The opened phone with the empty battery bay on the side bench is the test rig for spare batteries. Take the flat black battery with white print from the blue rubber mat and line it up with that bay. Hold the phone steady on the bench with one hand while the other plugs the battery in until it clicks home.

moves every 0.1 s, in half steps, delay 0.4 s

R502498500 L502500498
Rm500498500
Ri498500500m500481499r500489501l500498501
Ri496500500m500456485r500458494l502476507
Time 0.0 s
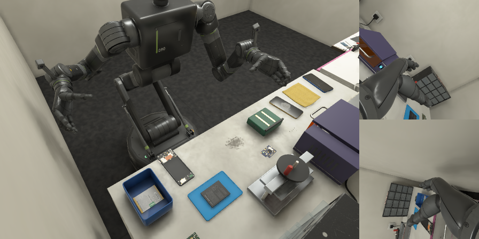C547 R418633382589492455461538416096t515488623i521606624m504606625r487607622l472604602e387668493 L577616415465492407406501535096t515512623i521394624m504394625r487393622l472396602e561683515

R502500498i495500500m502444462r502436467l506446496
Rm502458456r503448447l507438468 L504500500
Ri498500500m502481468r502475456l504462454
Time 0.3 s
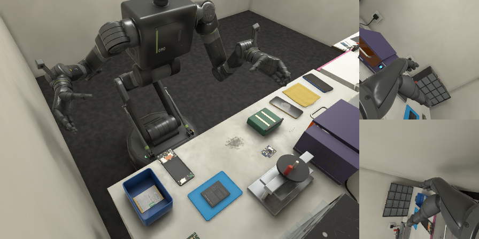C547 R418633382589492455461538416096t515488623i521606624m504605625r487606622l472604602e387668493 L577616415465492407406501535096t515512623i521394624m504394625r487393622l472396602e561683515

Rl502488462
Rm500499494l500500484
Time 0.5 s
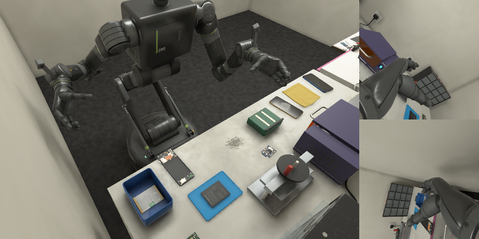C547 R418633382589492455461538416086t515488623i518605624m504573618r487578620l473590608e387668493 L577616415465492407406501535096t515512623i521394624m504394625r487393622l472396602e561683515

Rm500500495r500501495l501500495
Lt507496501i500497499m500499500
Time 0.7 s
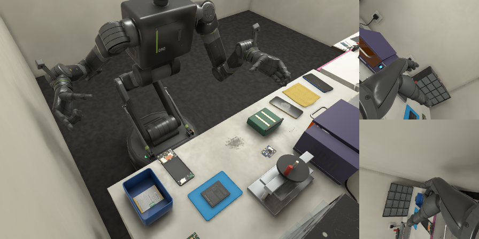C547 R418633382589492455461538416071t515488623i516604624m506545586r490540581l478542587e387668493 L577616415465492407406501535096t515512623i521394624m504394625r487393622l472396602e561683515

Lt537474501i501491496m500491499r500496499
Rl500500499 Lt558443487i503475486m500478495r499487495l497496497
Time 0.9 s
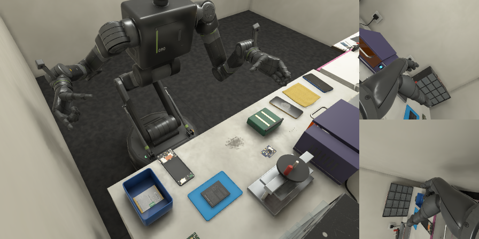C547 R418633382589492455461538416071t515488623i516605624m506543578r490539571l478539563e387668493 L577616415465492407406501535096t515512623i521394624m504394625r487393622l472396602e561683515

Lt551418467i505469479m500461482r497472485l494491493
Lt511411453i505470475m500464479r496469480l490484486
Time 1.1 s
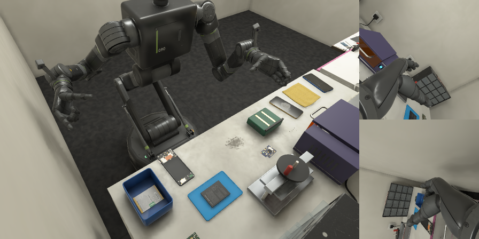C547 R418633382589492455461538416071t515488623i516605624m506543575r490539568l479539561e387668493 L577616415465492407406501535096t515512623i521394624m504394625r487393622l472396602e561683515

Lt486437463i503485485m501480487r496478484l491484485
Li501496496m501493493r498491492l494492492
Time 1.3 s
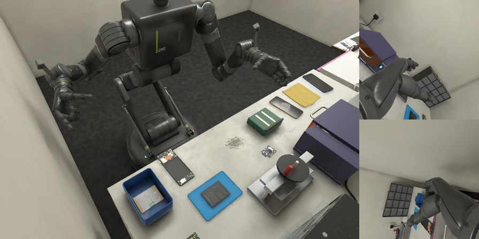C547 R418633382589492455461538416071t515488623i516605624m506543574r490540567l479539560e387668493 L577616415465492407406501535095t538500625i522390622m504388625r487391621l472396602e561683515

Lt488490495i499502502m500501500l497497497
Lt495505505i493524518m499526516r500511509l499501500
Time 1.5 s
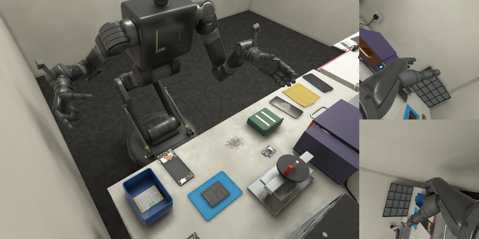C547 R418633382589492455461538416071t515488623i516605624m506543574r490540566l479539560e387668493 L577616415465492407406501535066t579446604i525367608m504363615r486373613l468392600e561683515

Lt492521511i490558527m499573516r502550520l502523512
Lt483535511i492580520m501599481r505590499l511563506
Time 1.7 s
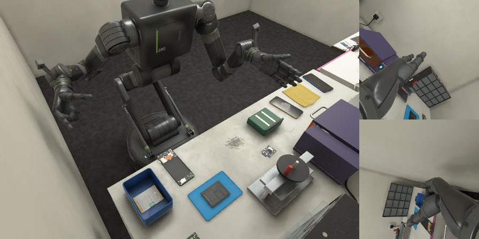C547 R418633382589492455461537416071t515488623i516605624m506543574r490540566l479539560e387668493 L578616415465492407406501535034t566404579i526360601m504350606r483358601l463382591e561683515

Lt471544501i498565507m503577454r507586460l515576477
Lt473536494i501537498m502534455r506551446l512553458
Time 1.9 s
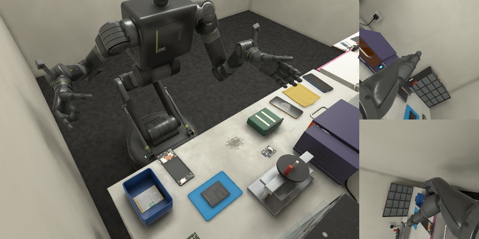C547 R418633382589492455461537416071t515488623i516605624m506543574r490540566l479539560e387668493 L577616415465492407406501535028t560399577i526361603m504351606r483358601l461382591e561683515

Li501511498
Lm500501494r500501488
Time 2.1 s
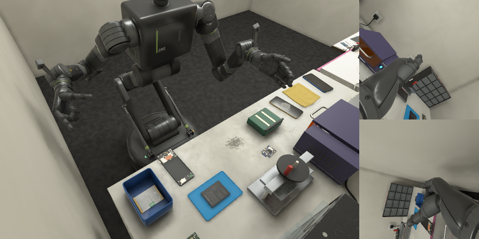C547 R418633382589492455461537416071t515488623i516605624m506543574r490540566l479539560e387668493 L577616415465492407406501535000t554411586i518397625m503400625r484389618l463395601e561683515

Lt497503499i500502500r500500497l501500495
R516506493498496504500t500506501i499495501 L496506494500504496500t497503498l500499496
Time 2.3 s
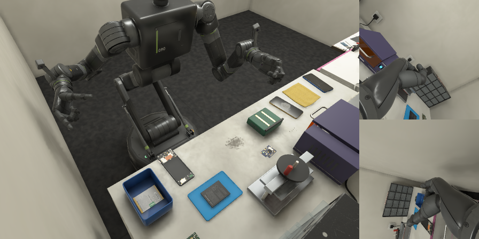C547 R418633382589492455461537416071t515488623i516605624m506543574r490540566l479539560e387668493 L577616415465492407406501535000t536438587i517442627m506454587r489456589l472455587e561683515

R537516480495488512500t500511501i500489501 L489516483501510486500t497502499i500504499
R568530466491478518500t500511501i500488501 L478528469503518476500t498502499i500503499
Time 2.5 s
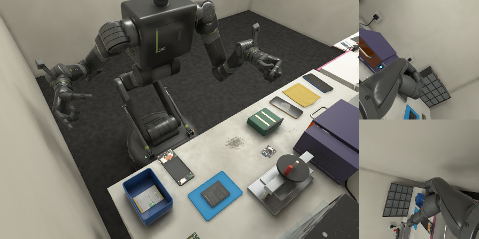C547 R418633382589492455461537416071t515488623i516605624m506543574r490540566l479539560e387668493 L577616415465492407406501535000t525452582i517447626m506456576r490460567l478462564e561683515

R593540453489472523500t500509501i500494501 L470538458504526466500
R609544446487470523500t500512501i500488501m500500499r500501499l500500499 L464544454502530460500
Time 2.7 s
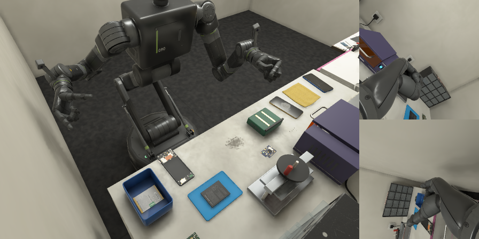C547 R418633382589492455461537416071t515488623i516605624m506543574r490540566l479539560e387668493 L577616415465492407406501535000t524454582i517448626m506457575r490460566l478462562e561683515

R615542442485470521500t500503500i500496500m500500501r500501500l501500500 L462548454502532458500
R617536442485472517500t500502499 L460548454502532458500
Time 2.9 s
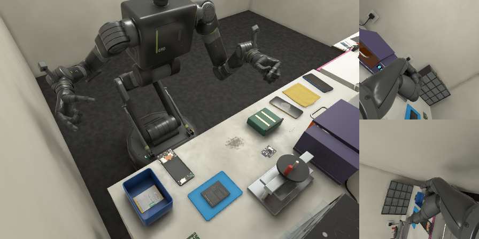C547 R422635380591495459463534413059t515496624i515597625m506543574r490540566l479539560e386669491 L576618413461495408408506539000t521455581i517451625m506457575r490460566l478461560e562683517

R619532442483474515500t500508500i500494500m501500500r500500499 L460546454504530458500
R619528442483474513500t501522499i501479499m500500497r500500497l500500498 L460546454504530458500
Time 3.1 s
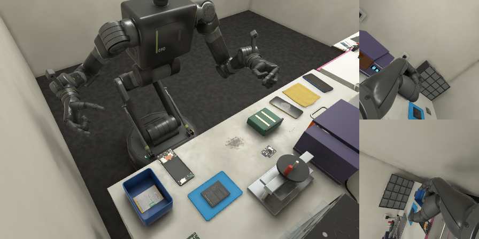C547 R432639375595500469470528409052t515501625i515593626m506543574r490540566l479539560e385670484 L572622409453501412413516547000t521456581i517452625m506457575r490460566l478461560e567681519

R621526443483474515500t500499500i500501500m500500499r500499500l499500500 L458546454504532458500
R613522446483476519500m500500501r500500501l500500501 L462544456502530460500
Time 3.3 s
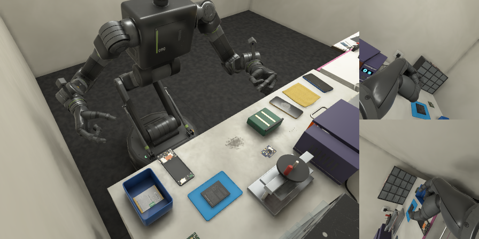C547 R443644370598505478478521405045t515505625i515587626m506543574r490541566l479539559e384672475 L567627405444509417422527556000t521456581i517452625m506457575r490460566l478461560e574677522

R603518450483476521500 L468540462502528464500
R593514455485478523500 L468538466504524468500
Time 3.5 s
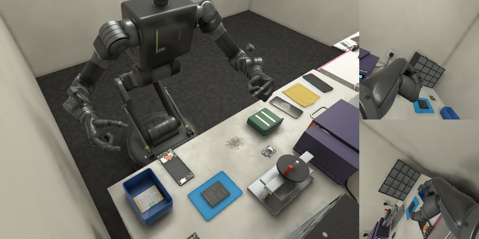C547 R455647365599508487486515402040t515509625i515585626m506543574r490541566l479539559e385674465 L563632400438518423432537564000t521456581i517452625m506457575r490460566l478461560e581670522

R582512460487478525500e525480401 L472532470504522470500
R576512464488478527500e529476405 L471532472504520472500
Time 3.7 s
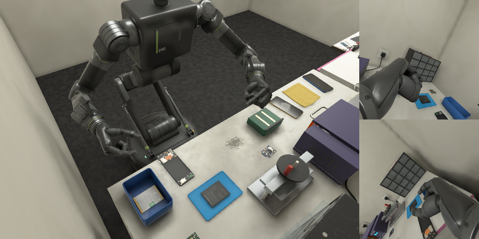C547 R466650360599512495494509401032t516514625i516580626m506543573r490540565l478539559e387675454 L559637396434528431445544571000t521456581i517452625m506457575r490460566l478461560e589662520

R570512468488478529500 L479528475502518472500e520374437
R574516466488476535500 L472536470502522470500e498390424
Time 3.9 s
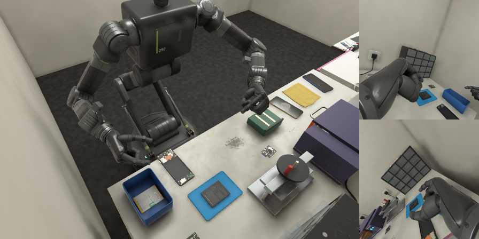C547 R476652356598519502502503400044t515506625i515588626m506543574r490540566l479539560e389674443 L556641392432536437456549575000t521456581i517452625m506457575r490460566l478461560e596652516

R580520462486472541500 L464544466504528464500e481398411
R586526459485468547500 L458550462504530458500e463404400
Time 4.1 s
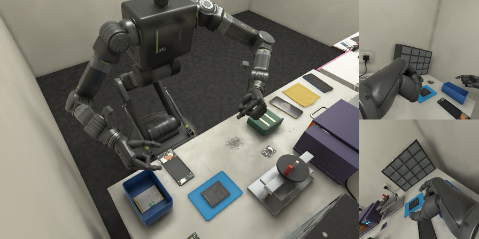C547 R484654352596527508509498400045t515505624i515588626m506543575r490540566l479539560e391672433 L553645389431543442467552579000t521456581i517452625m506457575r490460566l478461560e601640511

R588532459483464549500 L456554462504532456500e450420397
R588540459485464547500 L458556464504530456500e441436405
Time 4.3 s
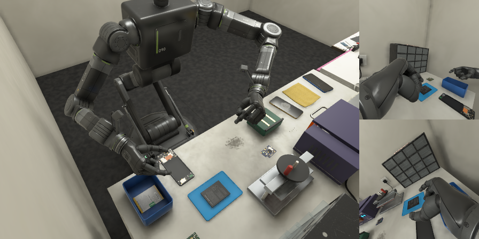C547 R491656349592537514517496402045t515505624i515588626m506543575r490540566l479539560e394670424 L551648387432550446476554580000t521456581i517452625m506457575r490460566l478461560e603627505

R592548461485464547500 L460558468504530456500
R586548467486468541500 L465556472502524466500
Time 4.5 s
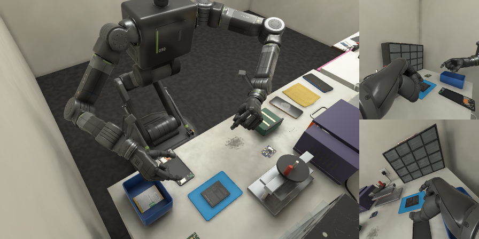C547 R499659346584550521527494404045t515505624i515588626m506543575r490540566l479539560e399666415 L547653383434559453491555583000t521456581i517452625m506457575r490460566l478461560e602618497

R576548472488474531500 L469556476501516478500
R557542479493484520500 L475550483
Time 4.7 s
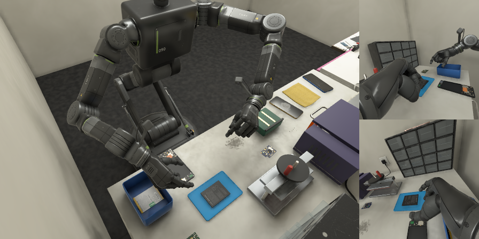C547 R507663342572564527540495408045t515505624i515588626m506543575r490540566l479539560e407661405 L543659380438568461508555583000t521456581i517452625m506457575r490460566l478461560e598610487

R543534486 L481540489e483538481
R524518493 L490522495e494532494
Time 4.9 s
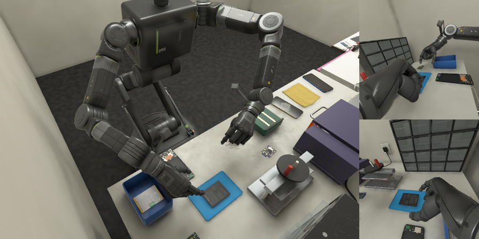C547 R515669338558575532551498414045t515505624i515588626m506543575r490540566l479539560e417657398 L540665376445577468523551583000t521456581i517452625m506457575r490460566l478461560e592605479

hold
R502498502
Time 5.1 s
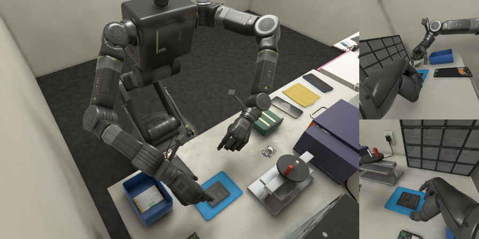C547 R521674335548581534558500419045t515505624i515588626m506543575r490540566l479539560e428654393 L537671374448580471530549582000t521456581i517452625m506457575r490460566l478461560e587605473

hold
hold
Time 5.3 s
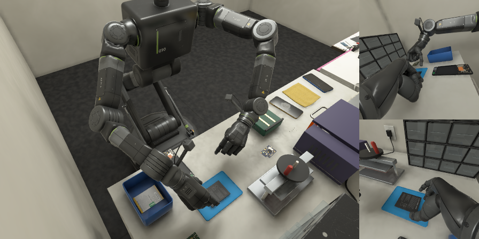C547 R525677334545582534560501420045t515505624i515588626m506543575r490540566l479539560e434653392 L536675373449581471530549582000t521456581i517452625m506457575r490460566l478461560e585608470

hold
hold
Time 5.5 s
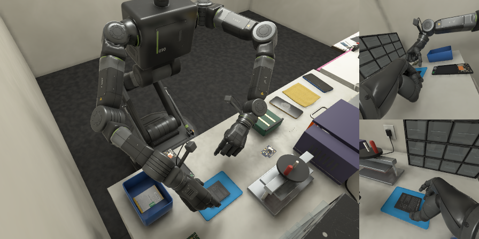C547 R525677334545582534559500420045t515505624i515588626m506543575r490540566l479539560e435653392 L535675373449581471530549582000t521456581i517452625m506457575r490460566l478461560e585610470

R502494504 L500496504
hold
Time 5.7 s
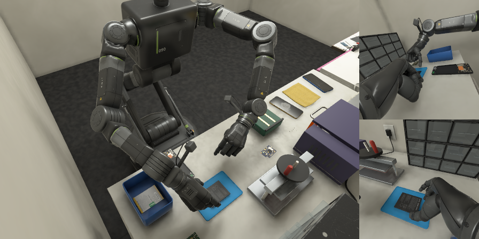C547 R525678334545582534559500419045t515505624i515588626m506543575r490540566l479539560e435653392 L535675373449581471530549582000t521456581i517452625m506457575r490460566l478461560e585610470

R500494504
L502496504
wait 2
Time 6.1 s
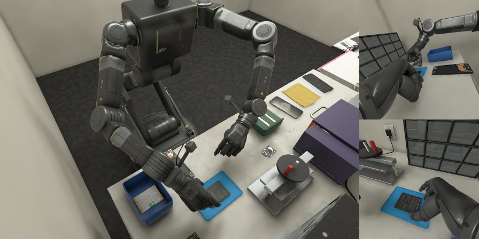C547 R525678334545582534559500419045t515505624i515588626m506543575r490540566l479539560e435653392 L535675373449581471530549582000t521456581i517452625m506457575r490460566l478461560e585610470

R510504509
R519514517
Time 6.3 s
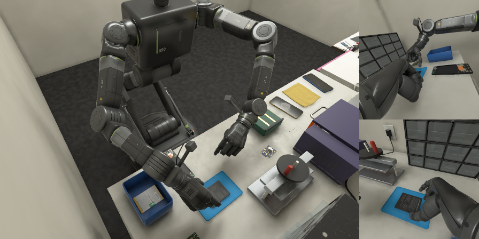C547 R525677334545582534559500419045t515505624i515588626m506543575r490540566l479539560e435653392 L535675373449581471530549582000t521456581i517452625m506457575r490460566l478461560e585610471

R529526524
R529530524498502500500
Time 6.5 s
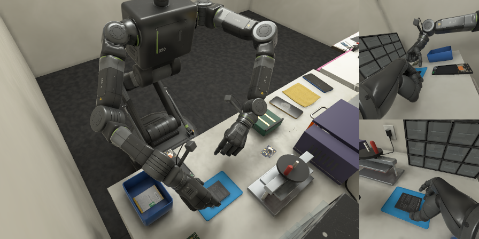C547 R525677334545582534559500419045t515505624i515588626m506543575r490540566l479539560e435653392 L536675373449581471530549582000t521456581i517452625m506457575r490460566l478461560e585610471

R521528517e517520513
R513524511
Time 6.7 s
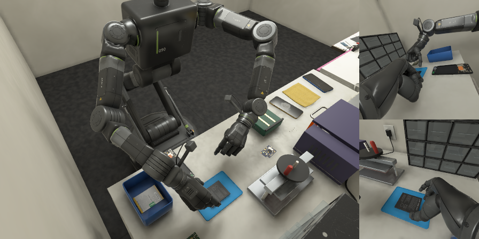C547 R525678334545582534559500419045t515505624i515588626m506543575r490540566l479539560e435653392 L536675373449581471530549582000t521456581i517452625m506457575r490460566l478461560e585610471

R506518506
R502512504
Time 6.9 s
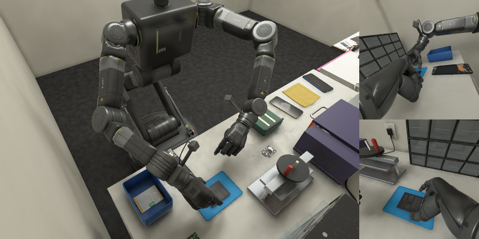C547 R528680336545582534559501419046t515505624i515588626m506543575r490540566l479539560e436654393 L536675373449581471530549582000t521456581i517452625m506457575r490460566l478461560e585610471

R500508504
R500504502
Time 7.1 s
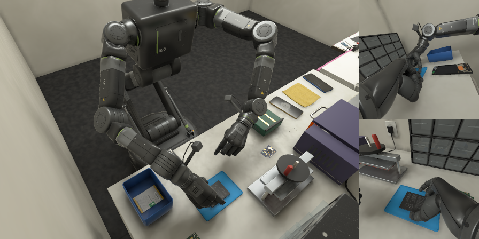C547 R530683338546583533559500419046t515505624i515588626m506543575r490540566l479539560e437656394 L536675373449581471530549582000t521456581i517452625m506457575r490460566l478461560e585610471

Rt499500500
hold
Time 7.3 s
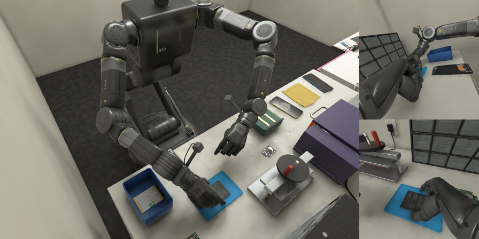C547 R531685338546583533558500419046t515505624i515588626m506543575r490540566l479539560e438657395 L536675373449581471530549582000t521456581i517452625m506457575r490460566l478461560e585610471

R502504504t498500500i499501500
L500498502
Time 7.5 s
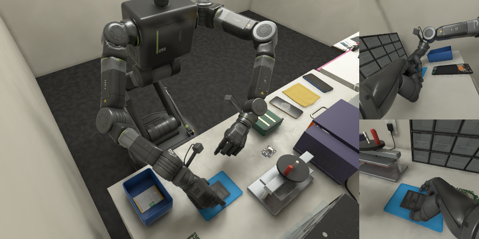C547 R531686338546583533558500419046t516505624i515588626m506543575r490540566l479539560e438658395 L536675373449581471530549582000t521456581i517452625m506457575r490460566l478461560e585610471

hold
Rt499506500i500496500
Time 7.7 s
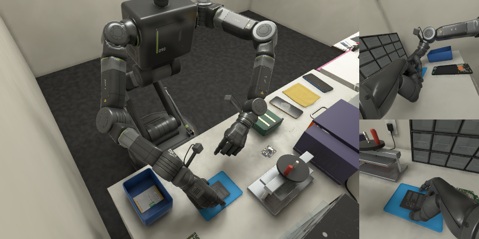C547 R531686338546583533559500419046t516505624i516588626m506543575r490540566l479539560e438658395 L536675373449581471530549582000t521456581i517452625m506457575r490460566l478461560e585610471

R500502504t499511500i500490500
Rt499512500
Rt499511500i500489500
Rt499510500
Rt499504499i500495499m500500499l500500499
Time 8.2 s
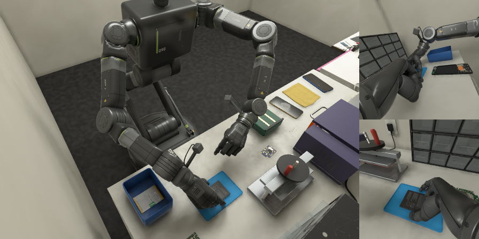C547 R531686338546583533559500419045t516505624i515588626m506543575r490540566l479539560e438658395 L536675373449581471530549582000t521456581i517452625m506457575r490460566l478461560e585610471

Rt499507499i500491499m500500498r500500498l500500498
Rt499508499i500490499m500500497r500500497
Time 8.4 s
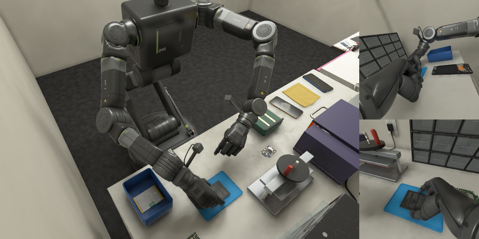C547 R531686338546583533559500419035t516512625i515582626m506543575r490540566l479539560e438658395 L536675373449581471530549582000t521456581i517452625m506457575r490460566l478461560e585610471

Rt499509499i500489499m500500497r500500497l500501498
Rt500511498i501489498m500500497r500501498l501501498
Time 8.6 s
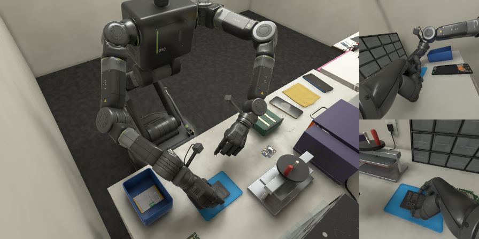C547 R531686338546583533559500419030t516516625i515579626m506543575r490540566l479539560e438658395 L536675373449581471530549582000t521456581i517452625m506457575r490460566l478461560e585610471

R500502504t500512498i501488498r500501498
Rt500513498i501486498m500500498l500500498
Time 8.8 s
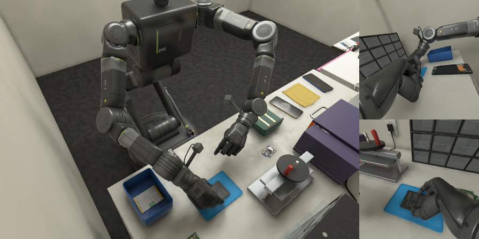C547 R531686338546583533558499419028t516517624i516577625m506543573r490540565l479539559e438658395 L536675373449581471530549582000t521456581i517452625m506457575r490460566l478461560e585610471

R500498504t500514498r500500498
R500496504t500515497i501484497l500500499
R500492502t500517497i501483496m500500499
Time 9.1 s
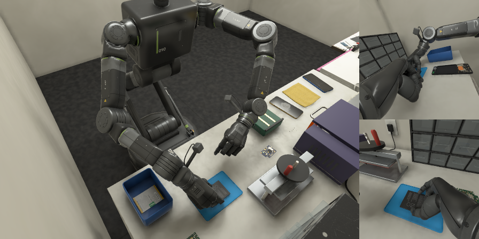C547 R531686338546583533558499419028t516517624i516576625m506544570r490541563l479540557e438658395 L536675373449581471530549582000t521456581i517452625m506457575r490460566l478461560e585610471

R500488502t500518497i502482496
R496480506t500519497i502481496m500500499r500500499l500500499
R491474512500502500500t501520496i502480496m500500499
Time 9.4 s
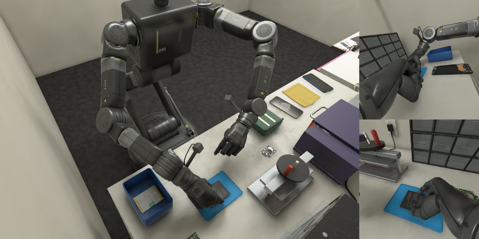C547 R531686338546583533558500419027t516517624i515576626m506544569r490541561l478540555e438658395 L536675373449581471530549582000t521456581i517452625m506457575r490460566l478461560e585610471

R485474515500510500500t501522495i502479495r500501499l500501499
R483478517500518500500t501523495i502478495m500501499r500501499
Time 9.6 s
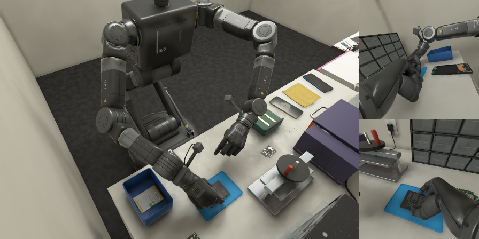C547 R531686338546583533559500419028t516517624i515576625m507544569r490541561l479540555e438658395 L536675373449581471530549582000t521456581i517452625m506457575r490460566l478461560e585610471

R479484521500528500500t502524494i503476494
R475486523500534500500
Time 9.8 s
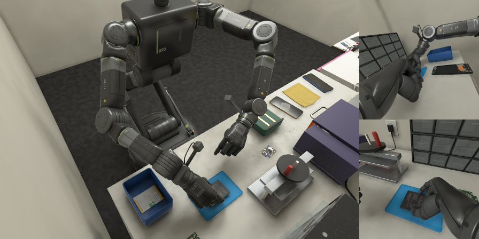C547 R531684339546583533559500419027t515517625i516576625m507544568r490541560l478540555e438657395 L536675373449581471530549582000t521456581i517452625m506457575r490460566l478461560e585610471

R472488527500540500500t502526493i503474493m500500499r500500499l500500499
R472486529500542500500
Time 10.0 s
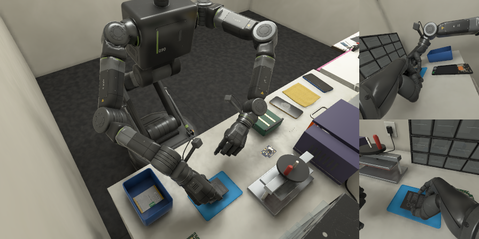C547 R529682340547583531555500417027t515517625i515576625m507544567r490541560l478540554e435657395 L536675373449581471530549582000t521456581i517452625m506457575r490460566l478461560e585610471

R472488531500542500500t502528493i502472492m500500499e480530529
R472490529500542500500t502529492i502471491m500500499r500501499
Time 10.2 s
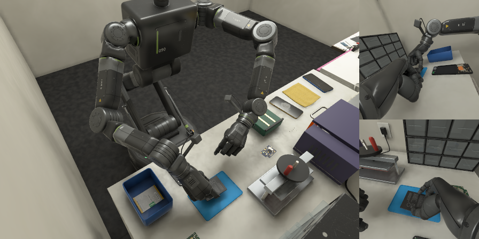C547 R527681341550583526547500412028t515517624i516576626m507544567r490542559l478541554e431659396 L536675373449581471530549582000t521456581i517452625m506457575r490460566l478461560e585610471

R472494529500540500500t502530492i502470491m500500499l501500499
R472492529500542500500t503532491i503469490m500500499
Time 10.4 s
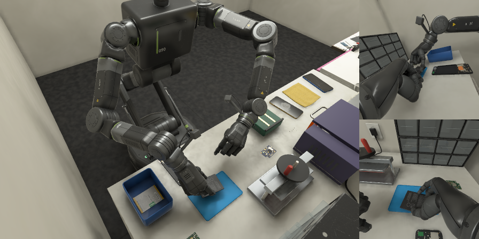C547 R525680343553583519535500406028t515517624i517576626m507544566r490542559l478541554e427661398 L536675373449581471530549582000t521456581i517452625m506457575r490460566l478461560e585610471

R472494531500542500500e493512514
R476492533500542500500t503534490i504467489m500500499r499500499l500501499e471470478
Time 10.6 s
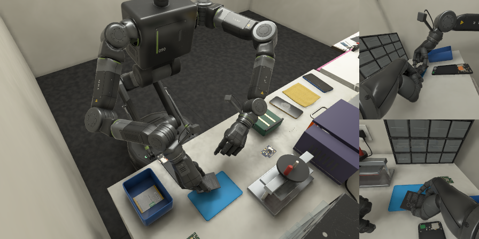C547 R522679346555583512521500402028t515517624i516576626m507544566r490542559l478541553e425663401 L536675373449581471530549582000t521456581i517452625m506457575r490460566l478461560e585610471

R476494531500540500500e453418439
R472496529502540500500t503536489i504465488m500500499r500500499e456388423
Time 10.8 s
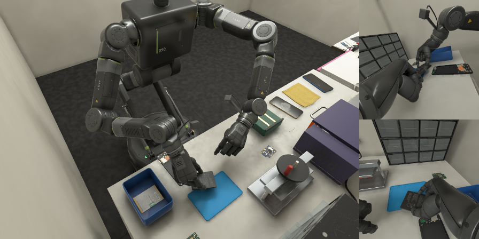C547 R519678348556583504508500400028t515517624i515576625m507544565r490543558l478541553e424666404 L536675373449581471530549582000t521456581i517452625m506457575r490460566l478461560e585610471

R467500526502542500500e478396435
R467498526502542500500t503535489i504467489m500501499r500501499e501422454
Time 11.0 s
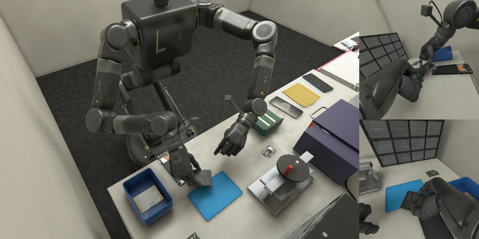C547 R516678350556582496493499400028t515517624i516576625m507544565r490543558l479541552e423668406 L536675373449581471530549582000t521456581i517452625m506457575r490460566l478461560e585610471

R470498528502542500500t503533490i504469490e516450467 L496498498
R472498529502542500500t503532491i505470491e527472477 L489500487
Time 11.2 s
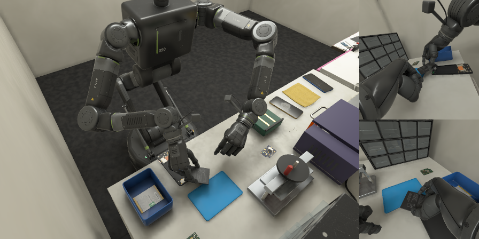C547 R514677353555582488480499402028t515517625i515576625m507544564r490543557l478542552e419662401 L536675373449581471530549582000t521456581i517452625m506457575r490460566l478461560e585610471

R472502529500542502500t503530492i505472492m500500499e533488486 L474502470e471516474
R474502529500542502500t502529492r500500499l500500499e537496490 L460504456e456522462
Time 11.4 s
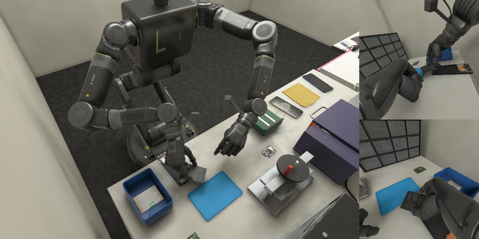C547 R511677355553582481467500406028t515517625i515575625m507544564r490543557l478542552e416651394 L535675373449581471530549582000t521456581i517452625m506457575r490460566l478461560e585610471

R476502529500542500500i503473492e538498492 L449506447e442524455
R476504529502542500500i503472492e538498492 L443510447e435526452
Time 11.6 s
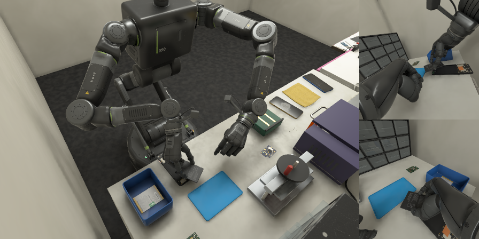C547 R508677357551582474454500411028t515517625i514576625m507545563r490543556l478542551e417646391 L535675372449581471530549582000t521456581i517452625m506457575r490460566l478461560e585610470

R474508527502536500500e533494492 L441514453e434532456
R477510525502528500500e523476485 L436520460498500498500e440542465
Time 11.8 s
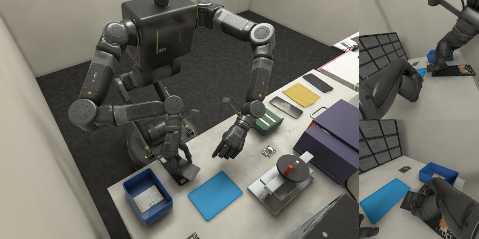C547 R505678359546582467442499419028t515517625i516576625m507545563r490543556l478542551e419644389 L532676369448581471530549582000t521456581i517452625m506457575r490460566l478461560e583611468

R481514519500518500500e515464483 L439524473e449546475
R487518513t502527493i502474493e507468486 L449526485e463544486
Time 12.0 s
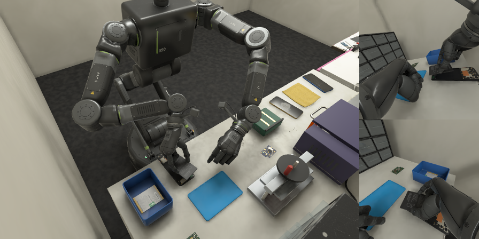C547 R502678361541582460431500428028t515517625i516576625m507545562r490543556l478542551e422644389 L527677363448581471530549582000t521456581i517452625m506457575r490460566l478461560e578613464

R492518508t502525494i502476494e500486494 L466524498e476538495
R496510506502500502500t502522495i502479495 L478522505e488532499
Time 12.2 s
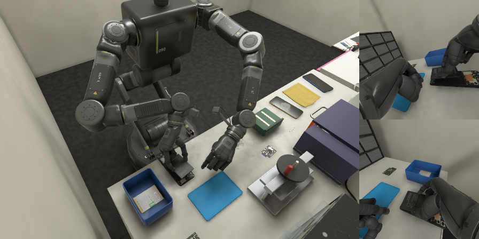C547 R499679363536582456423500436028t515517625i516576626m507545562r490543556l478542550e425644388 L522678359448581471530549582000t521456581i517452625m506457575r490460566l478461560e571616459

R500500502t501513498i502487498 L488516507500500500500e494524502
Ri502488498 L494516506
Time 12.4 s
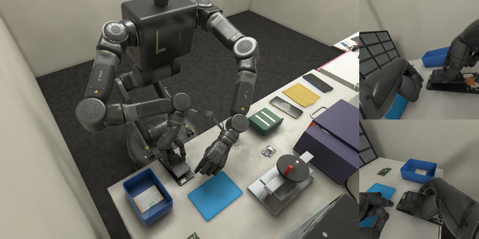C547 R498681365534582454420500440028t515517624i516576626m507545562r490543556l478542550e427640386 L516681356449581471531549582000t521456581i517452625m506457575r490460566l478461560e566620457

Rt501514498i501486498 L500514502
Rt502520496i502481496 L500512502
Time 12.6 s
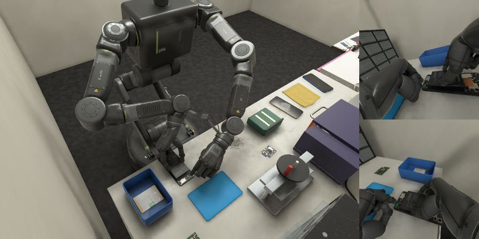C547 R497683365534582454420500441028t515517625i515576625m507545562r490543556l478542550e427638386 L513684356449581471531549582000t521456581i517452625m506457575r490460566l478461560e564624456

Rt502525494i502476494 L502508504
Rt502529493i503472492 Li500501500
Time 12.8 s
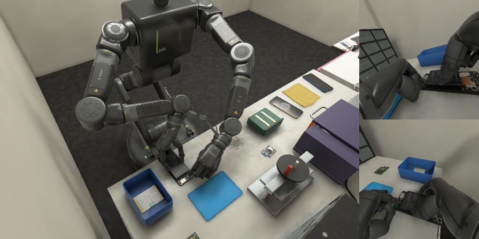C547 R497683365533583455420500441028t515517624i515576626m507545562r490543556l478542550e427638386 L511685356449581471531549582000t521456581i517452625m506457575r490460566l478461560e564626456

Rt503532491i504469490
Rt503536489i504465488 L500504502
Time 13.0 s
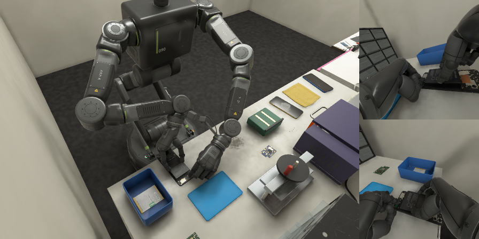C547 R497683365533583455420500441028t515517625i516576626m507545562r490543556l478542550e427638386 L511687356449581471531549582000t521456581i517452625m506457575r490460566l478461560e563628456

Rt504538488i504464487 L500504502
Li500502499
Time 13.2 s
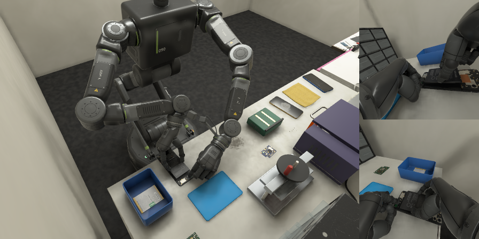C547 R497683365533583455420500441028t515517624i516576626m507545562r490543556l478542550e427638386 L511687356449581471531549582000t521456581i517451625m506457575r490460566l478461560e563628456

R502498502504502500500t503530492i499471491
R504500502510504501500t503520493i492486494e508488494
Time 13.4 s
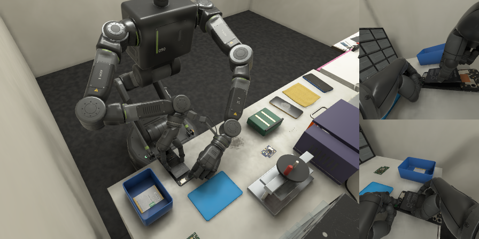C547 R497683365533583455420500441028t515517625i517576626m507545562r490543556l478542550e427638386 L511687356449581471531549582000t521456581i517451625m506457575r490460566l478461560e563628456

R506502500514506501500t500479506i492522507m500499508r500498507l501498506 Li500499500
R506500500512504501500t501480506e510484493 Li500499500
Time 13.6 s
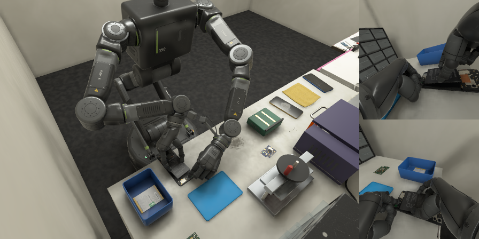C547 R497683365533583455420500441026t513518624i527574626m507545562r490543556l478542550e427638386 L511687356449581471531549582000t521456581i517452625m506457575r490460566l478461560e563628456

Rr500498506
Ri498506501m500500506r500500502
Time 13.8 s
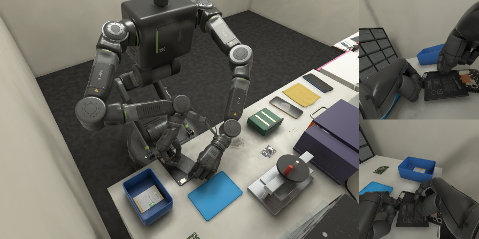C547 R497683365533583456419501441000t514543618i522550619m507545562r490543556l478542550e427638386 L511687356449581471531549582000t521456581i517453624m506457575r490460566l478461560e563628456

Rr500500502l500500502
Rr500500502 L500498502500500500500
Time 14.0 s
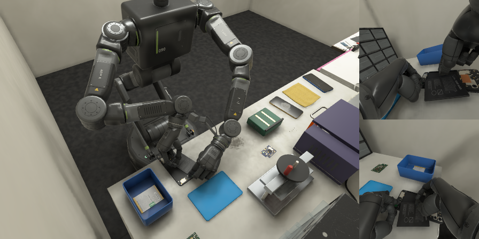C547 R497684365532586459418503443000t515536621i518559623m507544566r490542559l478540553e428637385 L511687356449581471531549582000t521456581i517453624m506457575r490460566l478461560e563628456

Rr500500502
Rr500500502l500500502
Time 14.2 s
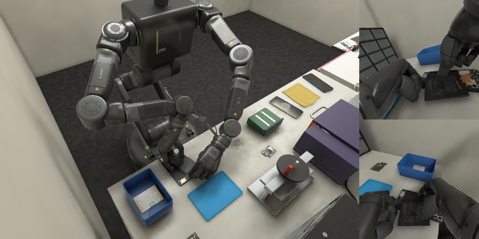C547 R498684365532586461418504443018t515524624i516570625m507544570r490541563l479540556e429636384 L511687356449581471531549582000t521456581i518453624m506457575r490460566l478461560e563628456

hold
Rr500499501
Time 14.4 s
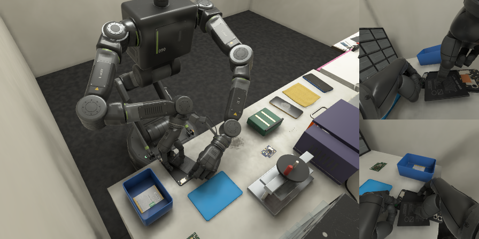C547 R498684365532586461418504443019t515523625i515571625m507544574r490541563l478540557e429636384 L511687356449581471531549582000t521456581i518453624m506457575r490460566l478461560e563628456

Rt500497500i500503500
R502494504498496500500t500491500i500509500
R504492506498490500500t500486500i500514500e494482496 Li499498501
R506488508496484500500t500487500i500513500e492470492
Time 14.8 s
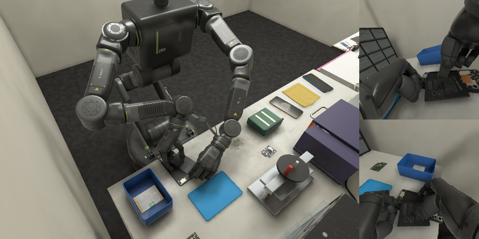C547 R498684365532586461418504443019t515523625i515571625m507544574r490541566l478540559e429636384 L511687356449581471531549582000t521457581i518454624m506457575r490460566l478461560e563628456

R507488510494480498500e493462490 Li499497501
R509492513494480498500l501499500e495464490
R509494513494480500500e496464492
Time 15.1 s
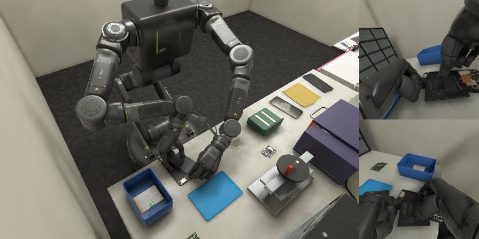C547 R498684365532586461418504443024t515520625i515574625m507544574r490540566l478540560e428636384 L511687356449581471531549582000t521457581i518454624m506457575r490460566l478461560e563628456

R511494513496480500500e498466494
R511496515496478500500e498468494
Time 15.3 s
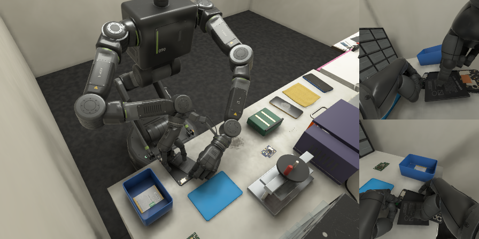C547 R498683366534586461421504439038t515511625i515584625m507544574r490540566l478540560e428633384 L511687356449581471531549582000t521457581i517453624m506457575r490460566l478461560e563628456

R511500515496478498500e498474496
R509504515494480500500e498482496
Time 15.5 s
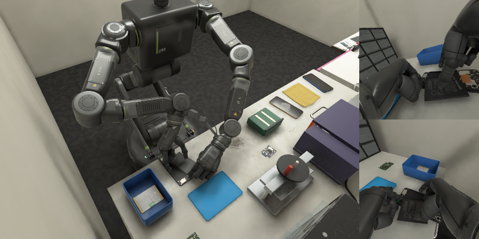C547 R499682367538585462426503433043t515507625i515587625m507544574r490540566l478539560e427630383 L511687356449581471531549582000t521456581i517452625m506457575r490460566l478461560e563628456

R509508513496488500500
R507512510
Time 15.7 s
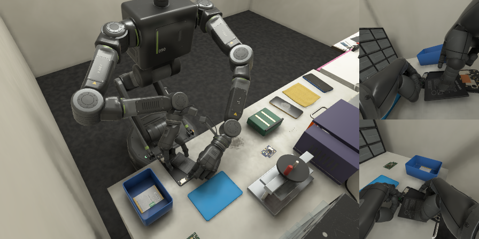C547 R500682368540584463430502428043t515507625i515587625m507544574r490540566l479539560e427626382 L511687356449581471531549582000t521456581i517452625m506457575r490460566l478461560e563628456

R506514506
R502512504 Li500500499
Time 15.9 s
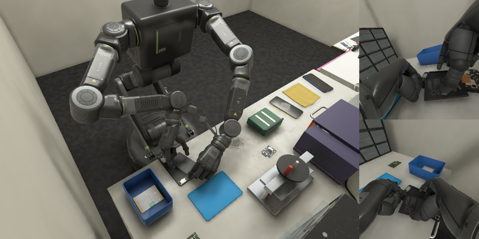C547 R501682369543583465436501423043t515507625i515587625m507544574r490540566l479539560e427624382 L511687356449581471531549582000t521456581i517451625m506457575r490460566l478461560e563628456

R500510502
R500506502
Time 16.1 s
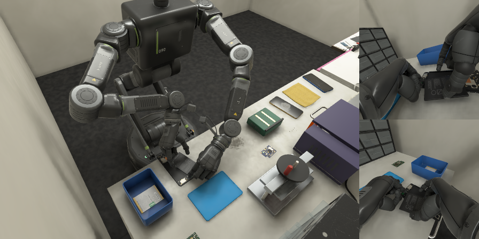C547 R502683370545583466440500420043t515507625i515587625m507544574r490540566l479539560e427623381 L511687356449581471531549582000t521456581i517451625m506457575r490460566l478461560e563628456

Li499498500
Li500499500
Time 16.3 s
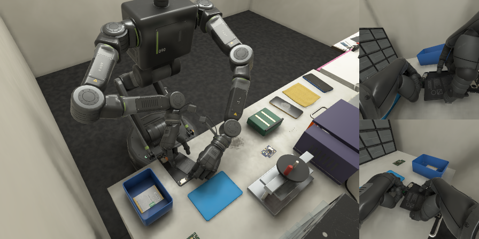C547 R503684371545583466440500420043t515507625i515587625m507544574r490540566l479539560e428624381 L511687356449581471531549582000t521456581i517451625m506457575r490460566l478461560e563628456

Li499498500
hold
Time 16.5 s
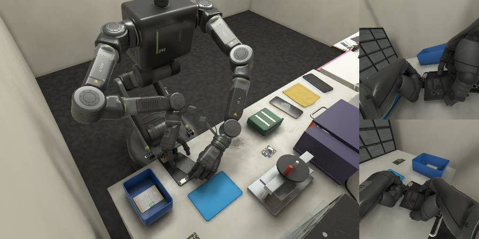C547 R503686371545583466440500420043t515507625i515587625m507544574r490540566l479539560e428624381 L511687356449581471531549582000t521456581i517453624m506457575r490460566l478461560e563628456

Ri500499500 Li499497500
Rt500506500i500494500 Li499497500
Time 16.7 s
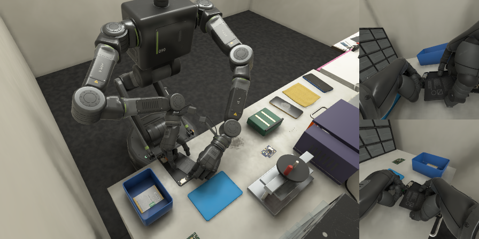C547 R503686371545583466440500420043t515507625i515587625m507544574r490540566l479539560e428625382 L511687356449581471531549582000t521456581i517453624m506457575r490460566l478461560e563628456

Rt500511500i500488500 Li499496501
R500496500i500488500 Li499495501
Rt500499500i500499500
Rt500507499i500493499m500500499r500500499l500501499 Li499494501
Rt500508499i500492499m500500497r500501498l500501498
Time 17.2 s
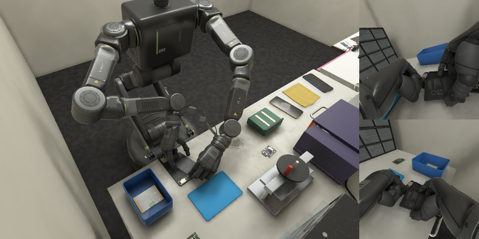C547 R503686371545583466440500420039t515509625i515584625m507544574r490540566l479539560e428625382 L511687356449581471531549582000t521456581i517453624m506457575r490460566l478461560e563628456

Rt500510499i501491499r500500497 Li499494501
Rt500509499i501490499m500500497r500500497l500500498
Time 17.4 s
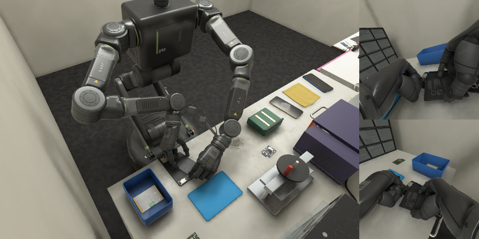C547 R503686371545583466440500420031t515514625i515577626m507544574r490540566l479539560e428624382 L511687356449581471531549582000t521456581i517452624m506457575r490460566l478461560e563628456

Rt500510498i501489498m500500498r500501498l500500498 Li499494501
Rt500511498i501488498m500500498r500501498
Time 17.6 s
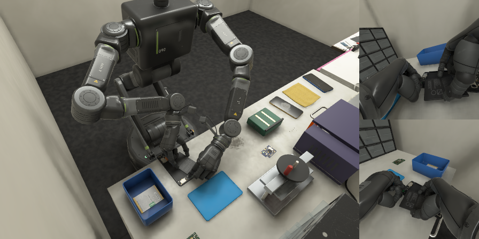C547 R503686371545583466440500420030t516515624i515577625m507544574r490540565l479539559e428624382 L511687356449581471531549582000t521456581i517452625m506457575r490460566l478461560e563628456

Rt500513498i501487498 Li498493501
hold
Rt500515498i501485497m500500499r500500499l500500499
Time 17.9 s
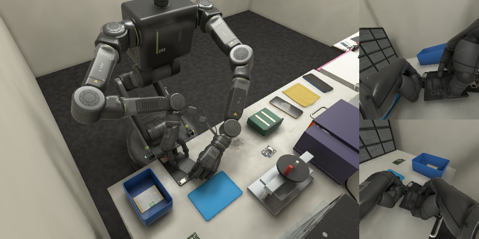C547 R503686371545583466440500420028t516516624i515576625m507544571r490540563l479540557e428624381 L511687356449581471531549582000t521456581i517451625m506457575r490460566l478461560e563628456

Rt500516498i501484497m500500498
Rt500517497i501483496
R502498504t501519497i502481496r500501499l500501499
R500496504
R500494504t501521496i503479495m500500499
R500490504t501522495i502478495r499500499l501500499
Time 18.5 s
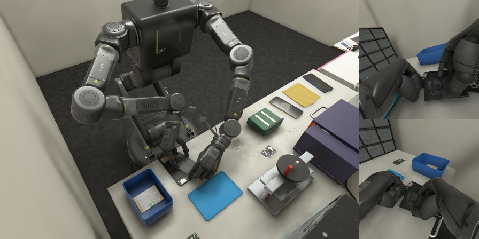C547 R503686371545583466440500420028t516516624i515576625m507544568r490541561l478540555e428624382 L511687356449581471531549582000t521456581i517449625m506457575r490460566l478461560e563628456

R500486506t501523495i502477494
R498484504500502500500t501524495i502476494m500500499r500500499 Li499496500
R494486500500504500500t501526494i503475493l500500499
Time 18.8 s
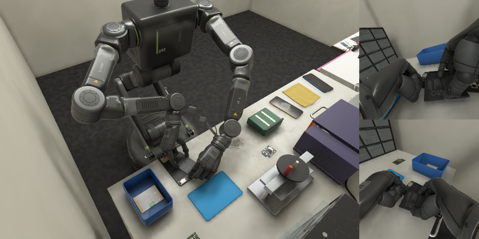C547 R503686371545583466440500420028t516516625i515576625m507544568r490542560l478541555e428624382 L511687356449581471531549582000t521456581i517449625m506457575r490460566l478461560e563628456

R492488496500510500500e502490498
R488492491500518500500t502528493i503473492m500500499r500501499e514484497
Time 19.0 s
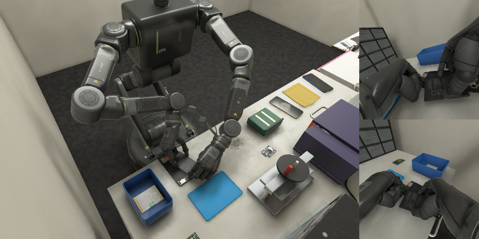C547 R503685371545583466440500420028t516516625i516575625m507544567r490542560l479541554e428624381 L511687356449581471531549582000t521456581i517449625m506457575r490460566l478461560e563628456

R489494489500524500500t502529493i503472492e524478495
R489496487500526500500t502530492i503471491r500501499e526476495 Li499497500
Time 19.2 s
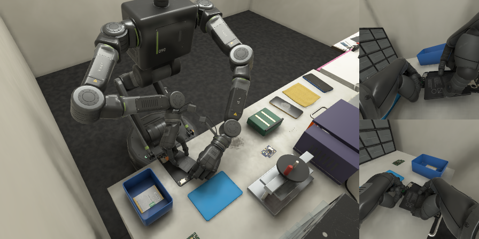C547 R502684371545583466439500421028t516516625i515575625m507544566r490542559l479541554e428624381 L511687356449581471531549582000t521456581i517449625m506457575r490460566l478461560e563628456

R489496487500524500500t502531491i503470490m500501499l500501499e524474495
R489498489500524500500t503532491i503469490r500500499e524474495 Li499497500
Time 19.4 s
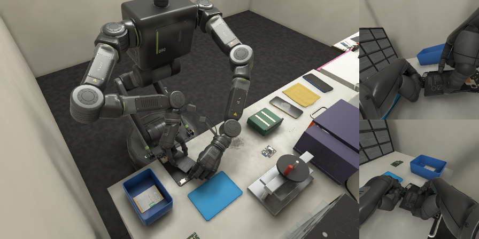C547 R501683370543583464436500423028t515516625i516575625m507544566r490542559l478541553e428623381 L511687356449581471531549582000t521456581i517449625m506457575r490460566l478461560e563628456

R489500489498522500500t503533490i503468489e524480497
R492500492498516500500t503534490i504467489m500500499r499500499e518484499
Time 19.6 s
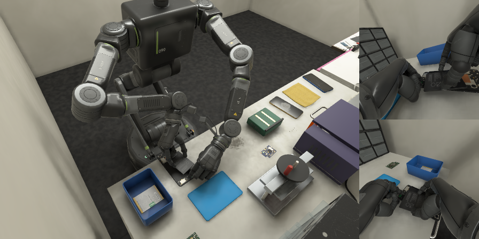C547 R500683369540583461430500429028t515516625i516575625m507544565r490542558l478541553e430621381 L511687356449581471531549582000t521456581i517449625m506457575r490460566l478461560e563628456

R494500494500510500500t503531492i504470491r499501499l500500499e510488499
Rt502522495i503478495m500500498r500501498e502492498
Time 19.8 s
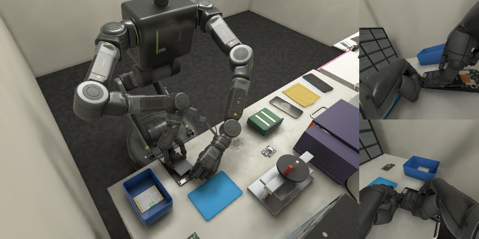C547 R499683367537583458425500434028t515517625i516575625m507545565r490543558l478541552e432618380 L511687356449581471531549582000t521456581i517449625m506457575r490460566l478461560e563628456

Rt501514497i500486497r500501498l500501498
hold
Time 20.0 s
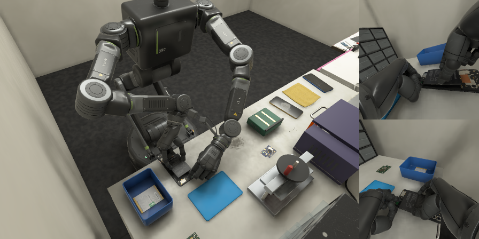C547 R498683366534582455420500440028t515516625i515575625m507545564r490542557l478542552e435616380 L511687356449581471531549582000t521456581i517450625m506457575r490460566l478461560e563628456

Ri500487497
Rt501520496i501480495l501499501
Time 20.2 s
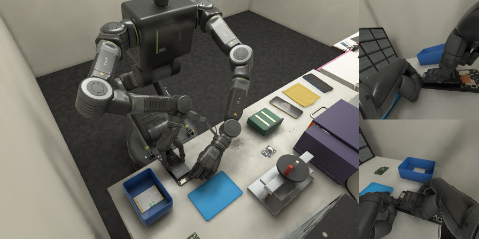C547 R497683365533582454418500442028t515517625i518575626m507545564r490543557l478542552e436615380 L511687356449581471531549582000t521456581i517450625m506457575r490460566l478461560e563628456

R502498502502500502500t502525495i502476494
R502498504504500502500t502529493i503472492
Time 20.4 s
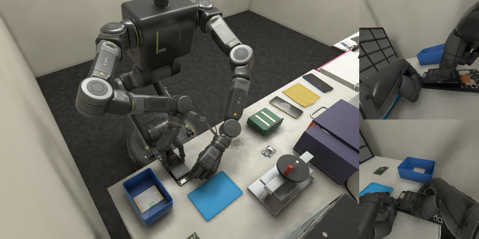C547 R497683365533583454418500442028t515516624i516575625m507545563r490543556l478542551e436615380 L511687356449581471531549582000t521456581i517450625m506457575r490460566l478461560e563628456

R502500504510500503500t503533491i504468490
R502500504514500503500t503536489i504465488
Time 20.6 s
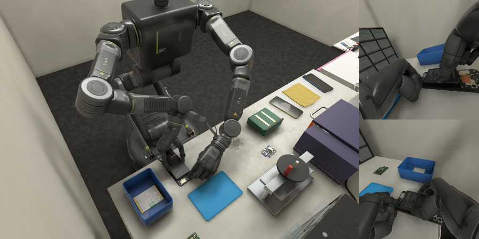C547 R497683365533583454418500442028t515517624i516576625m507545562r490544555l478543550e436615380 L511687356449581471531549582000t521456581i517450625m506457575r490460566l478461560e563628456

R502502502512500503500i503464487
R500504502t504537488
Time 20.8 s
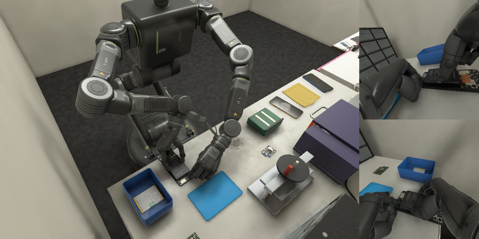C547 R497683365532583455418500442028t515517624i516576625m507545562r490544555l478542551e436615380 L511687356449581471531549582000t521456581i517450625m506457575r490460566l478461560e563628456

R500504502t505536489i503466488
R500502500t503529493i505474493l500501499
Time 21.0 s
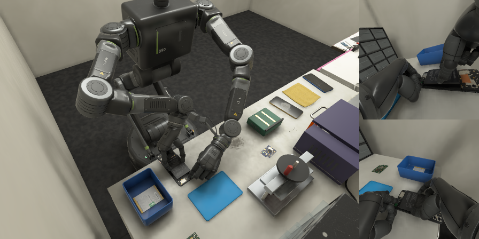C547 R497684366532585458418502442028t515517624i517575626m507545562r490544555l478542551e436614380 L511687356449581471531549582000t521456581i517450625m506457575r490460566l478461560e563628456

R500500498t501519496i502482496m500501498r500501498
R502498496t501512498i498488497r500500499
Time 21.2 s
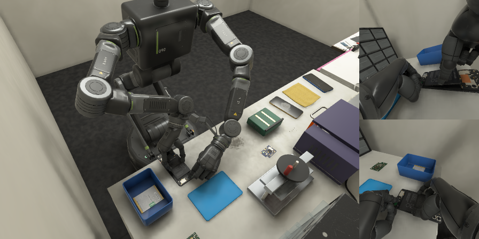C547 R497684366531587461418503442029t514516625i514575625m507545562r490544555l478542551e435614380 L511687356449581471531549582000t521456581i517450625m506457575r490460566l478461560e563628456

R500498498498498500500m500500499 Li499495501
R500500500494498500500t501513498i500487498m500500501r500500501
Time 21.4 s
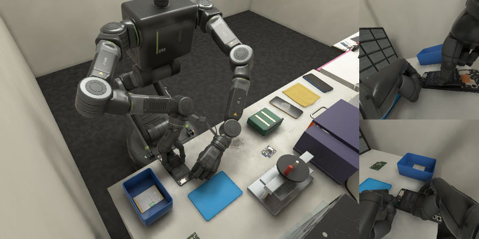C547 R497685366531587461418503442028t515517625i518575626m507545562r490544555l478542551e435614380 L511687356449581471531549582000t521456581i517450625m506457575r490460566l478461560e563628456

R500502504490500497500t501518497i501483497r500500501l500499501
R502502506488500497500t502523495i502478495
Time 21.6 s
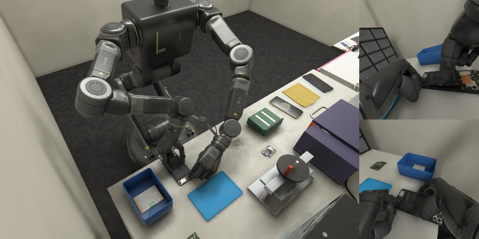C547 R497685365531587461418503442028t515517624i517575626m507546561r490544555l478542550e435614380 L511687356449581471531549582000t521456581i517450625m506457575r490460566l478461560e563628456

R500502506488500495500t502527494i503474493
R500502506488500493500t503531492i503471491m500499501
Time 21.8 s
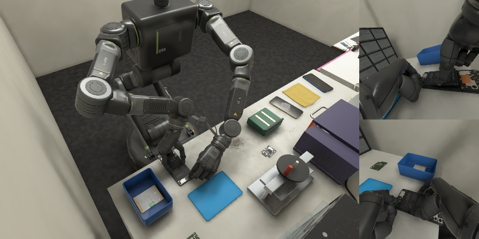C547 R497685365531587461419503442029t515516624i516575625m507546561r490544555l478543550e435614380 L511687356449581471531549582000t521456581i517450625m506457575r490460566l478461560e563628456

R498502506t503535490i503467488l501500500
R500500504496500498500t503537488i503465487
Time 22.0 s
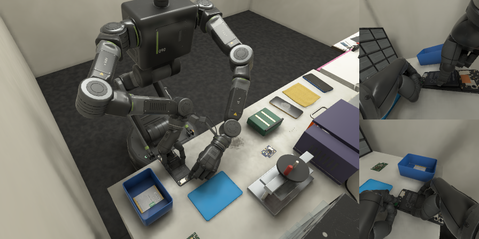C547 R497685365532585458419502442029t515516624i516575626m507546562r490544555l478542550e436615380 L511687356449581471531549582000t521456581i517450625m506457575r490460566l478461560e563628456

Rt503537488
Rt503536489i506467488
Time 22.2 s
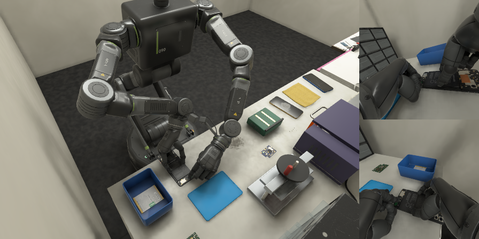C547 R497686365533583455419501442029t515516624i516575626m507546562r490544556l478542551e436616380 L511687356449581471531549582000t521456581i517450625m506457575r490460566l478461560e563628456

Rt503533491i506469490
Rt502531492i505471491
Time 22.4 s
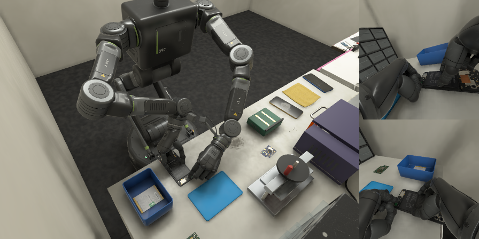C547 R497686365535581453419501442028t515516625i515575625m507545563r490544556l478542551e436617380 L511687356449581471531549582000t521456581i517450625m506457575r490460566l478461560e563628456

R500498502t501522495i503480495m500499503r500499502l501499502
R500496502t500507499i499495499m500499506r500499505l501498505
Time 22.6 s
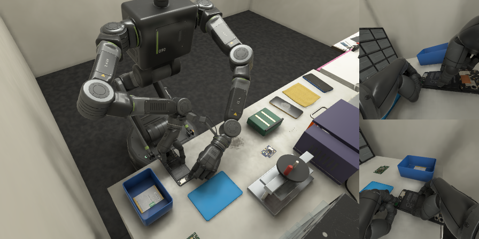C547 R497686365535581453419501442028t515516625i514575625m507545563r490544556l478542551e436617380 L511687356449581471531549582000t521456581i517450625m506457575r490460566l478461560e563628456

Rt500499500i499504500m500498509r500497509l501498508
R500494502t500498500m500499508
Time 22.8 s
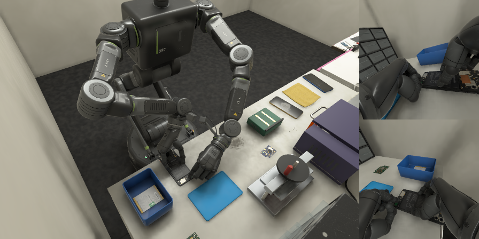C547 R497686365535581453419501442028t515516625i516575626m507545563r490544556l478542551e436617380 L511687356449581471531549582000t521456581i517450625m506457575r490460566l478461560e563628456

R500490502t500498500i500505500m499500506
R500486502i500505500r500500502l500500502
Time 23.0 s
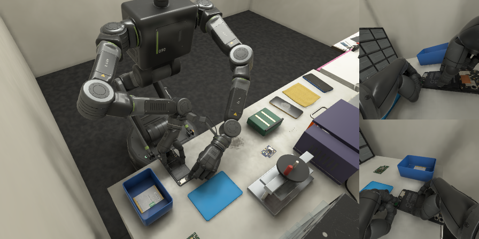C547 R497686365535581453419501442028t515516625i516575626m507544564r490543557l479541552e436617380 L511687356449581471531549582000t521456581i517450625m506457575r490460566l478461560e563628456

R500478502i500501500
R500472502r500500501
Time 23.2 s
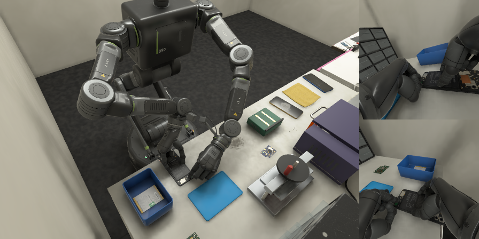C547 R497686365535581453419501442028t515516624i515576625m507543570r490541563l479539557e436617380 L511687356449581471531549582000t521456581i517449625m506457575r490460566l478461560e563628456

R502468502
R502470502
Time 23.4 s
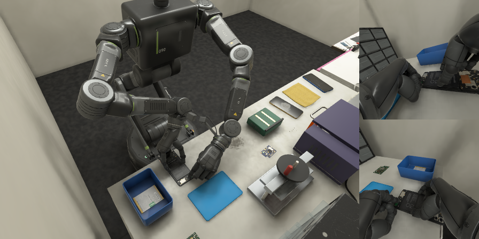C547 R497685365535581453419501442031t515515625i515579626m506543574r490540565l479539559e436616380 L511687356449581471531549582000t521456581i517449625m506457575r490460566l478461560e563628456

R500480502 Li499497500
hold
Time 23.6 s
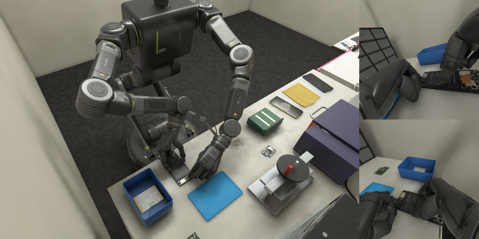C547 R497683365535581453419501442032t515514624i515580625m506543574r490541566l479539560e436616380 L511687356449581471531549582000t521456581i517449625m506457575r490460566l478461560e563628456

hold
hold
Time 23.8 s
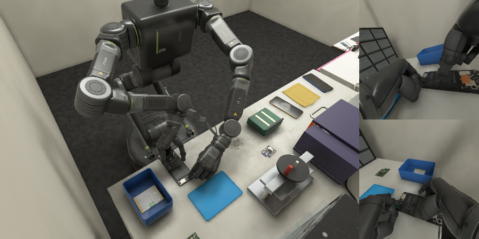C547 R497680365535581453419501442032t515514624i515579626m506543574r490540566l479539560e435614380 L511687356449581471531549582000t521456581i517449625m506457575r490460566l478461560e563628456

hold
Rt510506501i500507500m500500503
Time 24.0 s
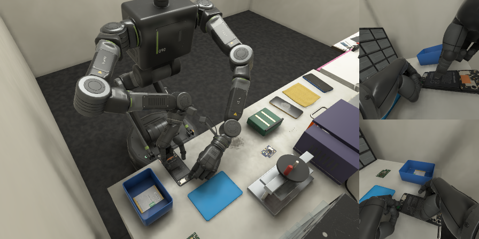C547 R497679365535581453419501442032t515514624i515579626m506543574r490540566l479539560e435613380 L511687356449581471531549582000t521456581i517450625m506457575r490460566l478461560e563628456

Rt537524495i502523497m499506524r500498510l500499503 Li499496500
Rt552547481i505544487m498543550r497518544l498504524
Rt543564463i508549478m500596533r493567551l490533543
Rt508568454i507538477m501598508r493601522l484571531
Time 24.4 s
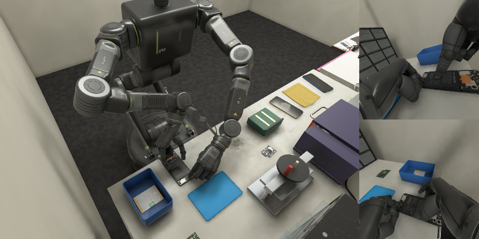C547 R497679365535581453419501442032t515514625i515580626m506543574r490540566l479539560e434613380 L511687356449581471531549582000t521456581i517450625m506457575r490460566l478461560e563628456

Rt489547465i507520484m498569478r495583493l485575505 Li499496501
Rt491519485i504506494m499516490l488548486
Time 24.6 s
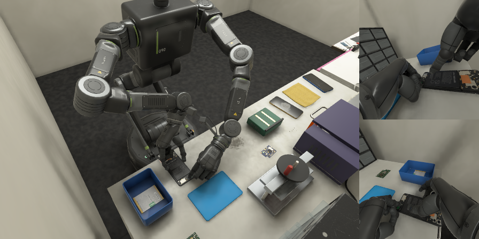C547 R497679365535581453419501442027t539527624i516595624m504544589r490539572l479538562e434613380 L511687356449581471531549582000t521456581i517450625m506457575r490460566l478461560e563628456

Rt496502499i499494506m499500499r500510492l497517489 Li499494501
Rt499488509i492467523m498463518r501488508l498503498 Li499495501
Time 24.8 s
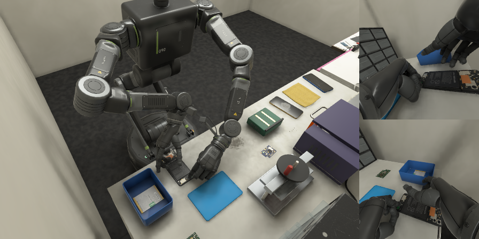C547 R497679365535581453419501442035t573568600i521628610m506608626r485577620l477554596e434613380 L511687356449581471531549582000t521456581i517450625m506457575r490460566l478461560e563628456

Rt489476513i490435528m499422507r503439516l503471513
Rt477463510i494425518m501409474r506406487l512431502
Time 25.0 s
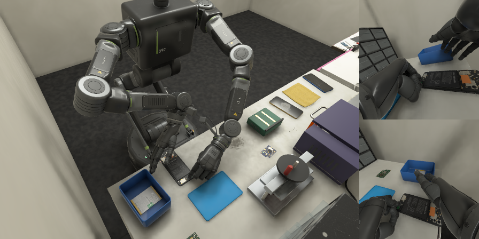C547 R497679365535581453419501442029t563600576i525640600m505647608r483636607l463610597e434613380 L511687356449581471531549582000t521456581i517450625m506457575r490460566l478461560e563628456

Rt465456497i499441504m503435451r506420455l515426473 Li499496500
Rt473468492i501471497m502474458r504461449l510452457
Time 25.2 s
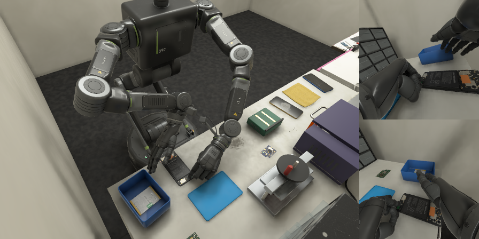C547 R497679365535581453419501442026t562599577i525637604m505644611r483640603l462618590e434613380 L511687356449581471531549582000t521456581i517449625m506457575r490460566l478461560e563628456

Rt484480495
Rt493495496i500496499m500499494 Li499497500
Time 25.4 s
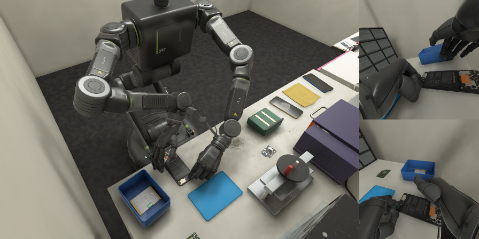C547 R497679365535581453419501442000t555584587i517596627m503588624r484601620l463602601e434613380 L511687356449581471531549582000t521456581i517449625m506457575r490460566l478461560e563628456

Rt497497498r500500497l501501496
R502504502t498498498i500495499
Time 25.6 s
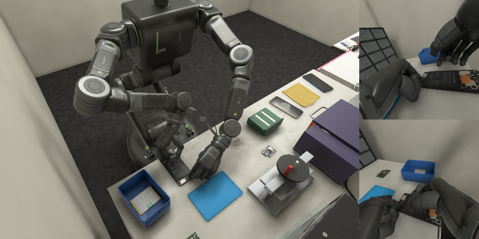C547 R497679365535581453419501442000t533558586i517557627m506546585r489542584l472543582e434613380 L511687356449581471531549582000t521456581i517449625m506457575r490460566l478461560e563628456

R506518502
R506528504
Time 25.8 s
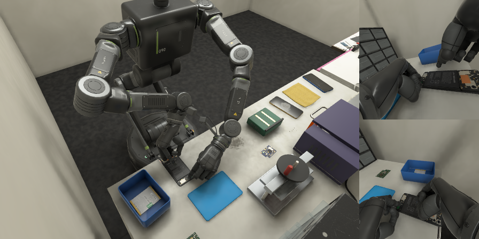C547 R497679365535581453419501442000t524546582i517553626m506544575r490540568l477538562e434613380 L511687356449581471531549582000t521456581i517449625m506457575r490460566l478461560e563628456

R506530504
R504524504
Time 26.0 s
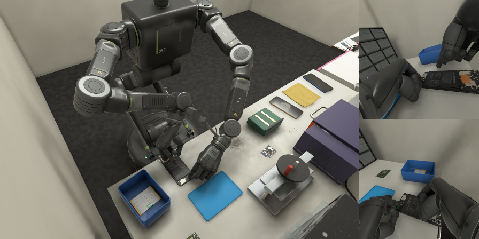C547 R497679365535581453419501442000t522546581i517551626m506544574r490540567l478539560e434613380 L511687356449581471531549582000t521456581i517450625m506457575r490460566l478461560e563628456

R502516502
R500512504
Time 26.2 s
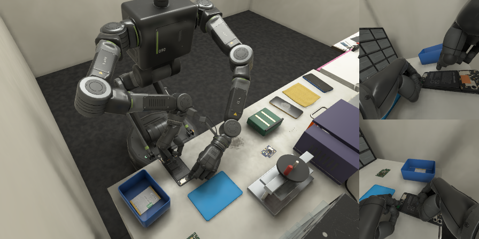C547 R498681365535581453419501442000t521544580i517548625m506544574r490540566l478539560e435614380 L511687356449581471531549582000t521456581i517450625m506457575r490460566l478461560e563628456

R500510502
R502510504
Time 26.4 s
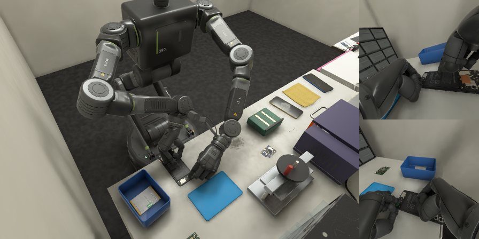C547 R498684365535581453419501442000t521544580i517548625m506544574r490540566l478539560e436616380 L511687356449581471531549582000t521456581i517450625m506457575r490460566l478461560e563628456

R502514504
R502518504i500501500
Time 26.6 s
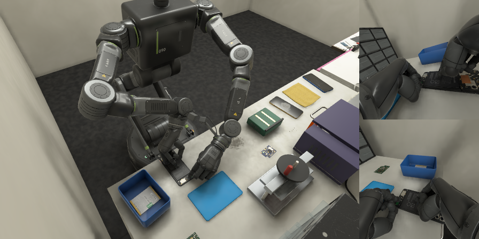C547 R498686365535581453419501442000t521544580i517548625m506544574r490540566l478539560e437617380 L511687356449581471531549582000t521456581i517450625m506457575r490460566l478461560e563628456

R502522502i500501500
R502522504i500501500 Li499495501
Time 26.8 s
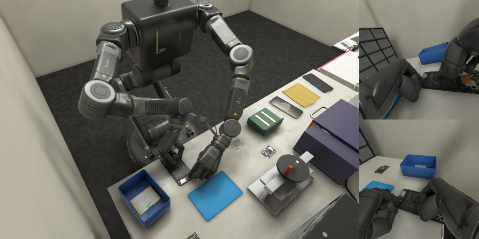C547 R498686365535581452419501442000t521544580i517547624m506544574r490540566l478539560e437617380 L511687356449581471531549582000t521456581i517450625m506457575r490460566l478461560e563628456

Ri499501501
Ri499503502
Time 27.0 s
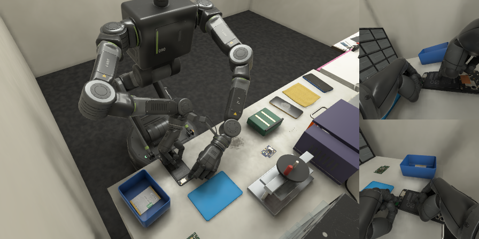C547 R498686365535580452418500442000t521544580i517546624m506544574r490540566l478539560e437618380 L511687356449581471531549582000t521456581i517450625m506457575r490460566l478461560e563628456

Ri499505502
hold
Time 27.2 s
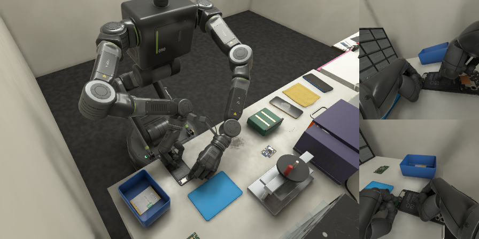C547 R498687365535580451418501442000t521544580i518543623m506544574r490540566l478539560e437618380 L511687356449581471531549582000t521456581i517451625m506457575r490460566l478461560e563628456

Ri499507502
Ri498507502
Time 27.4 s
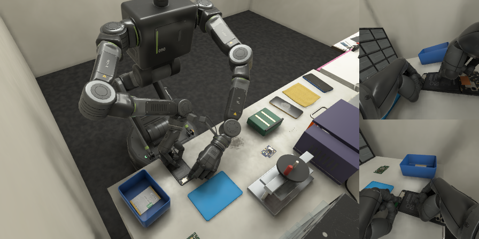C547 R498687365535580451418501442000t521544580i518541622m506544574r490540566l478539560e437618380 L511687356449581471531549582000t521456581i517451625m506457575r490460566l478461560e563629456

Ri498508503 Li499495501
R500512502i498509503 L500496502i499494501
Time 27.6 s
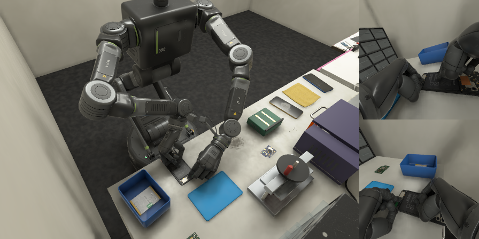C547 R498687365536580451419501442000t521543581i518541622m506544574r490540566l478539560e437618380 L511687356449581471531549582000t521456581i517450625m506457575r490460566l478461560e563629456

R500506502 L500494502
R502502502i498510503 L500492502
R502496502i498510503 L500490502i500499500e506502504
R500492502i498510503 L500488502i500502499
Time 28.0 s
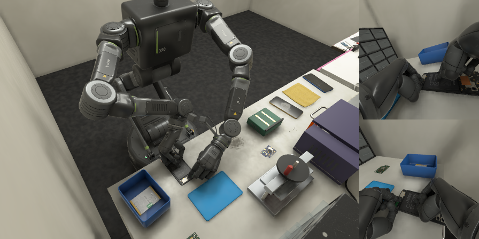C547 R499687365536580451419501442000t521543581i518542622m506544574r490540566l478539560e437618380 L511687356449581471531549582000t521456581i517450625m506457575r490460566l478461560e563629456

R500486502i498511503 L502484504i500502499
R500476502i498511503 L502472506i500499500
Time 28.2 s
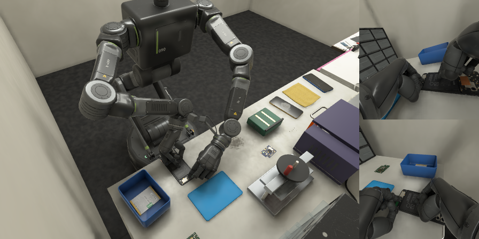C547 R499687365535580452419501442000t521543581i518543623m506544574r490540566l478539560e437618380 L511687356449581471531549582000t521456581i517449625m506457575r490460566l478461560e563628456

R500464502i499504501 L504458508i500498501e520482507
R500450502i500498499e494466498 L509442515t500499500i500498501e533470514
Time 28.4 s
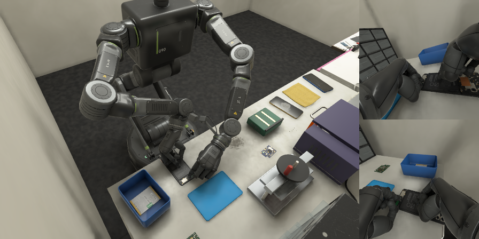C547 R499687365535581453419501442000t521543580i518546624m506544574r490540566l478539560e437618380 L511686356449581471531549582000t521456581i517451625m506457575r490460566l478461560e564628457

R500438502i501494498e496444498 L517428523
R500424502e496438500 L530420538
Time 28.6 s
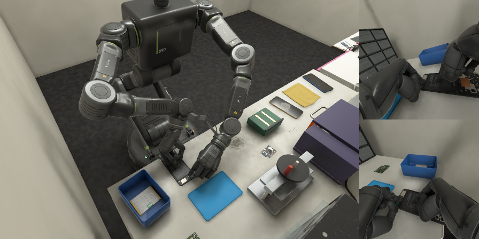C547 R499686365535581453419501442000t521544580i517550625m506544574r490540566l478539560e437617380 L511685356449581471531549582000t521456581i518454624m506457575r490460566l478461560e564628457

R500416504i500498500e488444501 L539420552
R500426504e490450503 L541434552
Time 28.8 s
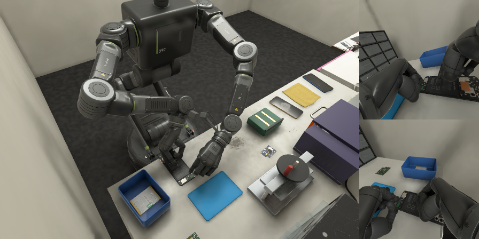C547 R499682365535581453419501442000t521544580i516554626m506544574r490540566l478539560e437616380 L512681357449581471531549582000t521456581i518454624m506457575r490460566l478461560e566626458

R502444502e500452506 L532454542
R502470500e504464504 L517476525
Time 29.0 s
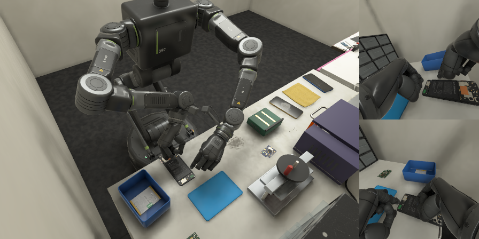C547 R499676365535581453419501442000t521544580i517549625m506544574r490540566l478539560e436611380 L513674359449581471531549582000t521456581i518452625m506457575r490460566l478461560e571622459

hold
R500498502
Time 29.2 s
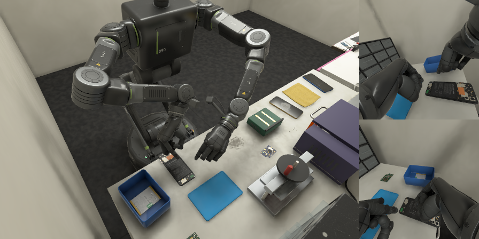C547 R499668365535581453419501442000t521544580i517549625m506544574r490540566l478539560e435605380 L518666364449581470530549582000t521456581i518452625m506457575r490460566l478461560e577615463

R500496502 L500498502
hold
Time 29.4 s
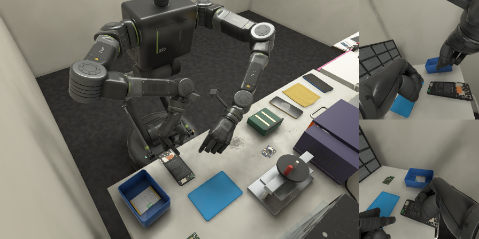C547 R499663365535581453419501442000t521544580i517548625m506544574r490540566l478539560e435600381 L520662368449581470530549582000t521456581i518452625m506457575r490460566l478461560e582610467

hold
hold
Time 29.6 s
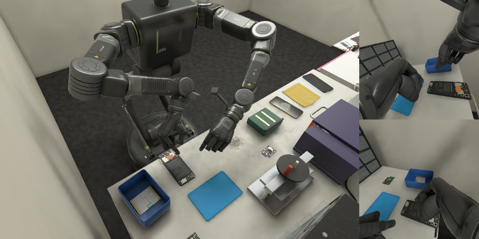C547 R499663365535581453419501442000t521544580i517548625m506544574r490540566l478539560e435598381 L521662368449581471530549582000t521456581i518452625m506457575r490460566l478461560e583609468

hold
hold
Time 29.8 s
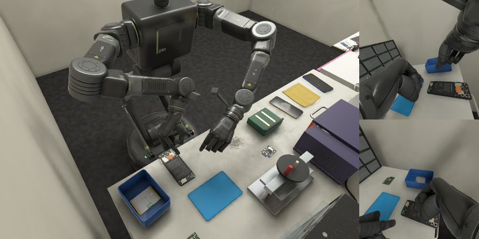C547 R499663365535581453419501442000t521544580i517548625m506544574r490540566l478539560e435598381 L521662368449581471531549582000t521456581i518452625m506457575r490460566l478461560e583609468

hold
hold
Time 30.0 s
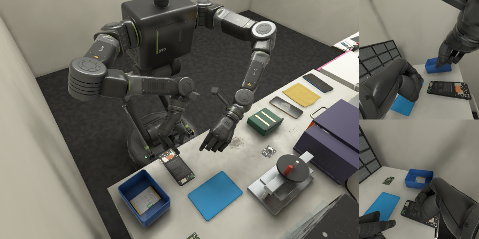C547 R499663365535581453419501442000t521544580i517548625m506544574r490540566l478539560e435598381 L521662368449581471531549582000t521456581i518452625m506457575r490460566l478461560e583609468

hold
hold
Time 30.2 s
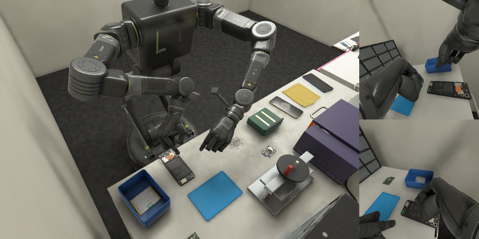C547 R499663365535581453419501442000t521544580i517548625m506544574r490540566l478539560e435598381 L521662368449581471531549582000t521456581i518452625m506457575r490460566l478461560e583609468

hold
hold
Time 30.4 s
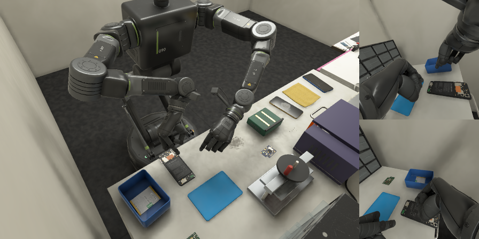C547 R499663365535581453419501442000t521544580i517548625m506544574r490540566l478539560e435598381 L521662368449581471531549582000t521456581i518452625m506457575r490460566l478461560e583609468

hold
hold
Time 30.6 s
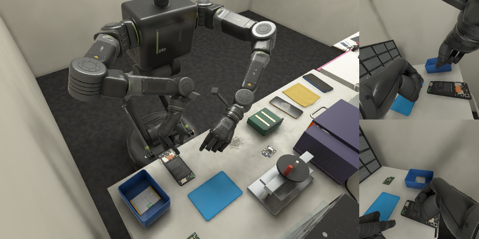C547 R499663365535581453419501442000t521544580i517548625m506544574r490540566l478539560e435598381 L521662368449581471531549582000t521456581i518452625m506457575r490460566l478461560e583609468

done
